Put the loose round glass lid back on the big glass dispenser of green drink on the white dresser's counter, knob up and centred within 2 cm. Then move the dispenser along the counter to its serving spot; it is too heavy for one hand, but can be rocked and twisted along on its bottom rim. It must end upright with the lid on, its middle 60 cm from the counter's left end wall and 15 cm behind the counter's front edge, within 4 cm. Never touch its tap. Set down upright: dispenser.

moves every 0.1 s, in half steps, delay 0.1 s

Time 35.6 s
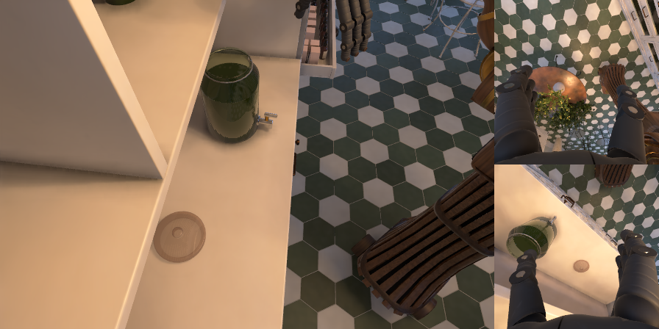C558 R536589382500600500560500420126t500425645i523574647m500574647r477574647e603547432 L691589126500600500440500580126t500576645i523426647m500426647r477426647e703565204

hold
Ri500503499r500503499
Ri500511495r500511495
R500500500i500517491r500517491 L500500500
Ri500521487r500521487
Ri500517489r500517489
Ri500511492r500511492
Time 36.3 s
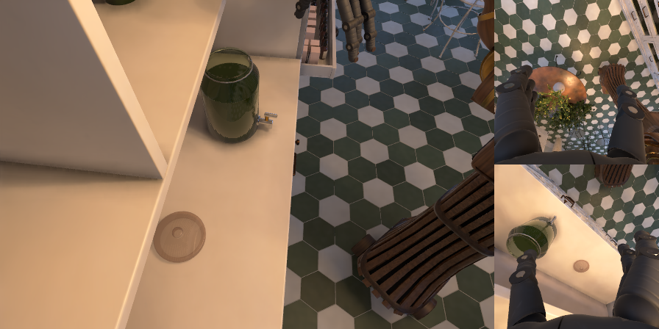C558 R536589382500600500560500420126t500425645i523592637m500574647r477592637e603547432 L691589126500600500440500580126t500576645i523426647m500426647r477426647e703565204

Ri500507494r500507494
hold
Rt500501500m500499500
R488512490494506499500t500509500m500491500
R468534474482518499500t500512500m500488500
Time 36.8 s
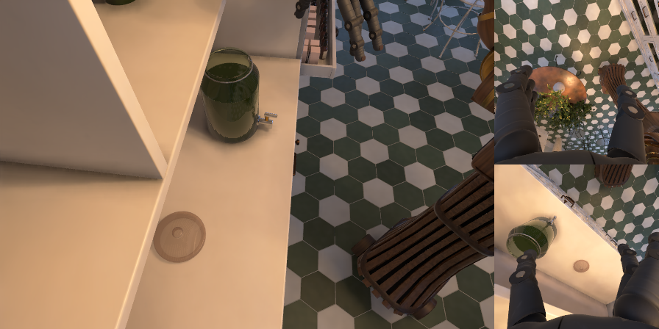C558 R536589382500600500560500420126t500425645i523602629m500573647r477602629e603547432 L691589126500600500440500580126t500576645i523426647m500426647r477426647e703565204

R450554459471528496500t500511500m500489500
R438568448465534493500t500509499m500490499
R433572443460538491500t500507499m500489499
R437570442460540489500t500506500m500489500
R444564443460540489500t500507500m500488500
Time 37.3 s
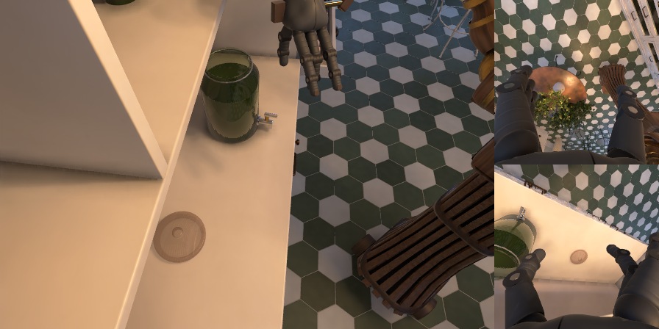C558 R521605368502595470533471410096t500440645i523602629m500554646r477602629e592555432 L690589126500600500440500580126t500576645i523426647m500426647r477426647e703565204

R446560445460540489500t500507500m500487500
R448558447458540490500t500508500m500488500
R448558449458538490500t500509500m500488500
R451556452458538490500t500509500m500490500 L500498502
R453552456458538490500t500509500m500495500
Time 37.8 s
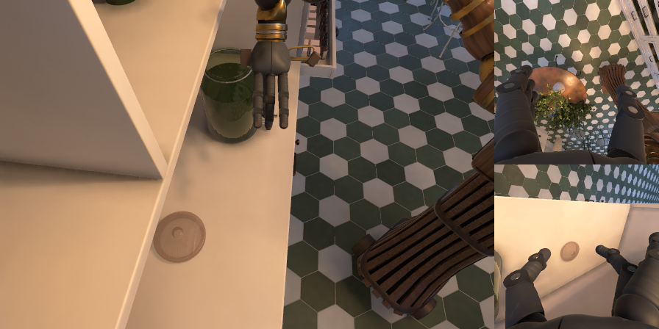C558 R506621352495578438496437422069t500450645i523602629m500536647r477602629e582569434 L691589126500600500440500580126t500576645i523426647m500426647r477426647e703565204

R458548459456538490500t500509500m500496500
R460546463456538490500t500509500
R463546469456540492500t500511500
R466544474457540494500t500503499i500500501m500493499r500500501
R473544480459540494500t500512498i500498502m500479495r500498502
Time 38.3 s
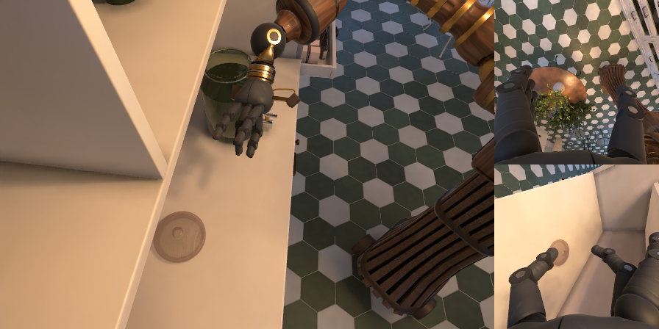C558 R495634342475550417466415459051t500462645i523602629m500531647r477602629e578586439 L691589126500600500440500580126t500576645i523426647m500426647r477426647e703564204

R478544485459540494500t500502500i500500501m500499500r500500501
R484532488465532497500t500503500m500507501
R493520493480520499500i500501499r500501499e503544504
R497510494490512499500m500506501e502512502
R499508496492510499500e500504500
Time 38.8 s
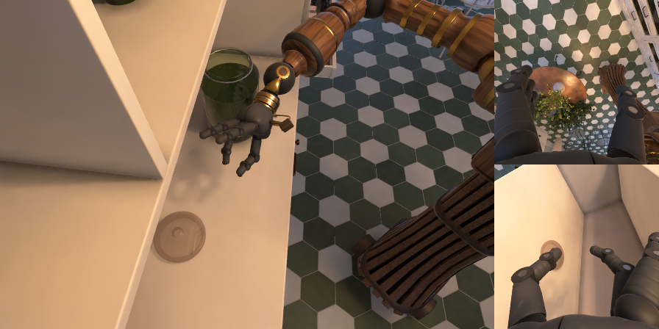C558 R489642339453527416456410495045t500467645i523602629m500530646r477602629e580609444 L691588126500600500440500580126t500576645i523426647m500426647r477426647e704564204

R499506496490510499500e500504500
R500508498490510499500e500502500
R500510502492510499500e500508500
R498510502492510499500e505520503 Le498502498
R500510500490510499500e506538503
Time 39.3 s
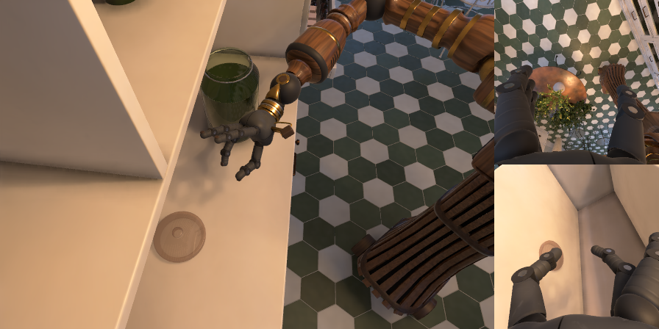C558 R489645339446521419455411507046t500467645i523602629m500531647r477602629e580611444 L691588126500600500440500580126t500576645i523426647m500426647r477426647e704563204

R499512496486514498500e513564504
R499508496488514498500
R500504498
hold
hold
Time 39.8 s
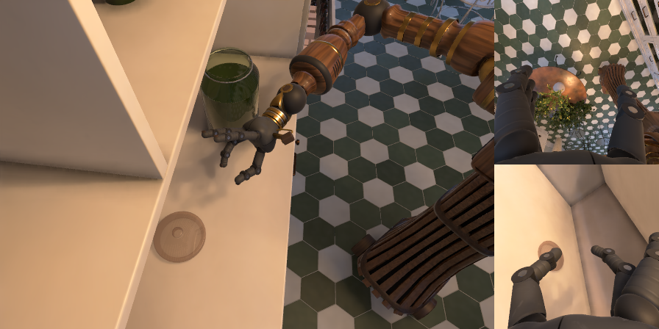C558 R489647338439516423455413518046t500467645i523602629m500531647r477602629e583623445 L691588126500600500440500580126t500576645i523426647m500426647r477426647e703565204

hold
hold
R497504496489512495500
R495508491479524493500
R494514487474532489500
R492516483472534488500
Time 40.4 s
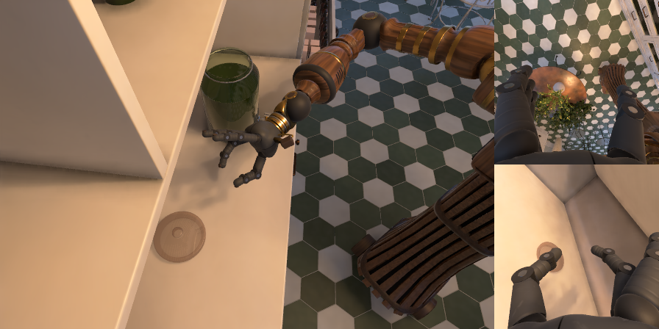C558 R488648337430511429454417532046t500467645i523602629m500531647r477602629e584633443 L691588126500600500440500580126t500576645i523426647m500426647r477426647e703565204

R489520479470536488500
R488520475468536488500
R484520474468538488500
R482522474468538486500
R480524473468540486500
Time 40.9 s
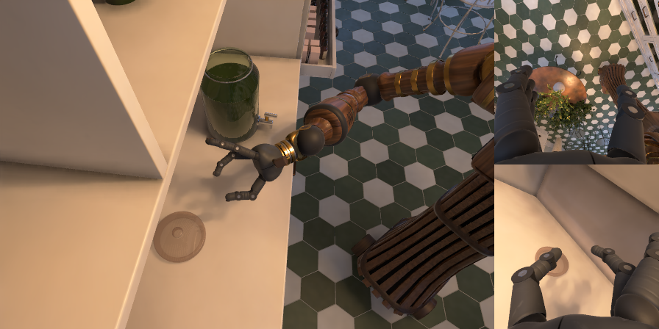C558 R484653332411503454463437568046t500467645i523602629m500531647r477602629e592669422 L691588126500600500440500580126t500576645i523426647m500426647r477426647e703565204

R478528471466542487500
R475532467466542485500
R474536461466542485500
R472538457466544485500
R467542454466544485500
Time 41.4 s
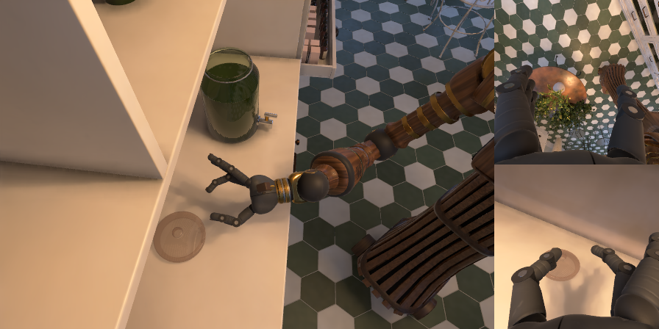C558 R476663322401509494492471595046t500467645i523602629m500531647r477602629e598688375 L691588126500600500440500580126t500576645i523426647m500426647r477426647e703565204

R465542454468542484500
R464540457468538484500
R466534462470534488500
R476526473479528491500
R485518482485520492500 L503498504
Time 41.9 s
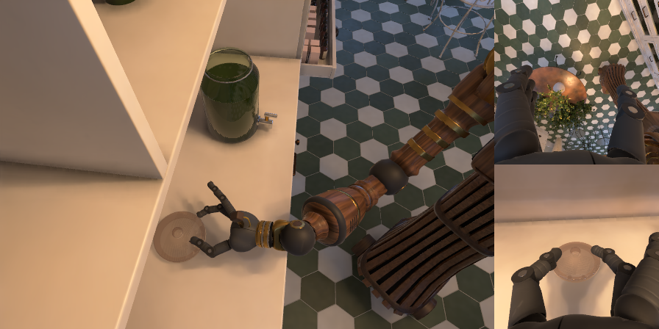C558 R467673312405522521521496598046t500467645i523602629m500531647r477602629e592680351 L690589126500600500440500580126t500576645i523426647m500426647r477426647e703565204

R495508491 L502498502
R499500496498502498500 L502498502
hold
hold
hold
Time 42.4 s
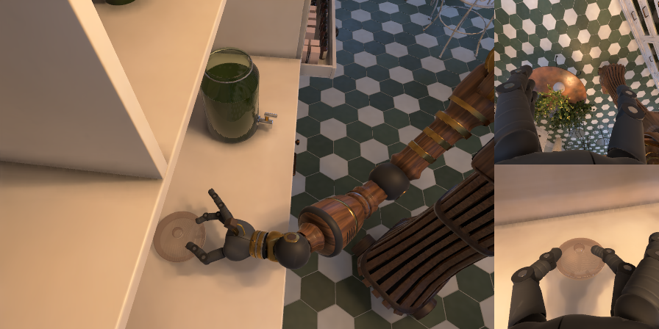C558 R466675310407526526527500596046t500467645i523602629m500531647r477602629e589675344 L691588126500600500440500580126t500576645i523426647m500426647r477426647e703564204

L500500500
R501498506 L498500500
R501498506
hold
hold
R481518507t500501500m500498500
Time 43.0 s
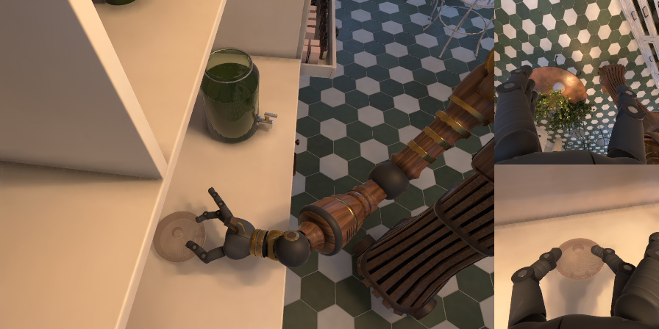C558 R466675311407526526527500596046t500467645i523602629m500531647r477602629e589675345 L691589126500600500440500580126t500576645i523426647m500426647r477426647e703565204

R460538514t500502500m500496499
R448548519t500508499i500496503m500487497r500496503
R448550519t500502500i500500501m500496500r500500501
R460542516t500508499i500497503m500490498r500497503 L502498502
R475528512t500499501i500502498m500506502r500502498
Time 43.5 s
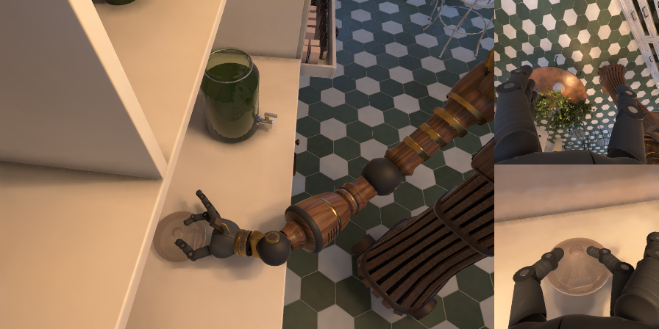C558 R456684314407526526527500596034t500471644i523600631m500523645r477600631e582670346 L690589126500600500440500580126t500576645i523426647m500426647r477426647e703564204

R489512508m500506501
R496502501i500502498r500502498 L502500500
R496502501t500498500 L496502499
hold
hold
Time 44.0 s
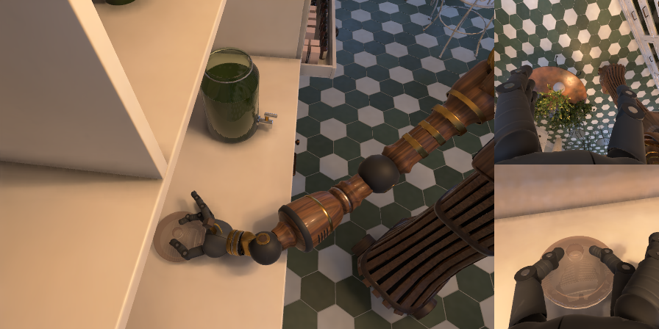C558 R452688316407526526527500596040t500471645i523602629m500528646r477602629e579667345 L691589126500600500440500580126t500576645i523426647m500426647r477426647e703566203

hold
hold
R506498497 L506498501
R505498493
hold
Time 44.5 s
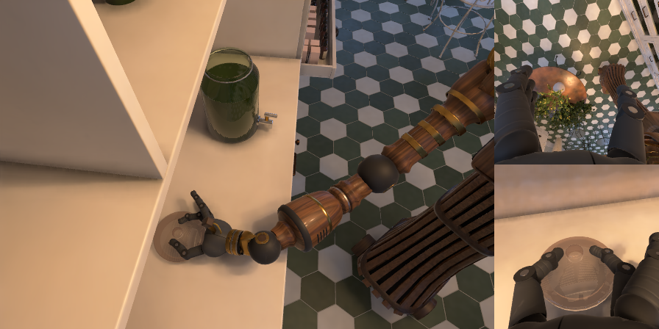C558 R452688316407526526527500596041t500470645i523603629m500528646r477603629e579667345 L691588126500600500440500580126t500576645i523426647m500426647r477426647e702566203

hold
hold
Rt500501500m500499500
Rt500509500m500491500
Rt500512500m500488500
Rt500512500m500488500
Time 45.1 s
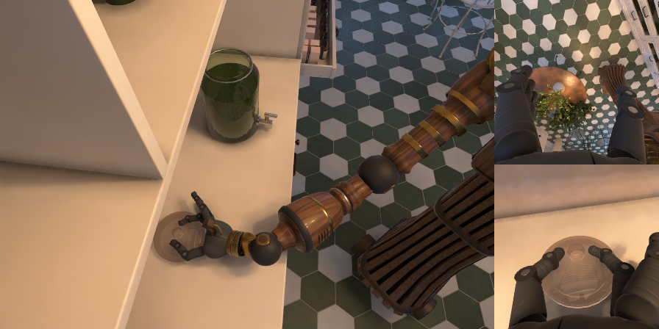C558 R452688315407526526527500596033t500473645i523603629m500524647r477603629e579667345 L691588126500600500440500580126t500576645i523426647m500426647r477426647e703566203

Rt500504499m500495499
Rt500509496i500497503m500485494r500497503
R500498502t500518492i500494505m500473486r500494505 L500498502
R500498500t500522490i500494505m500468483r500494505 L502498502
Ri500494505m500469484r500494505
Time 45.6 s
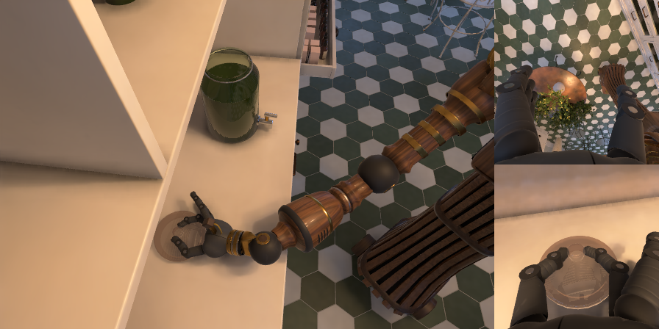C558 R452688316407526526527500596021t500479644i523599632m500518646r477599632e579667345 L690588126500600500440500580126t500576645i523426647m500426647r477426647e702566203

R502498498t500523491i500494505m500468484r500494505
Ri500493505r500493505
Ri500493505r500493505
Ri500493504m500467483r500493504
R501498504i500493504r500493504
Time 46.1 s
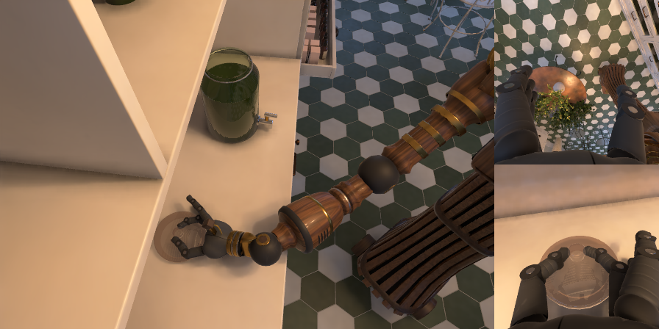C558 R452688315407526526527500596020t500480644i523590639m500518646r477590639e579667345 L691588126500600500440500580126t500576645i523426647m500426647r477426647e703565203

hold
R503486506i500494503r500494503
R505466509
R512446525500504500500i500495502r500495502
R520430542500508502500
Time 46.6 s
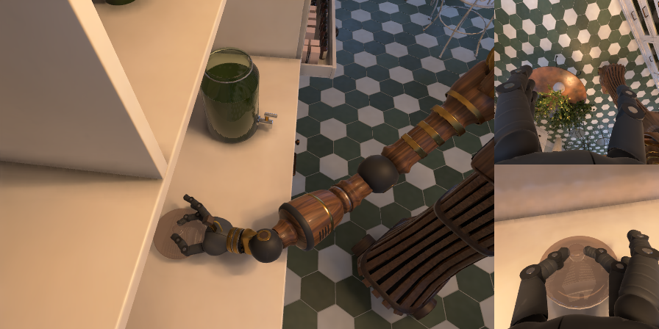C558 R453684317407526526527500596020t500480644i523581644m500518646r477581644e580668346 L690588126500600500440500580126t500576645i523426647m500426647r477426647e703565204

R524422557500510502500
R527422565500512502500
R530424569500514502500i500499501r500499501
R530424571502514502500
R528424569503516504500
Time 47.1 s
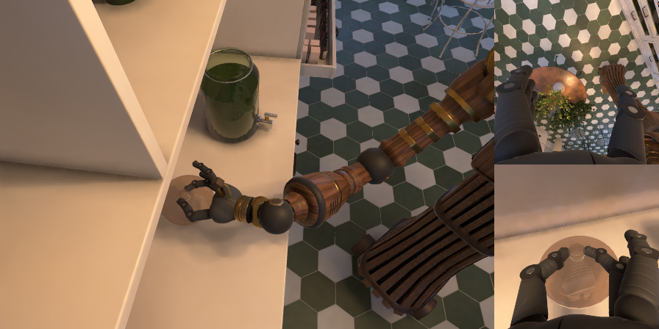C558 R460664333410525536537501593020t500480644i523579645m500518646r477579645e582674356 L691588126500600500440500580126t500576645i523426647m500426647r477426647e703565204

R528424569501518504500
R530422567501520504500 L504500501
R530418567503522504500 L504498501
R528416567503522504500
R523418565503522504500 L496500499
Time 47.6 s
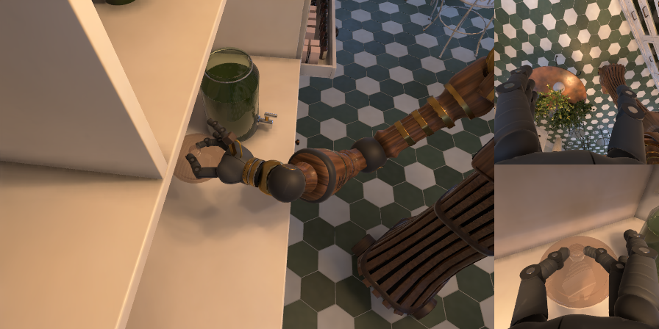C558 R468643351417522551552501585020t500480644i523578645m500518646r477578645e579673364 L692588126500600500440500580126t500576645i523426647m500426647r477426647e703565204

R521420562505522503500
R523416561505524503500 L498500500
R527420565503522504500
R528426573503518506500
R530444583505514505500
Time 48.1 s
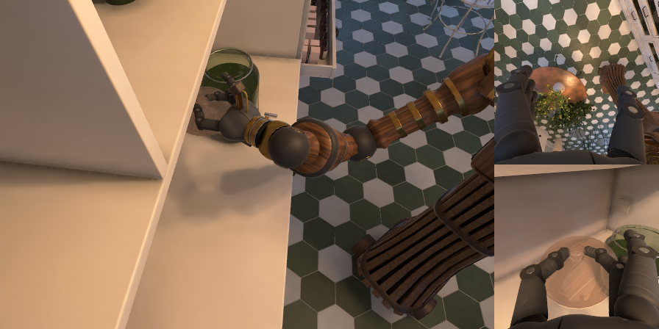C558 R474622369428518566568500574020t500480644i523578645m500518646r477578645e571666369 L690589126500600500440500580126t500576645i523426647m500426647r477426647e702566203

R529466593505510503500
R526488599502508502500
R527502603
R526510599500504502500
R525512591
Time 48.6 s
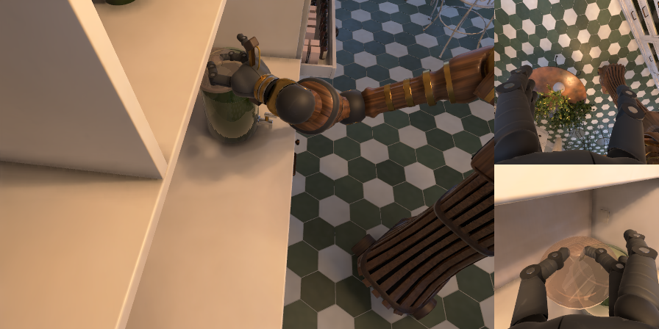C558 R482617399432514572573501568020t500480644i523578645m500518646r477578645e571659405 L690588127500600500440500580126t500576645i523426647m500426647r477426647e703564204

R521512576500504500500 L504500497
R514510559
R509506537500502498500
R504502518
R503500506 L498500498
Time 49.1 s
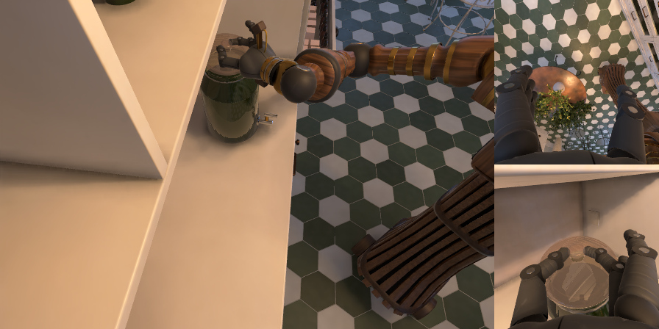C558 R485620412434514573574500567020t500480644i523578645m500518646r477578645e576646428 L691588126500600500440500580126t500576645i523426647m500426647r477426647e703565204

hold
hold
L502500502
hold
hold
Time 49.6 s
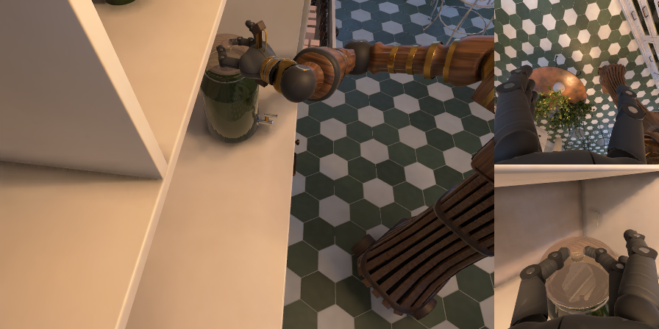C558 R485620412434514574574500567020t500480644i523578645m500518646r477578645e576644429 L690589126500600500440500580126t500576645i523426647m500426647r477426647e703565204

hold
hold
hold
R498498498
R500498500
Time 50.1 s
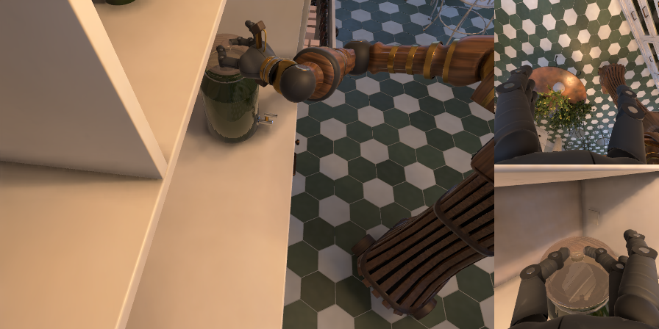C558 R485620412434514574574500567020t500480644i523578645m500518646r477578645e576644429 L690589126500600500440500580126t500576645i523426647m500426647r477426647e703564204

L504496501
R502498502
R498500500
Rt500520491m500469485 L496502499
R496510503t500519492m500472487 L498500500
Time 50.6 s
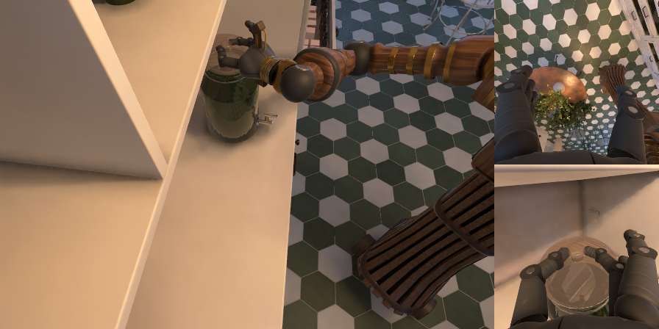C558 R485620412434514574574500567020t500480644i523578645m500518646r477578645e576645429 L691589126500600500440500580126t500576645i523426647m500426647r477426647e702566203

R495522505t500517493m500473488
R496520503t500516494m500475489
R501512496 L506498501
R507508491t500515494m500476490
R508508487t500514494
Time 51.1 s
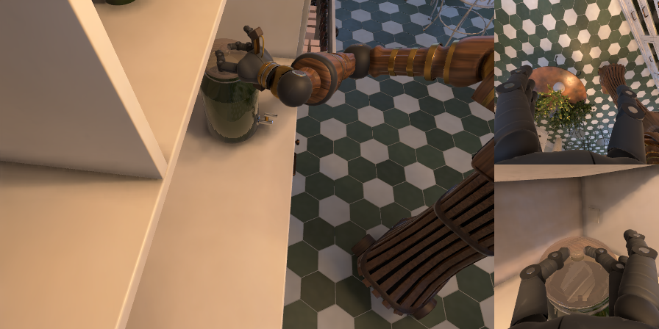C558 R484624412434514574575500567021t500480644i523578645m500519646r477578645e577647428 L691588126500600500440500580126t500576645i523426647m500426647r477426647e703565204

R506510487m500477490 L498502498
R501510492t500514495
R497514496
R497510496
R499506496
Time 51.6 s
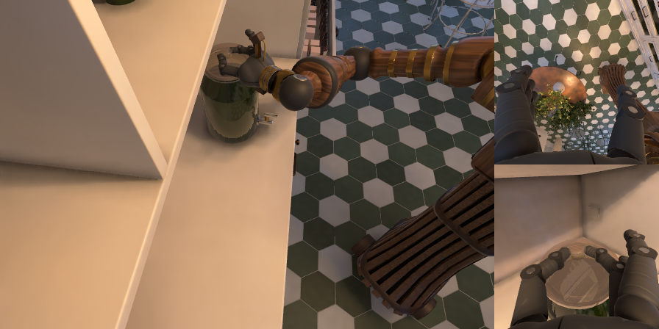C558 R485626412434514574575500567020t500481644i523578645m500519647r477578645e577648428 L691588127500600500440500580126t500576645i523426647m500426647r477426647e703565204

hold
hold
R499504496
Rt500493500i500506496m500499499r500506497
Rt500486502i500509495m500509502r500509495
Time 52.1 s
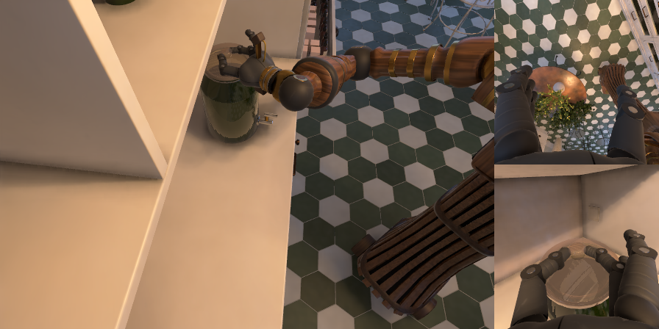C558 R485626412434514574575500567020t500481644i523578645m500519647r477579645e578648428 L691588126500600500440500580126t500576645i523426647m500426647r477426647e703565204

Ri500509495m500509502r500509495
R500502498t500486502i500509495m500509502r500509495
Rt500486501i500509495m500509501r500509494
R502500502t500486500i500508494m500509501r500508494 L502498502
Rt500486500i500508494m500509501r500508494
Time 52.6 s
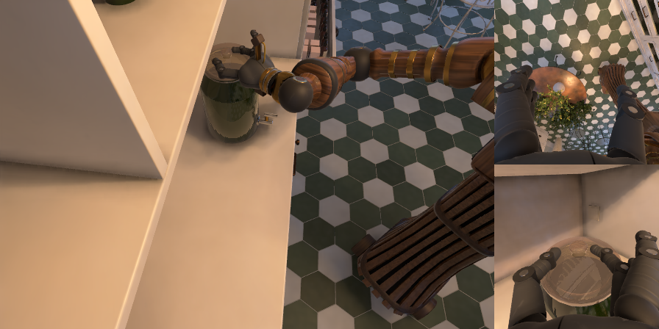C558 R485627411434514574575500567050t500463646i523592637m500531649r477592637e578649428 L690589126500600500440500580126t500576645i523426647m500426647r477426647e703565204

R500498502t500488500i500507494m500509501r500508494 L502498502
R497498496t500491500i500508494m500510500r500507494 L502500500
R497500496t500493500i500506495m500510500r500505496
Rt500494500m500510499r500503497
Rt500495500i500502498m500510499
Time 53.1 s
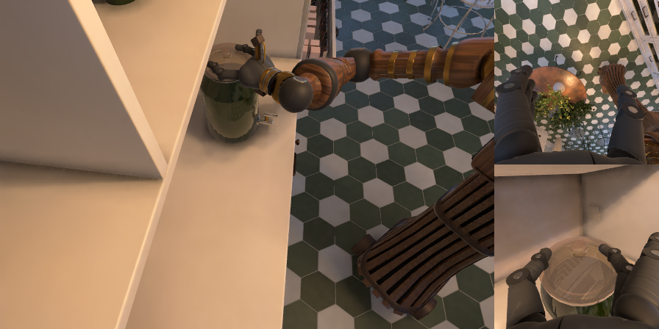C558 R485627411434514574574500567081t500448647i523602630m500547650r477603629e578649427 L691589126500600500440500580126t500576645i523426647m500426647r477426647e703565204

Rt500496500m500510499
Rt500496501i500503497m500510499
Rt500496500i500503497m500510498 L498500500
R504500499t500496500i500503497m500510498
R508498497502500502500t500496500i500503497m500510498
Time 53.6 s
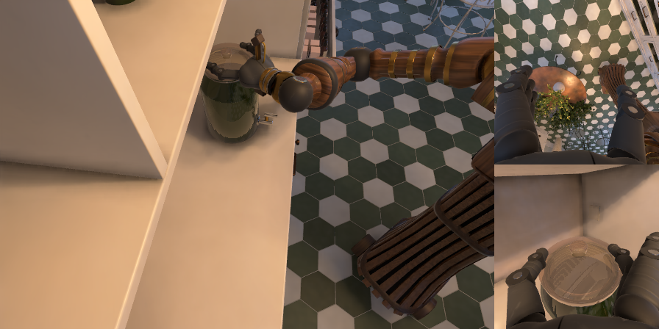C558 R485627411434514574574500567099t500443647i523602630m500560648r477603628e578649428 L691589126500600500440500580126t500576645i523426647m500426647r477426647e703565204

R509498495505500503500t500496500i500503497m500508498
R509500493505498503500t500496500i500503497m500506498
R509500493505498503500t500496500m500505499
R511498492503498506500t500496499
R511500492503500504500t500496500i500503497m500503500
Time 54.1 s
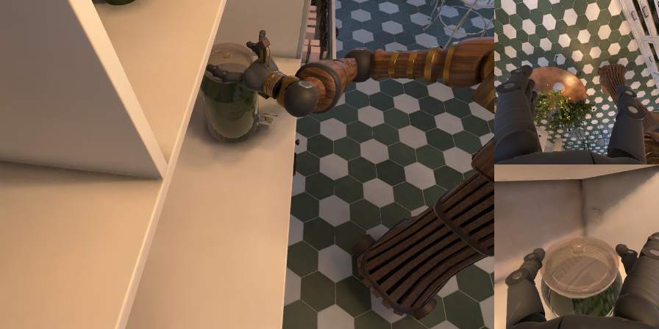C558 R487627409433510573574500568116t500438647i523603628m500571646r477603628e579650428 L691589126500600500440500580126t500576645i523426647m500426647r477426647e703565204

R509500495505500503500t500496499m500503499
R509500493505498503500t500496499i500503497m500504499
R509498493505498503500t500495499
R509498493503498504500m500503499
R509500493503500504500t500495499m500503499
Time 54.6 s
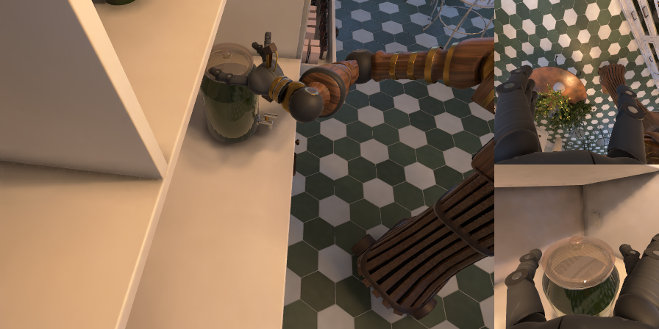C558 R490627407431505573573500569126t500432646i523606626m500576645r477603628e580652428 L691589126500600500440500580126t500576645i523426647m500426647r477426647e703565204

R509500495505500503500t500495499
R509500493505498503500t500495499
R507498495503498504500t500495499m500502500
Rt500495498
Rt500494498m500503499
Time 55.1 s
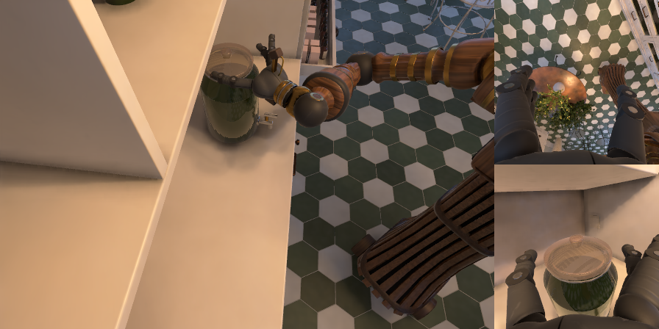C558 R492627405431501572572501569126t500425644i523606626m500579644r477603628e582654428 L691589126500600500440500580126t500576645i523426647m500426647r477426647e703565204

Rt500494498m500504499
Rt500495498
Rt500495498m500502499
Rt500495497
hold
R502500502
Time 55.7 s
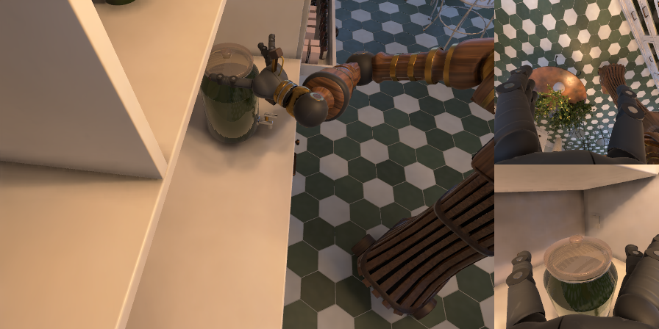C558 R492627405431501572572501569126t500416641i523606626m500583643r477603628e582654428 L691589126500600500440500580126t500576645i523426647m500426647r477426647e703565204

hold
hold
R500500500
R500502500
R500516500
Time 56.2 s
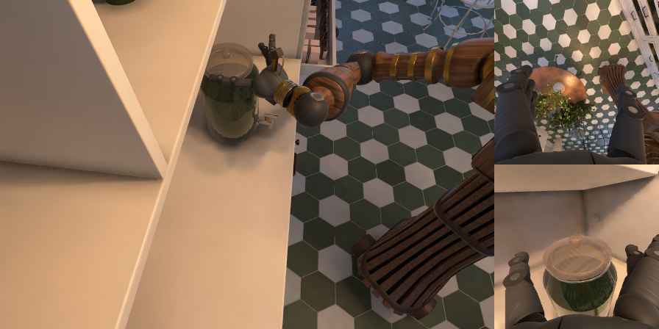C558 R492627406431501572572501569126t500414639i523606626m500584642r477603628e582653429 L691589126500600500440500580126t500576645i523426647m500426647r477426647e703565204

R500530502
R497536506
R491536511
R484530518
R477520523
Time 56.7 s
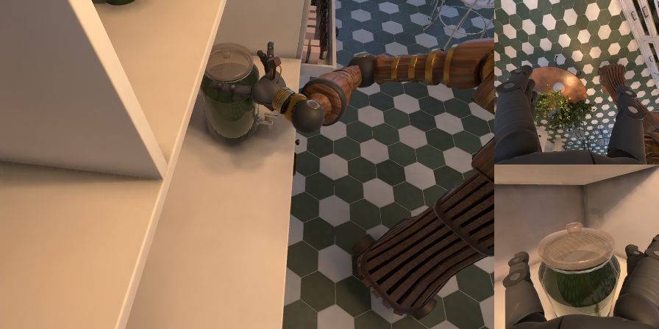C558 R491634407431501572572501569126t500414639i523606626m500584642r477603628e584656429 L691589126500600500440500580126t500576645i523426647m500426647r477426647e703565204

R477512525
R481510521
R490504514
hold
L502498500
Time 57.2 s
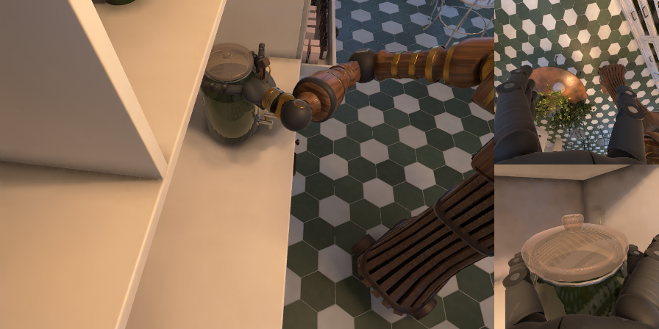C558 R486638412431501572572500569126t500414639i523606626m500584642r477604628e584653431 L691589126500600500440500580126t500576645i523426647m500426647r477426647e703565204

R502498500
R500500500 L498500500
L496500501
R498500502 L498500500
Rt500511505i500496504m500486504r500499501
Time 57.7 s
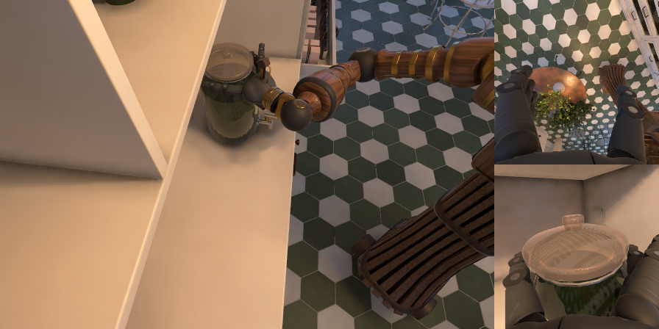C558 R486638412431501572572500569126t500414639i523606626m500584642r477604628e584653431 L691589126500600500440500580126t500576645i523426647m500426647r477426647e702566203

Rt500521506m500481505
R502498498t500517508i500496504m500480507r500497503 L504500501
R500500498t500524507i500495504m500468506r500495504
Rt500532506i500493506m500448503r500494505
Rt500534505i500494505m500444501r500494505
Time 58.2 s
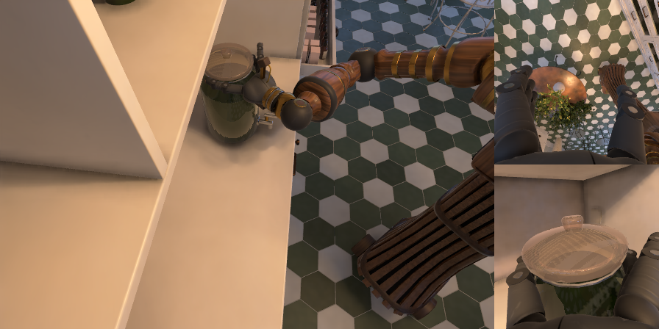C558 R486638412431501572572501569124t500428646i523601630m500571647r477601630e584653431 L691589126500600500440500580126t500576645i523426647m500426647r477426647e703565204

Rt500533504i500494505m500445500r500494505
Ri500494505m500445500r500494505
Ri500493505r500493505 L498498502
hold
hold
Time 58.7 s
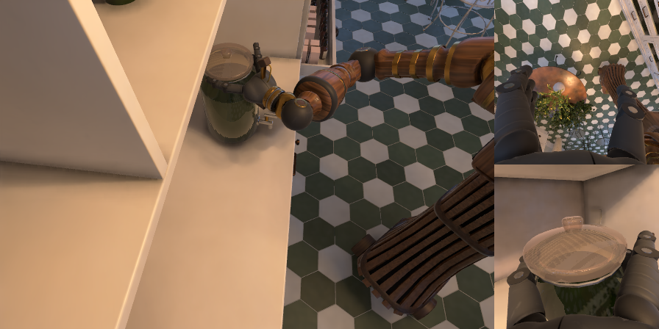C558 R486637412431500572572500569120t500431646i523592638m500568647r477596635e584653431 L691589126500600500440500580126t500576645i523426647m500426647r477426647e703565204

Rr500493504
hold
Rr500493504
Rr500493504
R494504501
R476500499501500496500
R455496498501500490500
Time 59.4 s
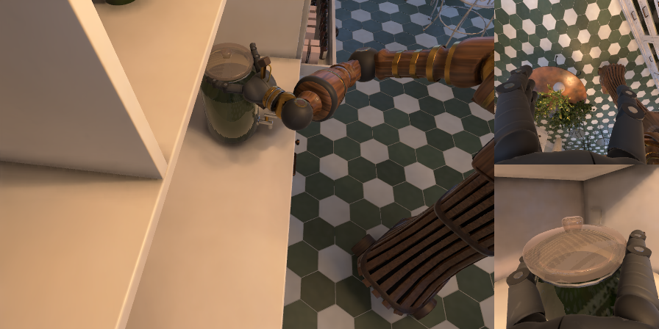C558 R486637412431501572572500569120t500431646i523586642m500568647r477589638e584653431 L691589126500600500440500580126t500576645i523426647m500426647r477426647e703565204

R439492498502502484500t500533503m500445500
R431490496503506481500
R445496485504518487500
R466502476503526495500
R478506473504530501500r500495503
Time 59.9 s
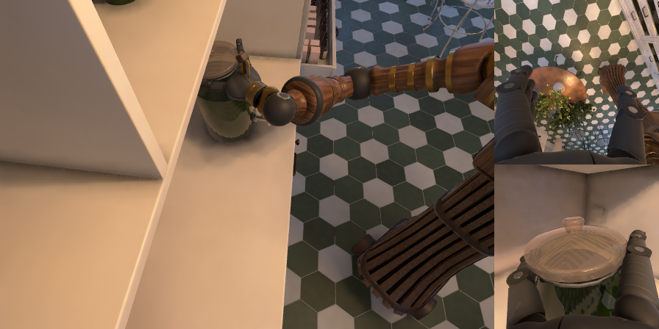C558 R476635411436509577576490564119t500432646i523586642m500569647r477590638e577660414 L692588127500600500440500580126t500576645i523426647m500426647r477426647e703565204

R481506476506532503500
R481506480505532503500
R477506479504532501500
R477506479506532501500
R477504479506532501500
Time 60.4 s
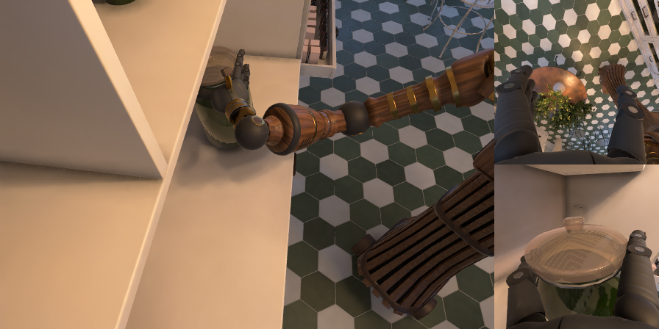C558 R475635404462507592591488539119t500433646i523586642m500570647r477590638e569663385 L692589126500600500440500580126t500576645i523426647m500426647r477426647e703565204

R477506477506532501500
R477506477504530499500r500496503
R479506481504526501500
R480506487504522501500
R486504498502512500500 L491496505
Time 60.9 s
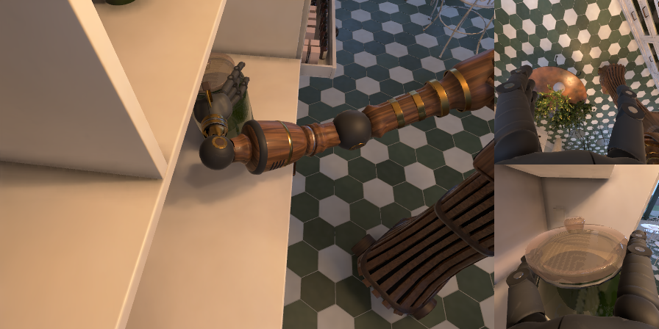C558 R473635398490503599599487511119t500434647i523587642m500571646r477591637e559647365 L692589126500600500440500580126t500576645i523426647m500426647r477426647e703565204

L491496505
R488504504500500502500
hold
hold
R508508503501498510500
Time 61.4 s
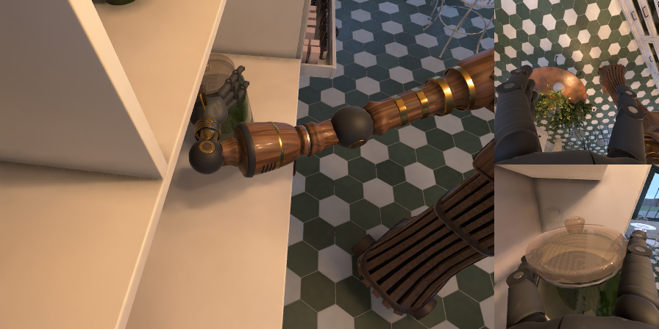C558 R473635397496502600599487504119t500434647i523587641m500571646r477592637e557639362 L692589126500600500440500580126t500576645i523426647m500426647r477426647e703565204

R531514502502498518500
R540516498503498520500
R540514498502500516500
R538506497503500510500
R544500494503500510500m500448501r500495503
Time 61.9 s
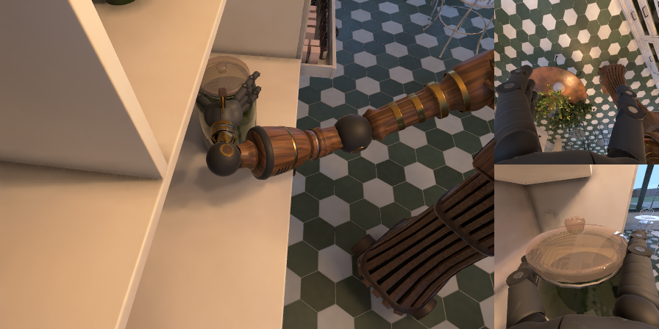C558 R482637397495501600600501505119t500432646i523587641m500568647r477590638e563654367 L692588127500600500440500580126t500576645i523426647m500426647r477426647e703565204

R557494492503496518500t500536505m500453501r500495503
R568490493503492522500t500537506m500451499r500495503
R557494492501482518500 L516498502
R537498491499472510500m500454497r500495503
R523502489501466504500
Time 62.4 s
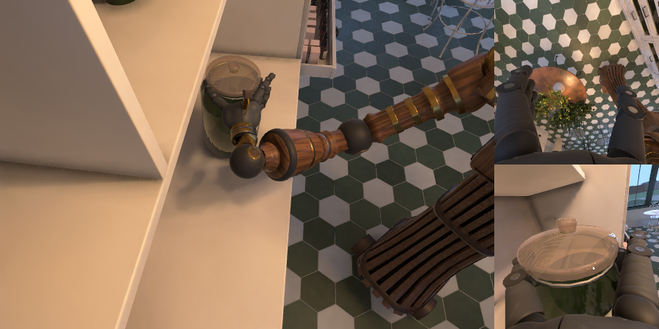C558 R492636395487498599599512513118t500423643i523587642m500559650r477583642e571666375 L690589126500600500440500580126t500576645i523426647m500426647r477426647e703565204

R519502489502464500500r500496502
R521502491502464500500
R525500494500464502500
R528500498500462502500
R528500500500462502500
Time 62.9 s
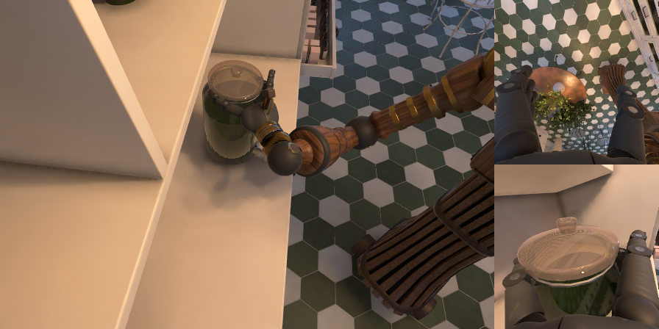C558 R493636392456497590589512544118t500423643i523587642m500559650r477579644e581675387 L690589126500600500440500580126t500576645i523426647m500426647r477426647e703565204

R527500502498464502500
R527500504498466500500
R525500505500468500500
R521502505500474500500 L505496505
R515502506500486500500 L503496504
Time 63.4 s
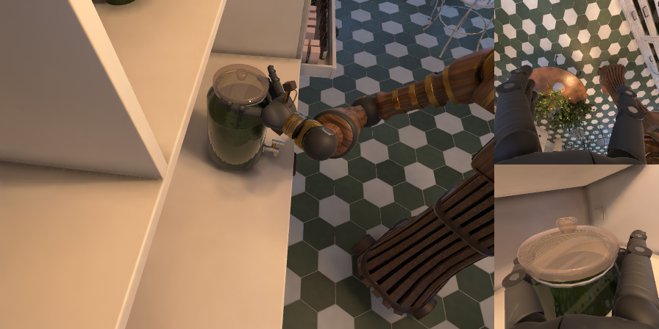C558 R497636390428497570569513571118t500423643i523587642m500559650r477579644e589675408 L691589126500600500440500580126t500576645i523426647m500426647r477426647e703565204

L503496504
hold
R509502509500500500500 L507496505
hold
hold
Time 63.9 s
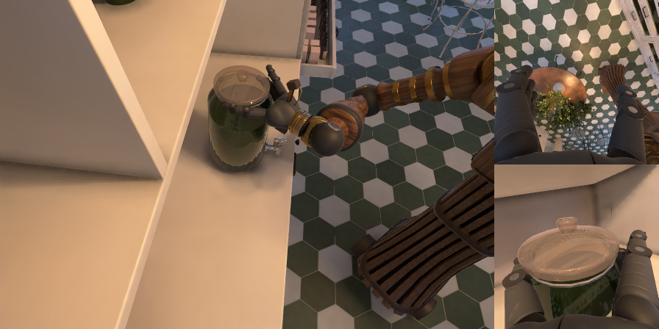C558 R497636389424497564564513576118t500423643i523587642m500559650r477579644e589672415 L690589125500600500440500580126t500576645i523426647m500426647r477426647e702566203

R492504503501502494500
R473506494506502487500
R462510491508500485500
R463508493506500487500
R460502500503500490500 L501496508
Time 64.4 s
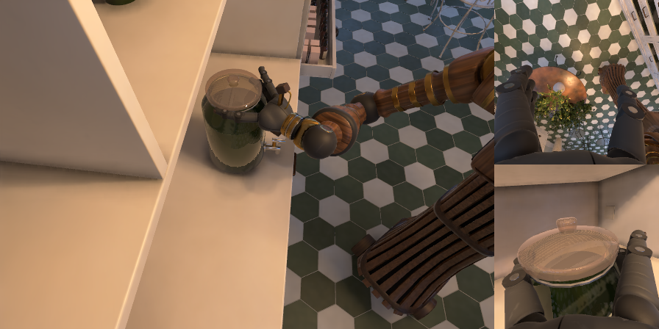C558 R491637386423500564564503576118t500423643i523587642m500559650r477579644e587675407 L691589125500600500440500580126t500576645i523426647m500426647r477426647e703565203

R450496507499500490500 L500492514
R436494503500504486500 L496490513
R430494494501508482500 L489494506
R444498478504518485500 L490502497
R463506469505528495500
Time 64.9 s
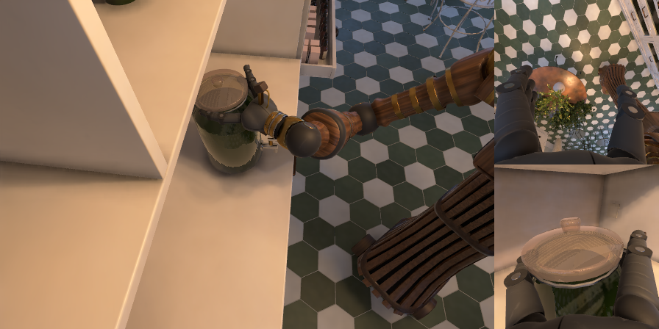C558 R482635384426510567566495575118t500428645i523587642m500564648r477583642e580673394 L692588127499600500440500580126t500576645i523426647m500426647r477426647e702565203

R476508471506532501500 L495502497
R477508477504532501500t500533505r500495503
R475508479504534501500t500534504
R473508478504534501500
R472508476506532501500
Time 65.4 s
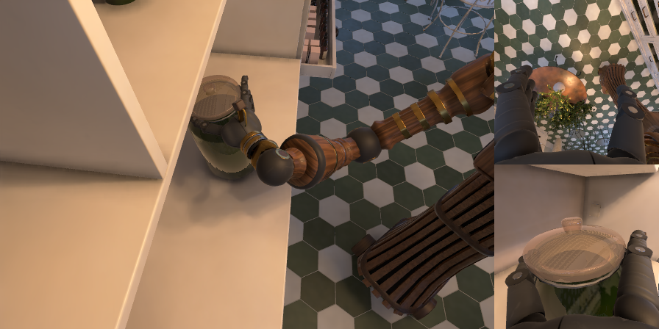C558 R479635377448508585585489552118t500430646i523587641m500566648r477586641e573668367 L692588126499600500440500580126t500576645i523426647m500426647r477426647e703565204

R475508477506532501500
R475508483504532501500
R476508485504530501500
R476508485504524501500
R478508487502518502500
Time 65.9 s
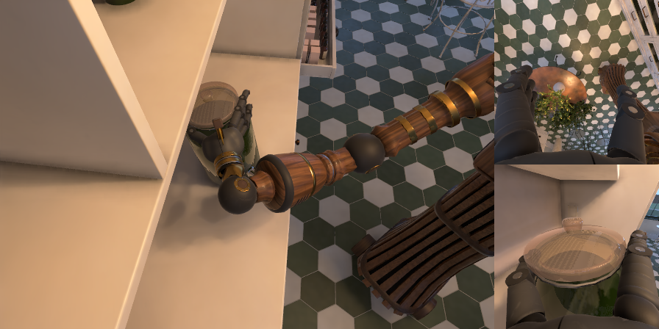C558 R477635370476505597596487524118t500431646i523587641m500567647r477587640e565650350 L692589126499600500440500580126t500576645i523426647m500426647r477426647e703565204

R481508491502514502500
R483508496503510504500
hold
R485506510500500502500
Rt500533504m500446500r500493504
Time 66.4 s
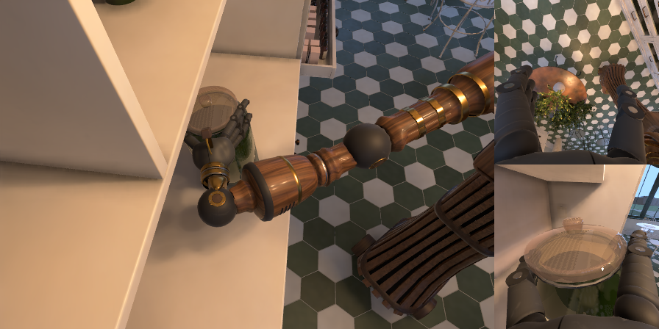C558 R476635367489503599598486512118t500432646i523587641m500568647r477587640e560633344 L692589125500600500440500580126t500576645i523426647m500426647r477426647e703565204

hold
R491506507 L492498503
R503510504501498508500
R519512503502498516500
R531516502502500518500 L488498502
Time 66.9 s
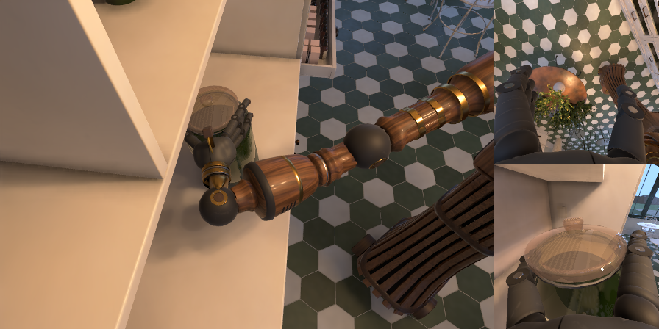C558 R477635367488503599599488512118t500432646i523587641m500568647r477587640e561637345 L692589126500600500440500580126t500576645i523426647m500426647r477426647e703566203

R537516503502500516500
R539512503502500514500
R540504500503500510500
R552498495504498514500m500451500r500494503
R568492493503496522500t500537505m500451498r500494503
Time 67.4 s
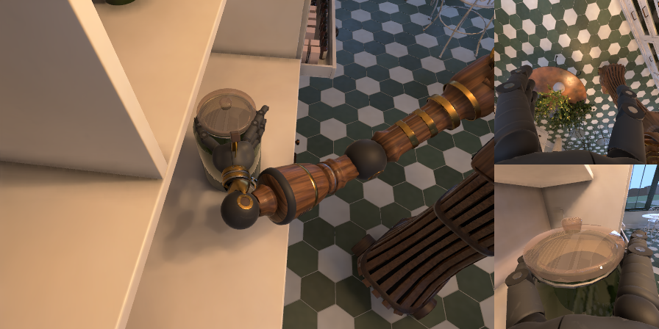C558 R486637366487500599599501513118t500427645i523587641m500563649r477583642e568655348 L690588126500600500440500580126t500576645i523426647m500426647r477426647e702566203

R568492493501488522500
R551496491500476514500 L516498502
R533502491501468504500 L508498501
R521504491502464500500
R521504493502464500500
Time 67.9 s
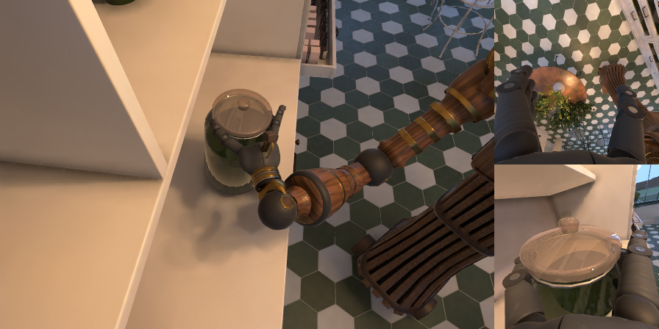C558 R496635364471498596595513529118t500424643i523587641m500560649r477579644e579670352 L691589126500600500440500580126t500576645i523426647m500426647r477426647e703565204

R525502494500464500500
R528502498500464500500
R528502500500464502500
R529502502500464502500
R527502504500464500500 L505496505
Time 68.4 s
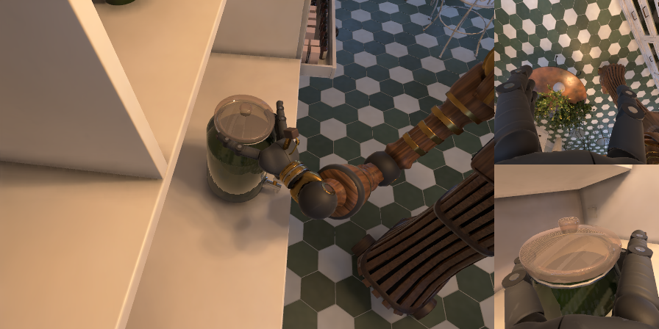C558 R499635361440498580579513560118t500424643i523587641m500560649r477579644e592682359 L690589126500600500440500580126t500576645i523426647m500426647r477426647e702566203

R523502507500466500500
R524502511500470500500
R522502511500480500500
R516502510500492500500
hold
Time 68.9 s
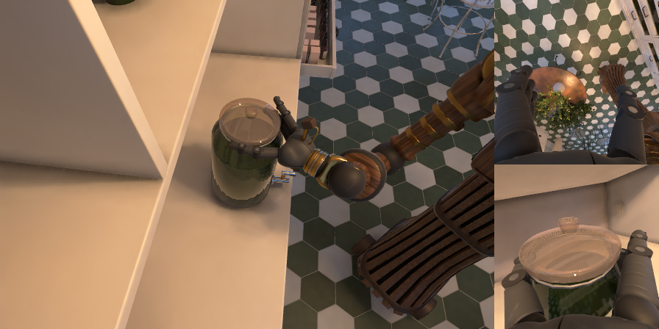C558 R502635360420497560559513580118t500424643i523587641m500560649r477579645e600689372 L690589126500600500440500580126t500576645i523426647m500426647r477426647e703565204

L501498504
hold
hold
R491504509501500494500
R470506504505500489500
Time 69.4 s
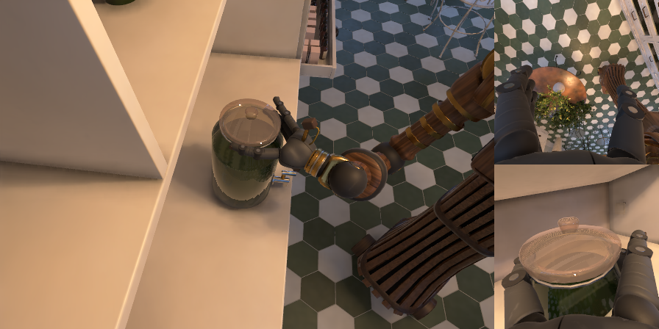C558 R502635359419497559558513580118t500424643i523587641m500560649r477579645e600689372 L690589125500600500440500580126t500576645i523426647m500426647r477426647e703565204

R460508500506500487500
R459508498506500485500 L503496504
R458502500502500488500
R452498505498502488500 L501494510
R440494506498504486500
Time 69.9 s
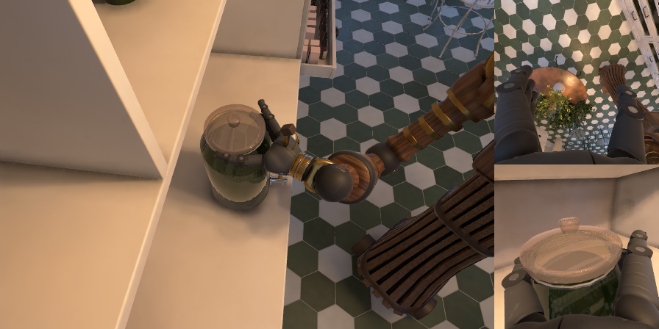C558 R493636356419504559559501581118t500425643i523587641m500561649r477581644e593684368 L691589125500600500440500580126t500576645i523426647m500426647r477426647e702566203

R434494501500506484500
R442498492503518490500
R459504480503530495500
R470508470504534499500
R472508472506536501500
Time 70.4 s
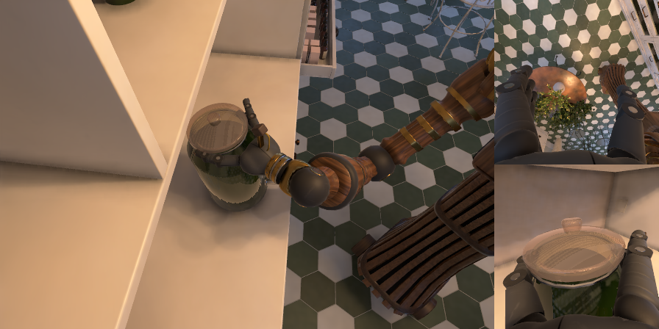C558 R483634354428512569569493572118t500428645i523587641m500564648r477583642e582674356 L692588127500600500440500580126t500576645i523426647m500426647r477426647e703565204

R469508478506536501500
R466506485504534501500
R469508484504532501500m500448500r500494503
R471508482504530501500
R471508484504524501500
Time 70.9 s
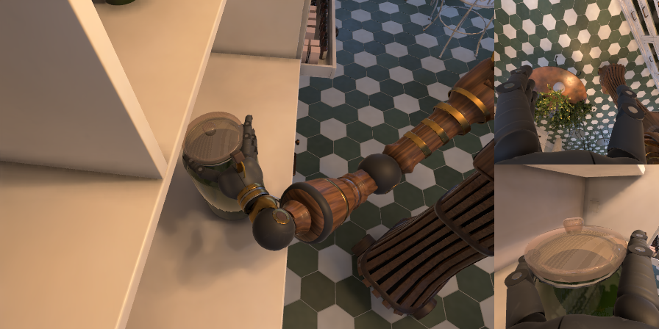C558 R480634346454510588588489547118t500430645i523587641m500566647r477585641e574657339 L692588126499600500440500580126t500576645i523426647m500426647r477426647e703565204

R474508489504520501500r500495503
R475508495502516502500
R480506505501512504500
hold
hold
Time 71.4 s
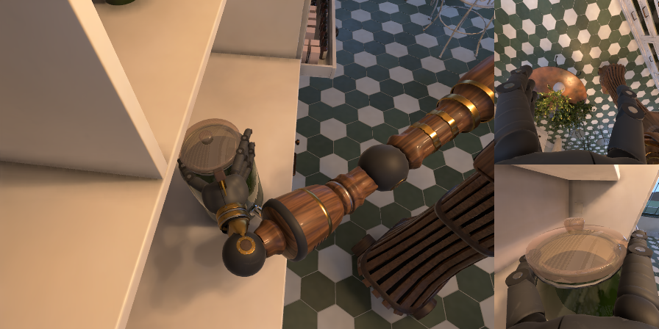C558 R478634341471507596595487530118t500432646i523587641m500568647r477587640e566635332 L692589126500600500440500580126t500576645i523426647m500426647r477426647e703565204

R483506510
hold
hold
R504512512502500512500
R525516509503500520500
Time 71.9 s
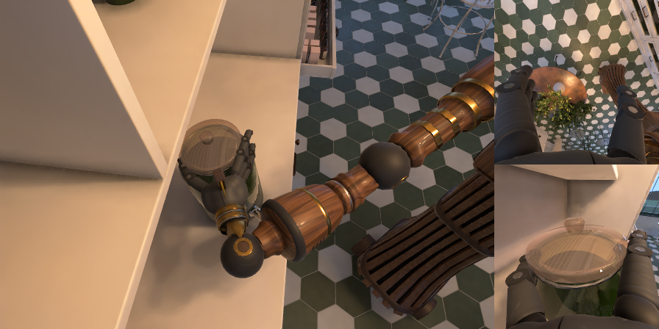C558 R478635341472507596595488529118t500432646i523587641m500568647r477587640e566633332 L692589126500600500440500580126t500576645i523426647m500426647r477426647e703565204

R537518505503498522500
R537516507504498518500
R536508509504500514500 L493496505
R538500509502502512500t500534504m500448500r500494503 L488496504
R551494507501498518500m500454500r500494503
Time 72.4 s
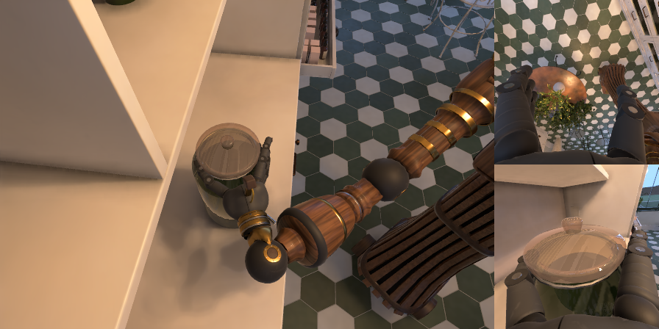C558 R488637340471501596596501529118t500428645i523587641m500563648r477584642e574652333 L691589126500600500440500580126t500576645i523426647m500426647r477426647e703565204

R563492503499492524500t500538506m500452498
R559494500499482518500 L517496506
R542498494497474510500 L515498504
R525502494499470506500
R520502495500468502500
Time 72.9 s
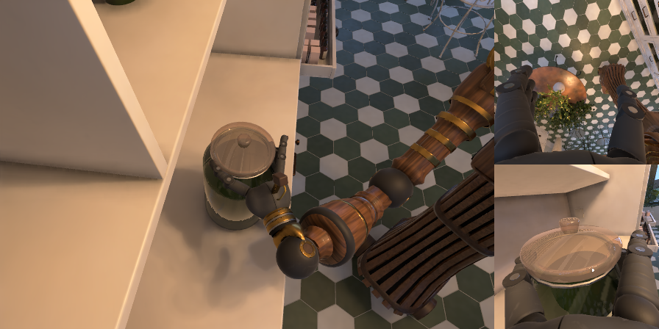C558 R497635339459498591591512541118t500425644i523587641m500561649r477580644e585666335 L691589126500600500440500580126t500576645i523426647m500426647r477426647e703565203

R522502497500466502500 L502498502
R526502500501466504500
R529502502501468504500
R527502504498468502500
R525502507498468502500
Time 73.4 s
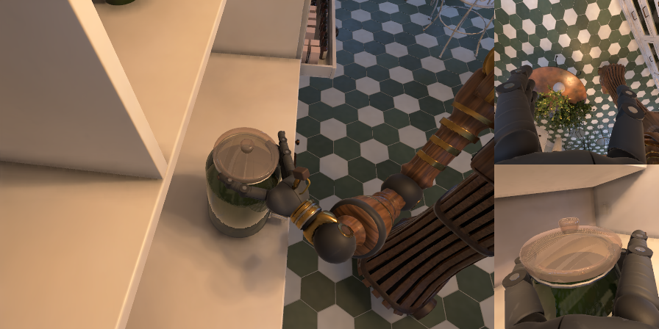C558 R500635336433498574574512566118t500425643i523587641m500560649r477580644e599679339 L690589126500600500440500580126t500576645i523426647m500426647r477426647e703565204

R523502509498468502500
R521502509500468502500
R522502513498466502500
R525502517498466502500
R524502515498468502500
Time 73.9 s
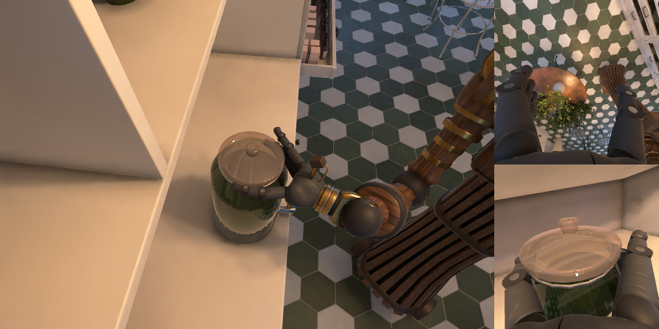C558 R503635335414498551550512586118t500425643i523587641m500560649r477580644e609688347 L690589125500600500440500580126t500576645i523426647m500426647r477426647e703565204

R520502513500472500500
R516502514500476500500 L501494508
L499496506
R506502511500496500500 L503496506
R506502511
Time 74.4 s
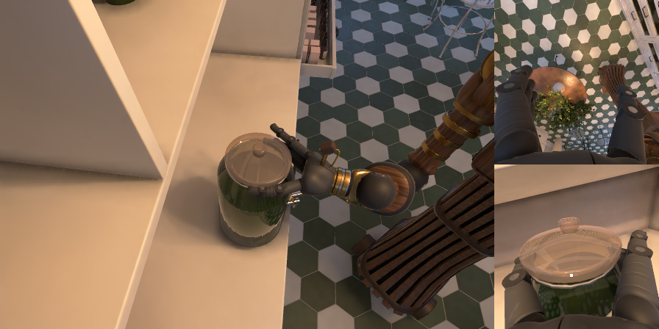C558 R506635335404497529529513595118t500425643i523587641m500560649r477580644e614692359 L690589125500600500440500580126t500576645i523426647m500426647r477426647e703565204

R506502513 L503494508
R504502514500500500500 L501494508
R491504505503500495500
R475506495507500491500
R466506491510500488500
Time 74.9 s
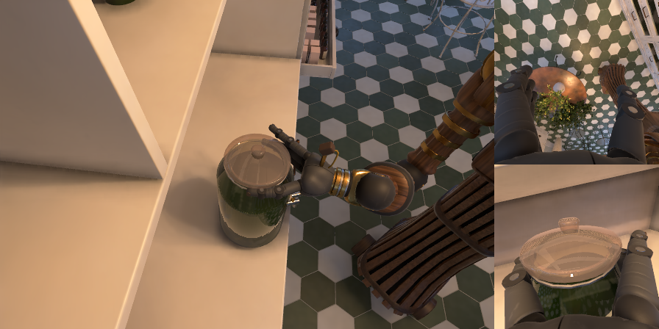C558 R505636334404498529528511595118t500425643i523587641m500560649r477580644e612692358 L691589125500600500440500580126t500576645i523426647m500426647r477426647e703565203

R464506491509500489500
R463502493505502489500
R454498492503502490500
R444494490504502487500
R441494484504504485500
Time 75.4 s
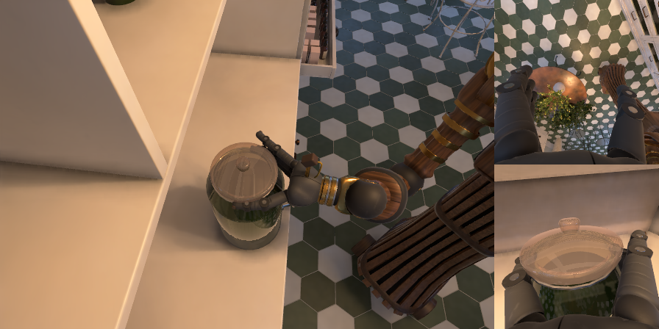C558 R498636329405507529529500596118t500426644i523587641m500562649r477581643e604687352 L692589126499600500440499580126t500576645i523426647m500426647r477426647e703565203

R455498480505510491500
R471504480504516497500
R481506482502516500500
R484506486502514500500
R483506492
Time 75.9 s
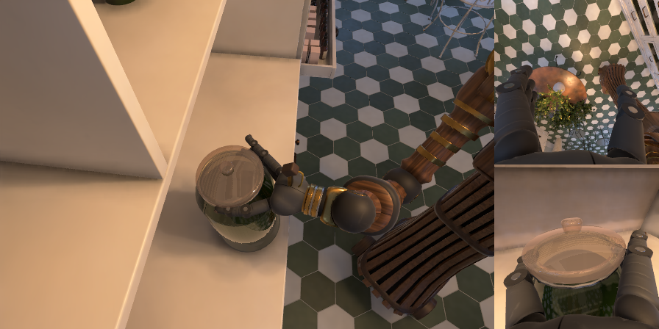C558 R491634325409513538538495592118t500429645i523587641m500564648r477583642e598680343 L692589126500600500440500580126t500576645i523426647m500426647r477426647e702565203

R484506500500504502500 L490498503
hold
R482504502 L490500499
L488500498
R482506501t500534505r500495503
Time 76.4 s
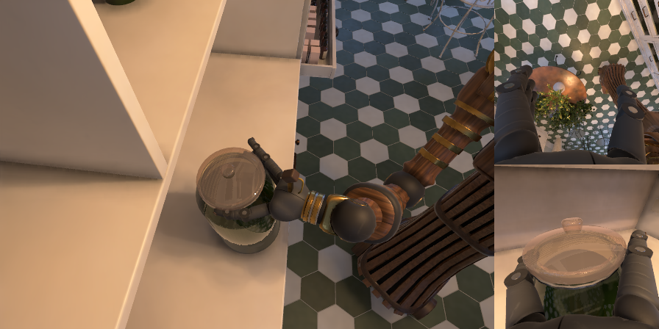C558 R492634323410512542541494591118t500429645i523587641m500565648r477584642e598679340 L692588126500600500440500580126t500576645i523426647m500426647r477426647e703565204

hold
R486506498500500502500 L496500501
R494508487503500508500
R503512475508500511500 L492498501
R508510469510500511500t500535505r500493503
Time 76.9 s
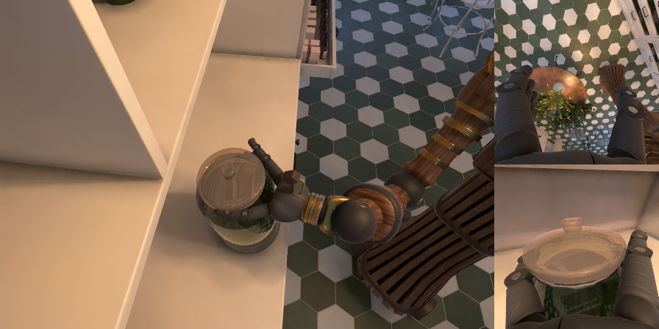C558 R492635323410510542541494591118t500429645i523587641m500565648r477585642e600680340 L692588126500600500440500580126t500576645i523426647m500426647r477426647e703565204

R505508465510498511500
R507506461512496510500
R507504461511492509500m500447500r500495503
R498504472507480505500r500496503
R490504483503466504500 L497504492
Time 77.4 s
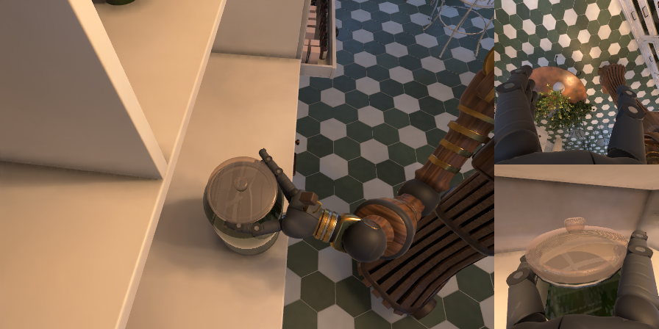C558 R497635316409499541540489591118t500433646i523587641m500568647r477586640e609681335 L691588127500600500440500580126t500576645i523426647m500426647r477426647e703565204

R484504488500460502500t500529503 L497504494
R484504488500460502500
R484504488500460502500
R486504486500460502500 L501504492
R489504481500458502500 L507504493
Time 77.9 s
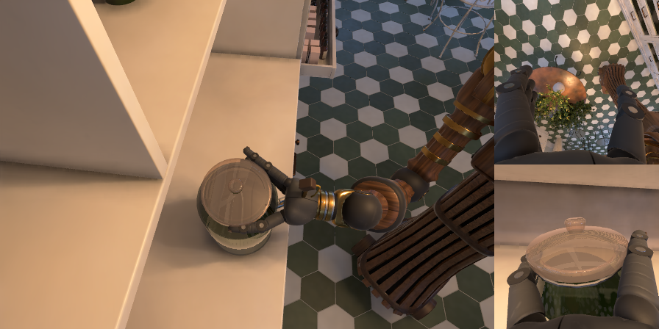C558 R494635317401498511511488599118t500433647i523587641m500569647r477589639e607687350 L689588127500600500441500581126t500576645i523426647m500426647r477426647e702564204

R497504476500458502500t500531503r500493504 L517504494
R497506480498460502500 L507504491
R486506488494462503500 L488506488
R481506491494460501500 L478506489
R484506490494460499500 L483504492
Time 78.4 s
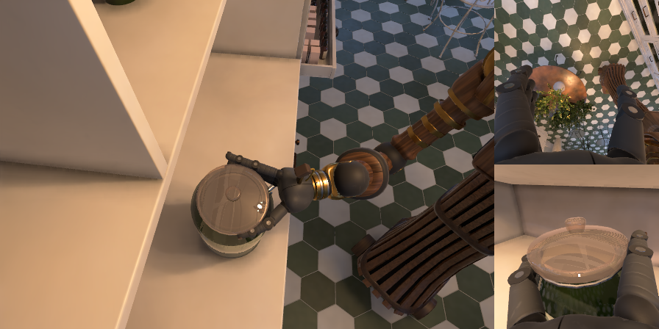C558 R492635313403497476477485596118t500435647i523587641m500570646r477589639e598688373 L693588127500600500440500580126t500576645i523426647m500426647r477426647e705564204

R492506487494460499500
R498506484496460499500 L503506492
R501504482496464501500 L507506491
R501504480496470501500 L507504491
R499504480498480500500 L505504489
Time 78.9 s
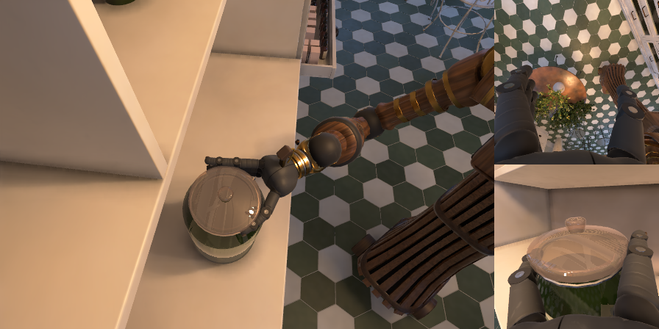C558 R489635313416498446447487584118t500435647i523587641m500571646r477589638e589679398 L690588128500600500440500580126t500576645i523426647m500426647r477426647e702566204

R501504480
hold
hold
R493506493495498493500m500444501r500494504
R476508501494498487500
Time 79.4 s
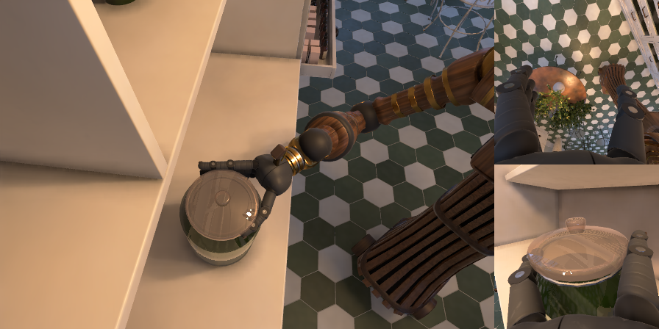C558 R487635312420498440441485579118t500435647i523587641m500571646r477590638e586677401 L690588127500600500440500580126t500576645i523426647m500426647r477426647e701567203

R464508503492498485500
R462508501492498485500
R459504498494498487500
R455500496496500488500
R451498493498502488500
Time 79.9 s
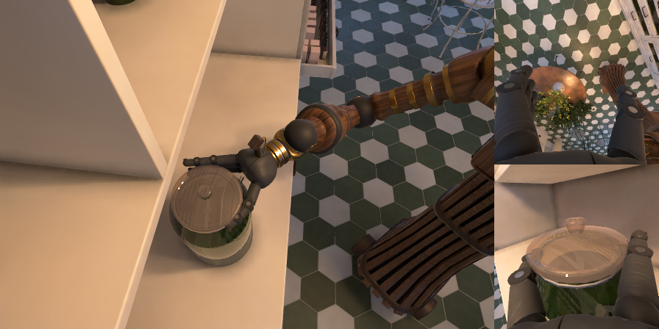C558 R479636316420506440440498580118t500434647i523587641m500570646r477590638e581672401 L691587128500600500440500580126t500576645i523426647m500426647r477426647e703565204

R448496489500506486500r500493504
R463500481501518492500
R480504474502530498500m500449501r500493504
R492506469502536500500
R491506467502536502500
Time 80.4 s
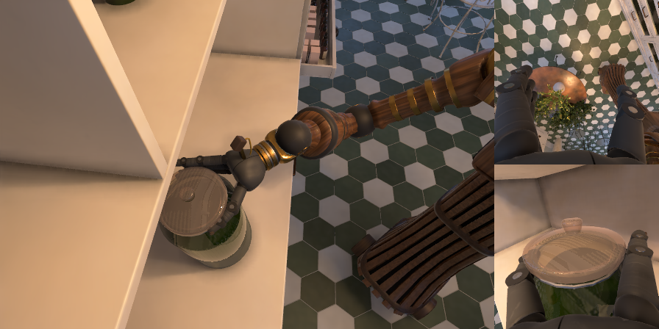C558 R473634314415513450450502586118t500430646i523587641m500566648r477585641e578672390 L691588127500600500440500580126t500576645i523426647m500426647r477426647e703565204

R489506465502536502500t500536504m500451500r500493503
R489506463502538502500t500534504m500448499
R489506463502538502500
R489508465502538502500r500495503
R487508465502536502500
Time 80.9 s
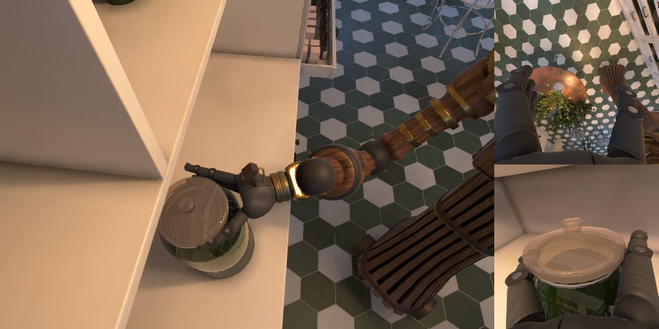C558 R474634307403513480480499598118t500430646i523587641m500566648r477584641e584677361 L692588127500600500440500580126t500576645i523426647m500426647r477426647e703565204

R487508465502536502500
R485508468502536502500
R483508468500536502500
R485508466500536502500
R485510464502536502500
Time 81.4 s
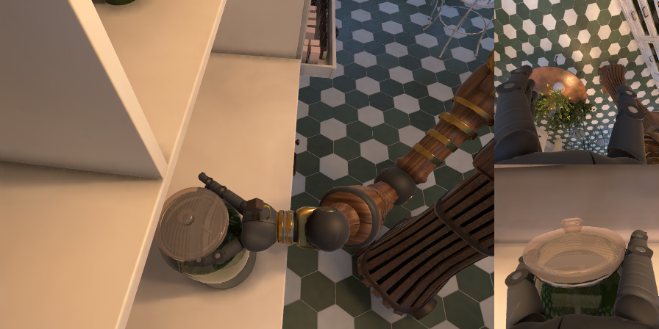C558 R474634300402513513513495599118t500431646i523587641m500566647r477585641e589671337 L692588127500600500440500580126t500576645i523426647m500426647r477426647e703565204

R483510464503536504500
R481510466503534504500
R480510471503532504500
R478510475501530504500
R479508481499526504500
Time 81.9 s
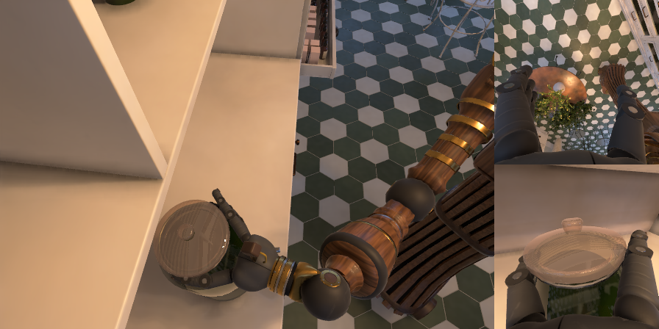C558 R475634292411511544543490590118t500431646i523587641m500566647r477586641e586654321 L692588126499600500440500580126t500576645i523426647m500426647r477426647e703565204

R481510482499520504500m500447500r500494503
R481510482499516504500
R482508488499510504500
R483508494499504504500r500495503
hold
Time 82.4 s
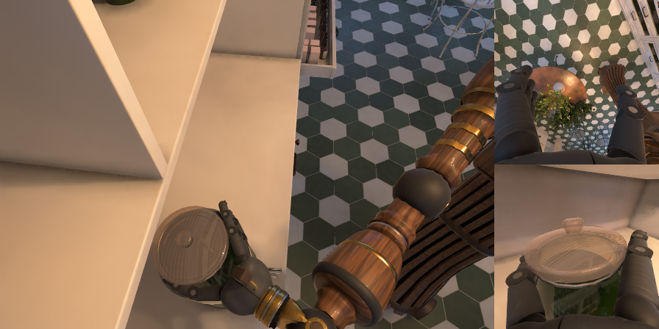C558 R475634289421510560559489580118t500432646i523587641m500568647r477587640e580633314 L692588126499600500440500580126t500576645i523426647m500426647r477426647e703565204

hold
hold
R504512501497500508500
R523514503496500513500
R529516504496500517500
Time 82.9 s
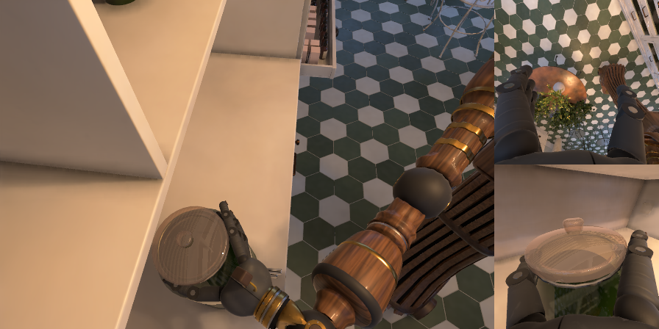C558 R475634289421510560560490580118t500433646i523587641m500568647r477587640e581635314 L692588127500600500440500580126t500576645i523426647m500426647r477426647e703565204

R523516507498500516500
R515514506498500514500 L494500501
R511514507498500512500
R508510503
R508506499502500502500 L487502494
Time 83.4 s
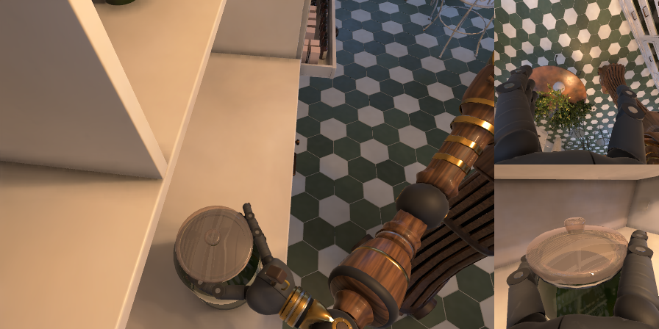C558 R485637290420502560560500580118t500433647i523587641m500569647r477587640e589651315 L693588127500600500440500580126t500576645i523426647m500426647r477426647e704564204

R510506499t500533504m500448501r500494503 L495504495
hold
R506506501 L507496505
R506506497t500535504m500453500r500496502 L506496503
hold
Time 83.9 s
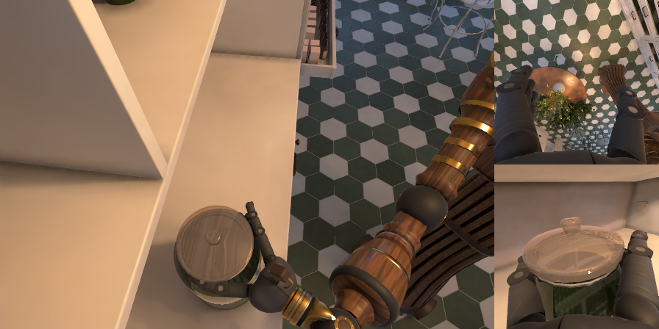C558 R485637290420500560560500580118t500429646i523587641m500565648r477583642e591652316 L691588126500600500440500580126t500576645i523426647m500426647r477426647e702566203

R504506497
hold
Rt500510504i500506496m500488504r500506497 L502500500
Rt500489496m500507498r500516490
Ri500506496m500509498r500516489
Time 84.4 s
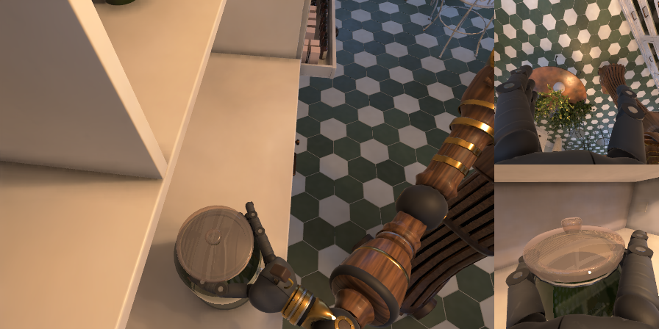C558 R485637290420500560560500580119t500430646i523588641m500566648r477585641e591652316 L691588126500600500440500580126t500576645i523426647m500426647r477426647e702566203

Rt500488495i500506495m500511496r500515488
R502500500500500500500t500489495i500506495m500510497r500510491
R502498502i500506495m500508497r500505495 L500498502
Rt500496498m500507497r500501499
Rt500499499i500506495m500504498
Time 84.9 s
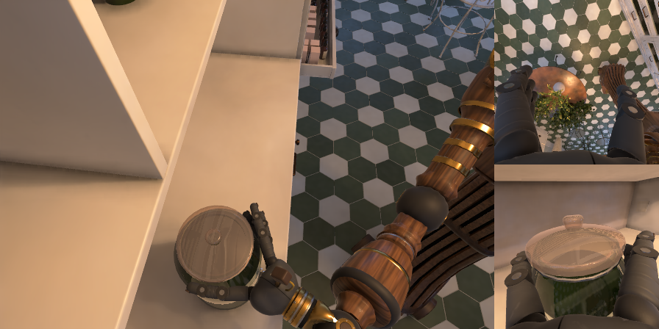C558 R486637289420500560560500580126t500415640i523594636m500580644r477604627e591653316 L691589126500600500440500580126t500576645i523426647m500426647r477426647e702566203

R500500502i500506495m500502499
Ri500506495r500500501
Ri500506495
Ri500504496
Ri500503497 L500500502
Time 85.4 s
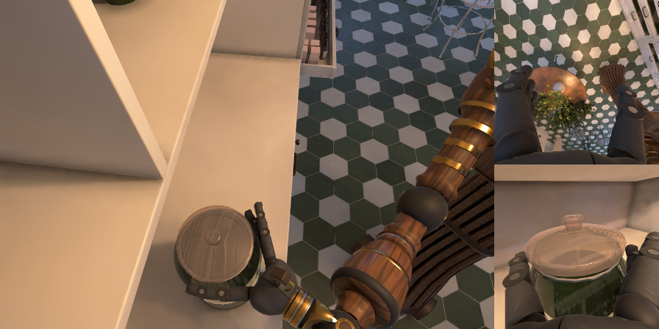C558 R486638289420500560560500580126t500414639i523601631m500584642r477605627e591653315 L691588126500600500440500580126t500576645i523426647m500426647r477426647e703565203

Ri500503497
R505496503i500504496
R502496498
R499500494
R497502492
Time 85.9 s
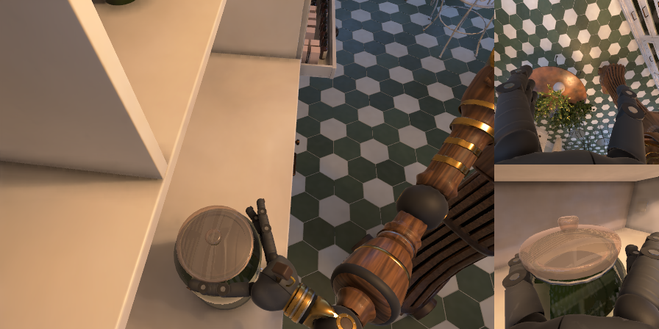C558 R486637291420500560560500580126t500414639i523602629m500584642r477604628e591653316 L691588127500600500440500580126t500576645i523426647m500426647r477426647e703565204

hold
L501498504
R505498503 L505496507
R509496505r500502497
R503496508 L500498502
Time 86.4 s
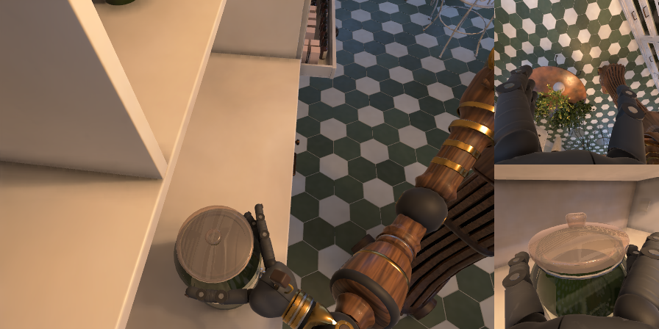C558 R486638288420501559559500580126t500414639i523603629m500584642r477604628e591653315 L691589126500600500439500580126t500576645i523426647m500426647r477426647e704564204

R495502507r500500499 L494502497
R490504503r500499501 L490502497
R494500503 L492500499
R501496504
R506496501
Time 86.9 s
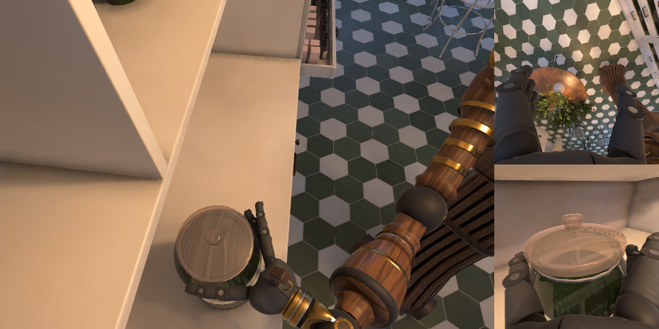C558 R485638290420500560560500580126t500414639i523603629m500584642r477604628e591653316 L690589126500600500440500580126t500576645i523426647m500426647r477426647e702566203

R506496497 L508498503
R503498495 L502500500
L500500498
R497502496
hold
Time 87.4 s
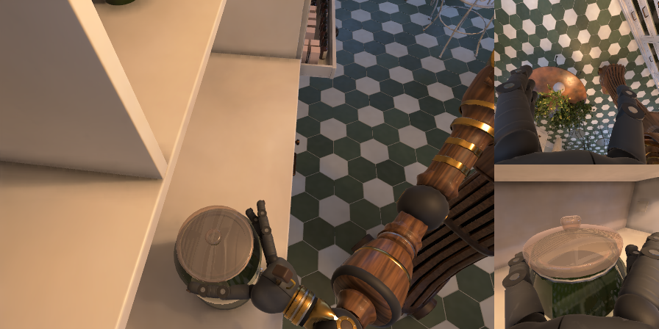C558 R486637290420500560560500580126t500414639i523603629m500584642r477604628e591653316 L691588126500600500440500580126t500576645i523426647m500426647r477426647e703566203

R504496499
R517490492
R528480482
R527460478500502500500 L500500500
R523440479500506500500
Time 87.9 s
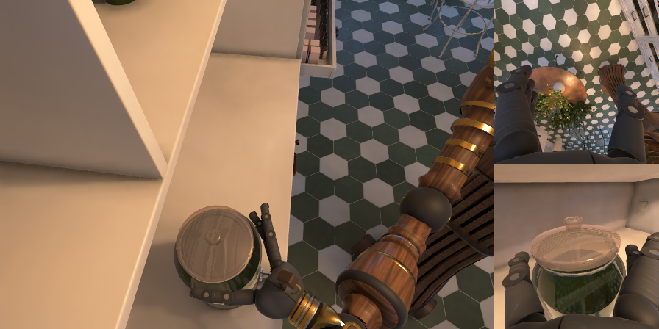C558 R489636287420501560560500580126t500414639i523603629m500584642r477604628e593652314 L691588126500600500440500580126t500576645i523426647m500426647r477426647e702566203

R520424483500512502500
R518418485502516502500
R514422488500514500500
R513432490498510498500
R511446492495506497500
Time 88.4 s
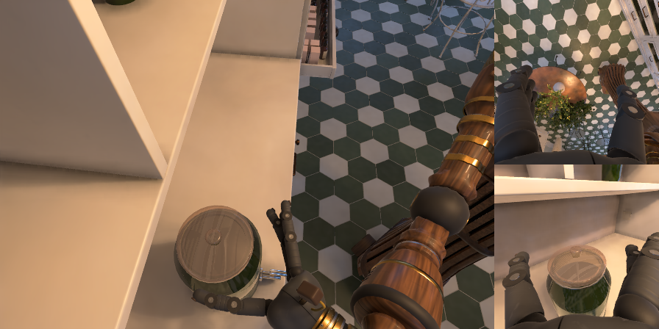C558 R494617283426500568568500574126t500414639i523603629m500584642r477604628e590637308 L691588126500600500440500580126t500576645i523426647m500426647r477426647e703565204

R509460495495502497500
R504480497497500496500
R500492500
hold
hold
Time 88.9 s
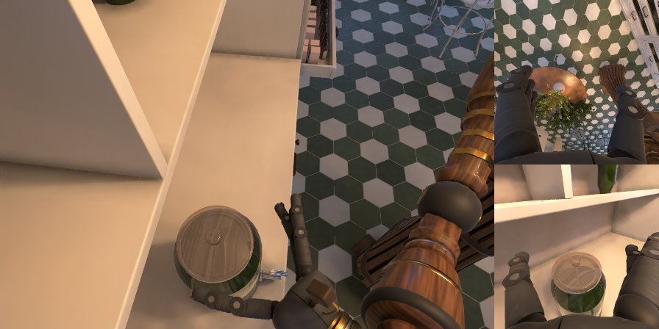C558 R496608281428503570570500572126t500414639i523603629m500584642r477604628e589629306 L691588126500600500440500580126t500576645i523426647m500426647r477426647e703565204

hold
hold
hold
hold
hold
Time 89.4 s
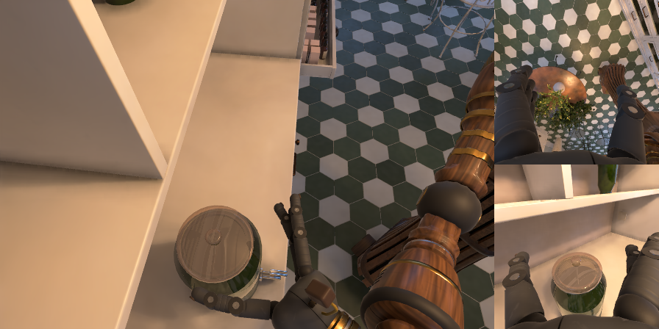C558 R496608281428503569570500572126t500414639i523603629m500584642r477604628e589629306 L691588126500600500440500580126t500576645i523426647m500426647r477426647e703565204

Ri500502498
hold
hold
hold
hold
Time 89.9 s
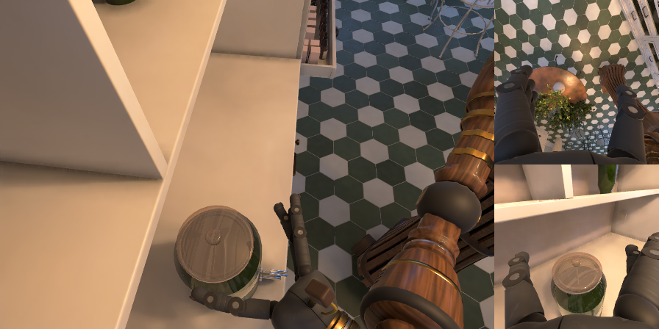C558 R496608281428503569570500572126t500414639i523603629m500584642r477604628e589629306 L691589126500600500440500580126t500576645i523426647m500426647r477426647e703565204

hold
hold
hold
hold
hold
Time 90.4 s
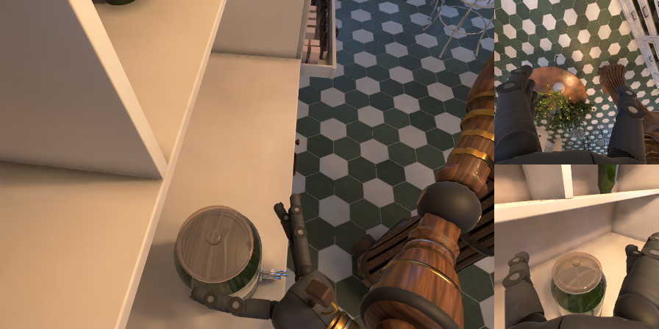C558 R496608281428503570570500572126t500414639i523603629m500584642r477604628e589629306 L691588126500600500440500580126t500576645i523426647m500426647r477426647e703565204

done
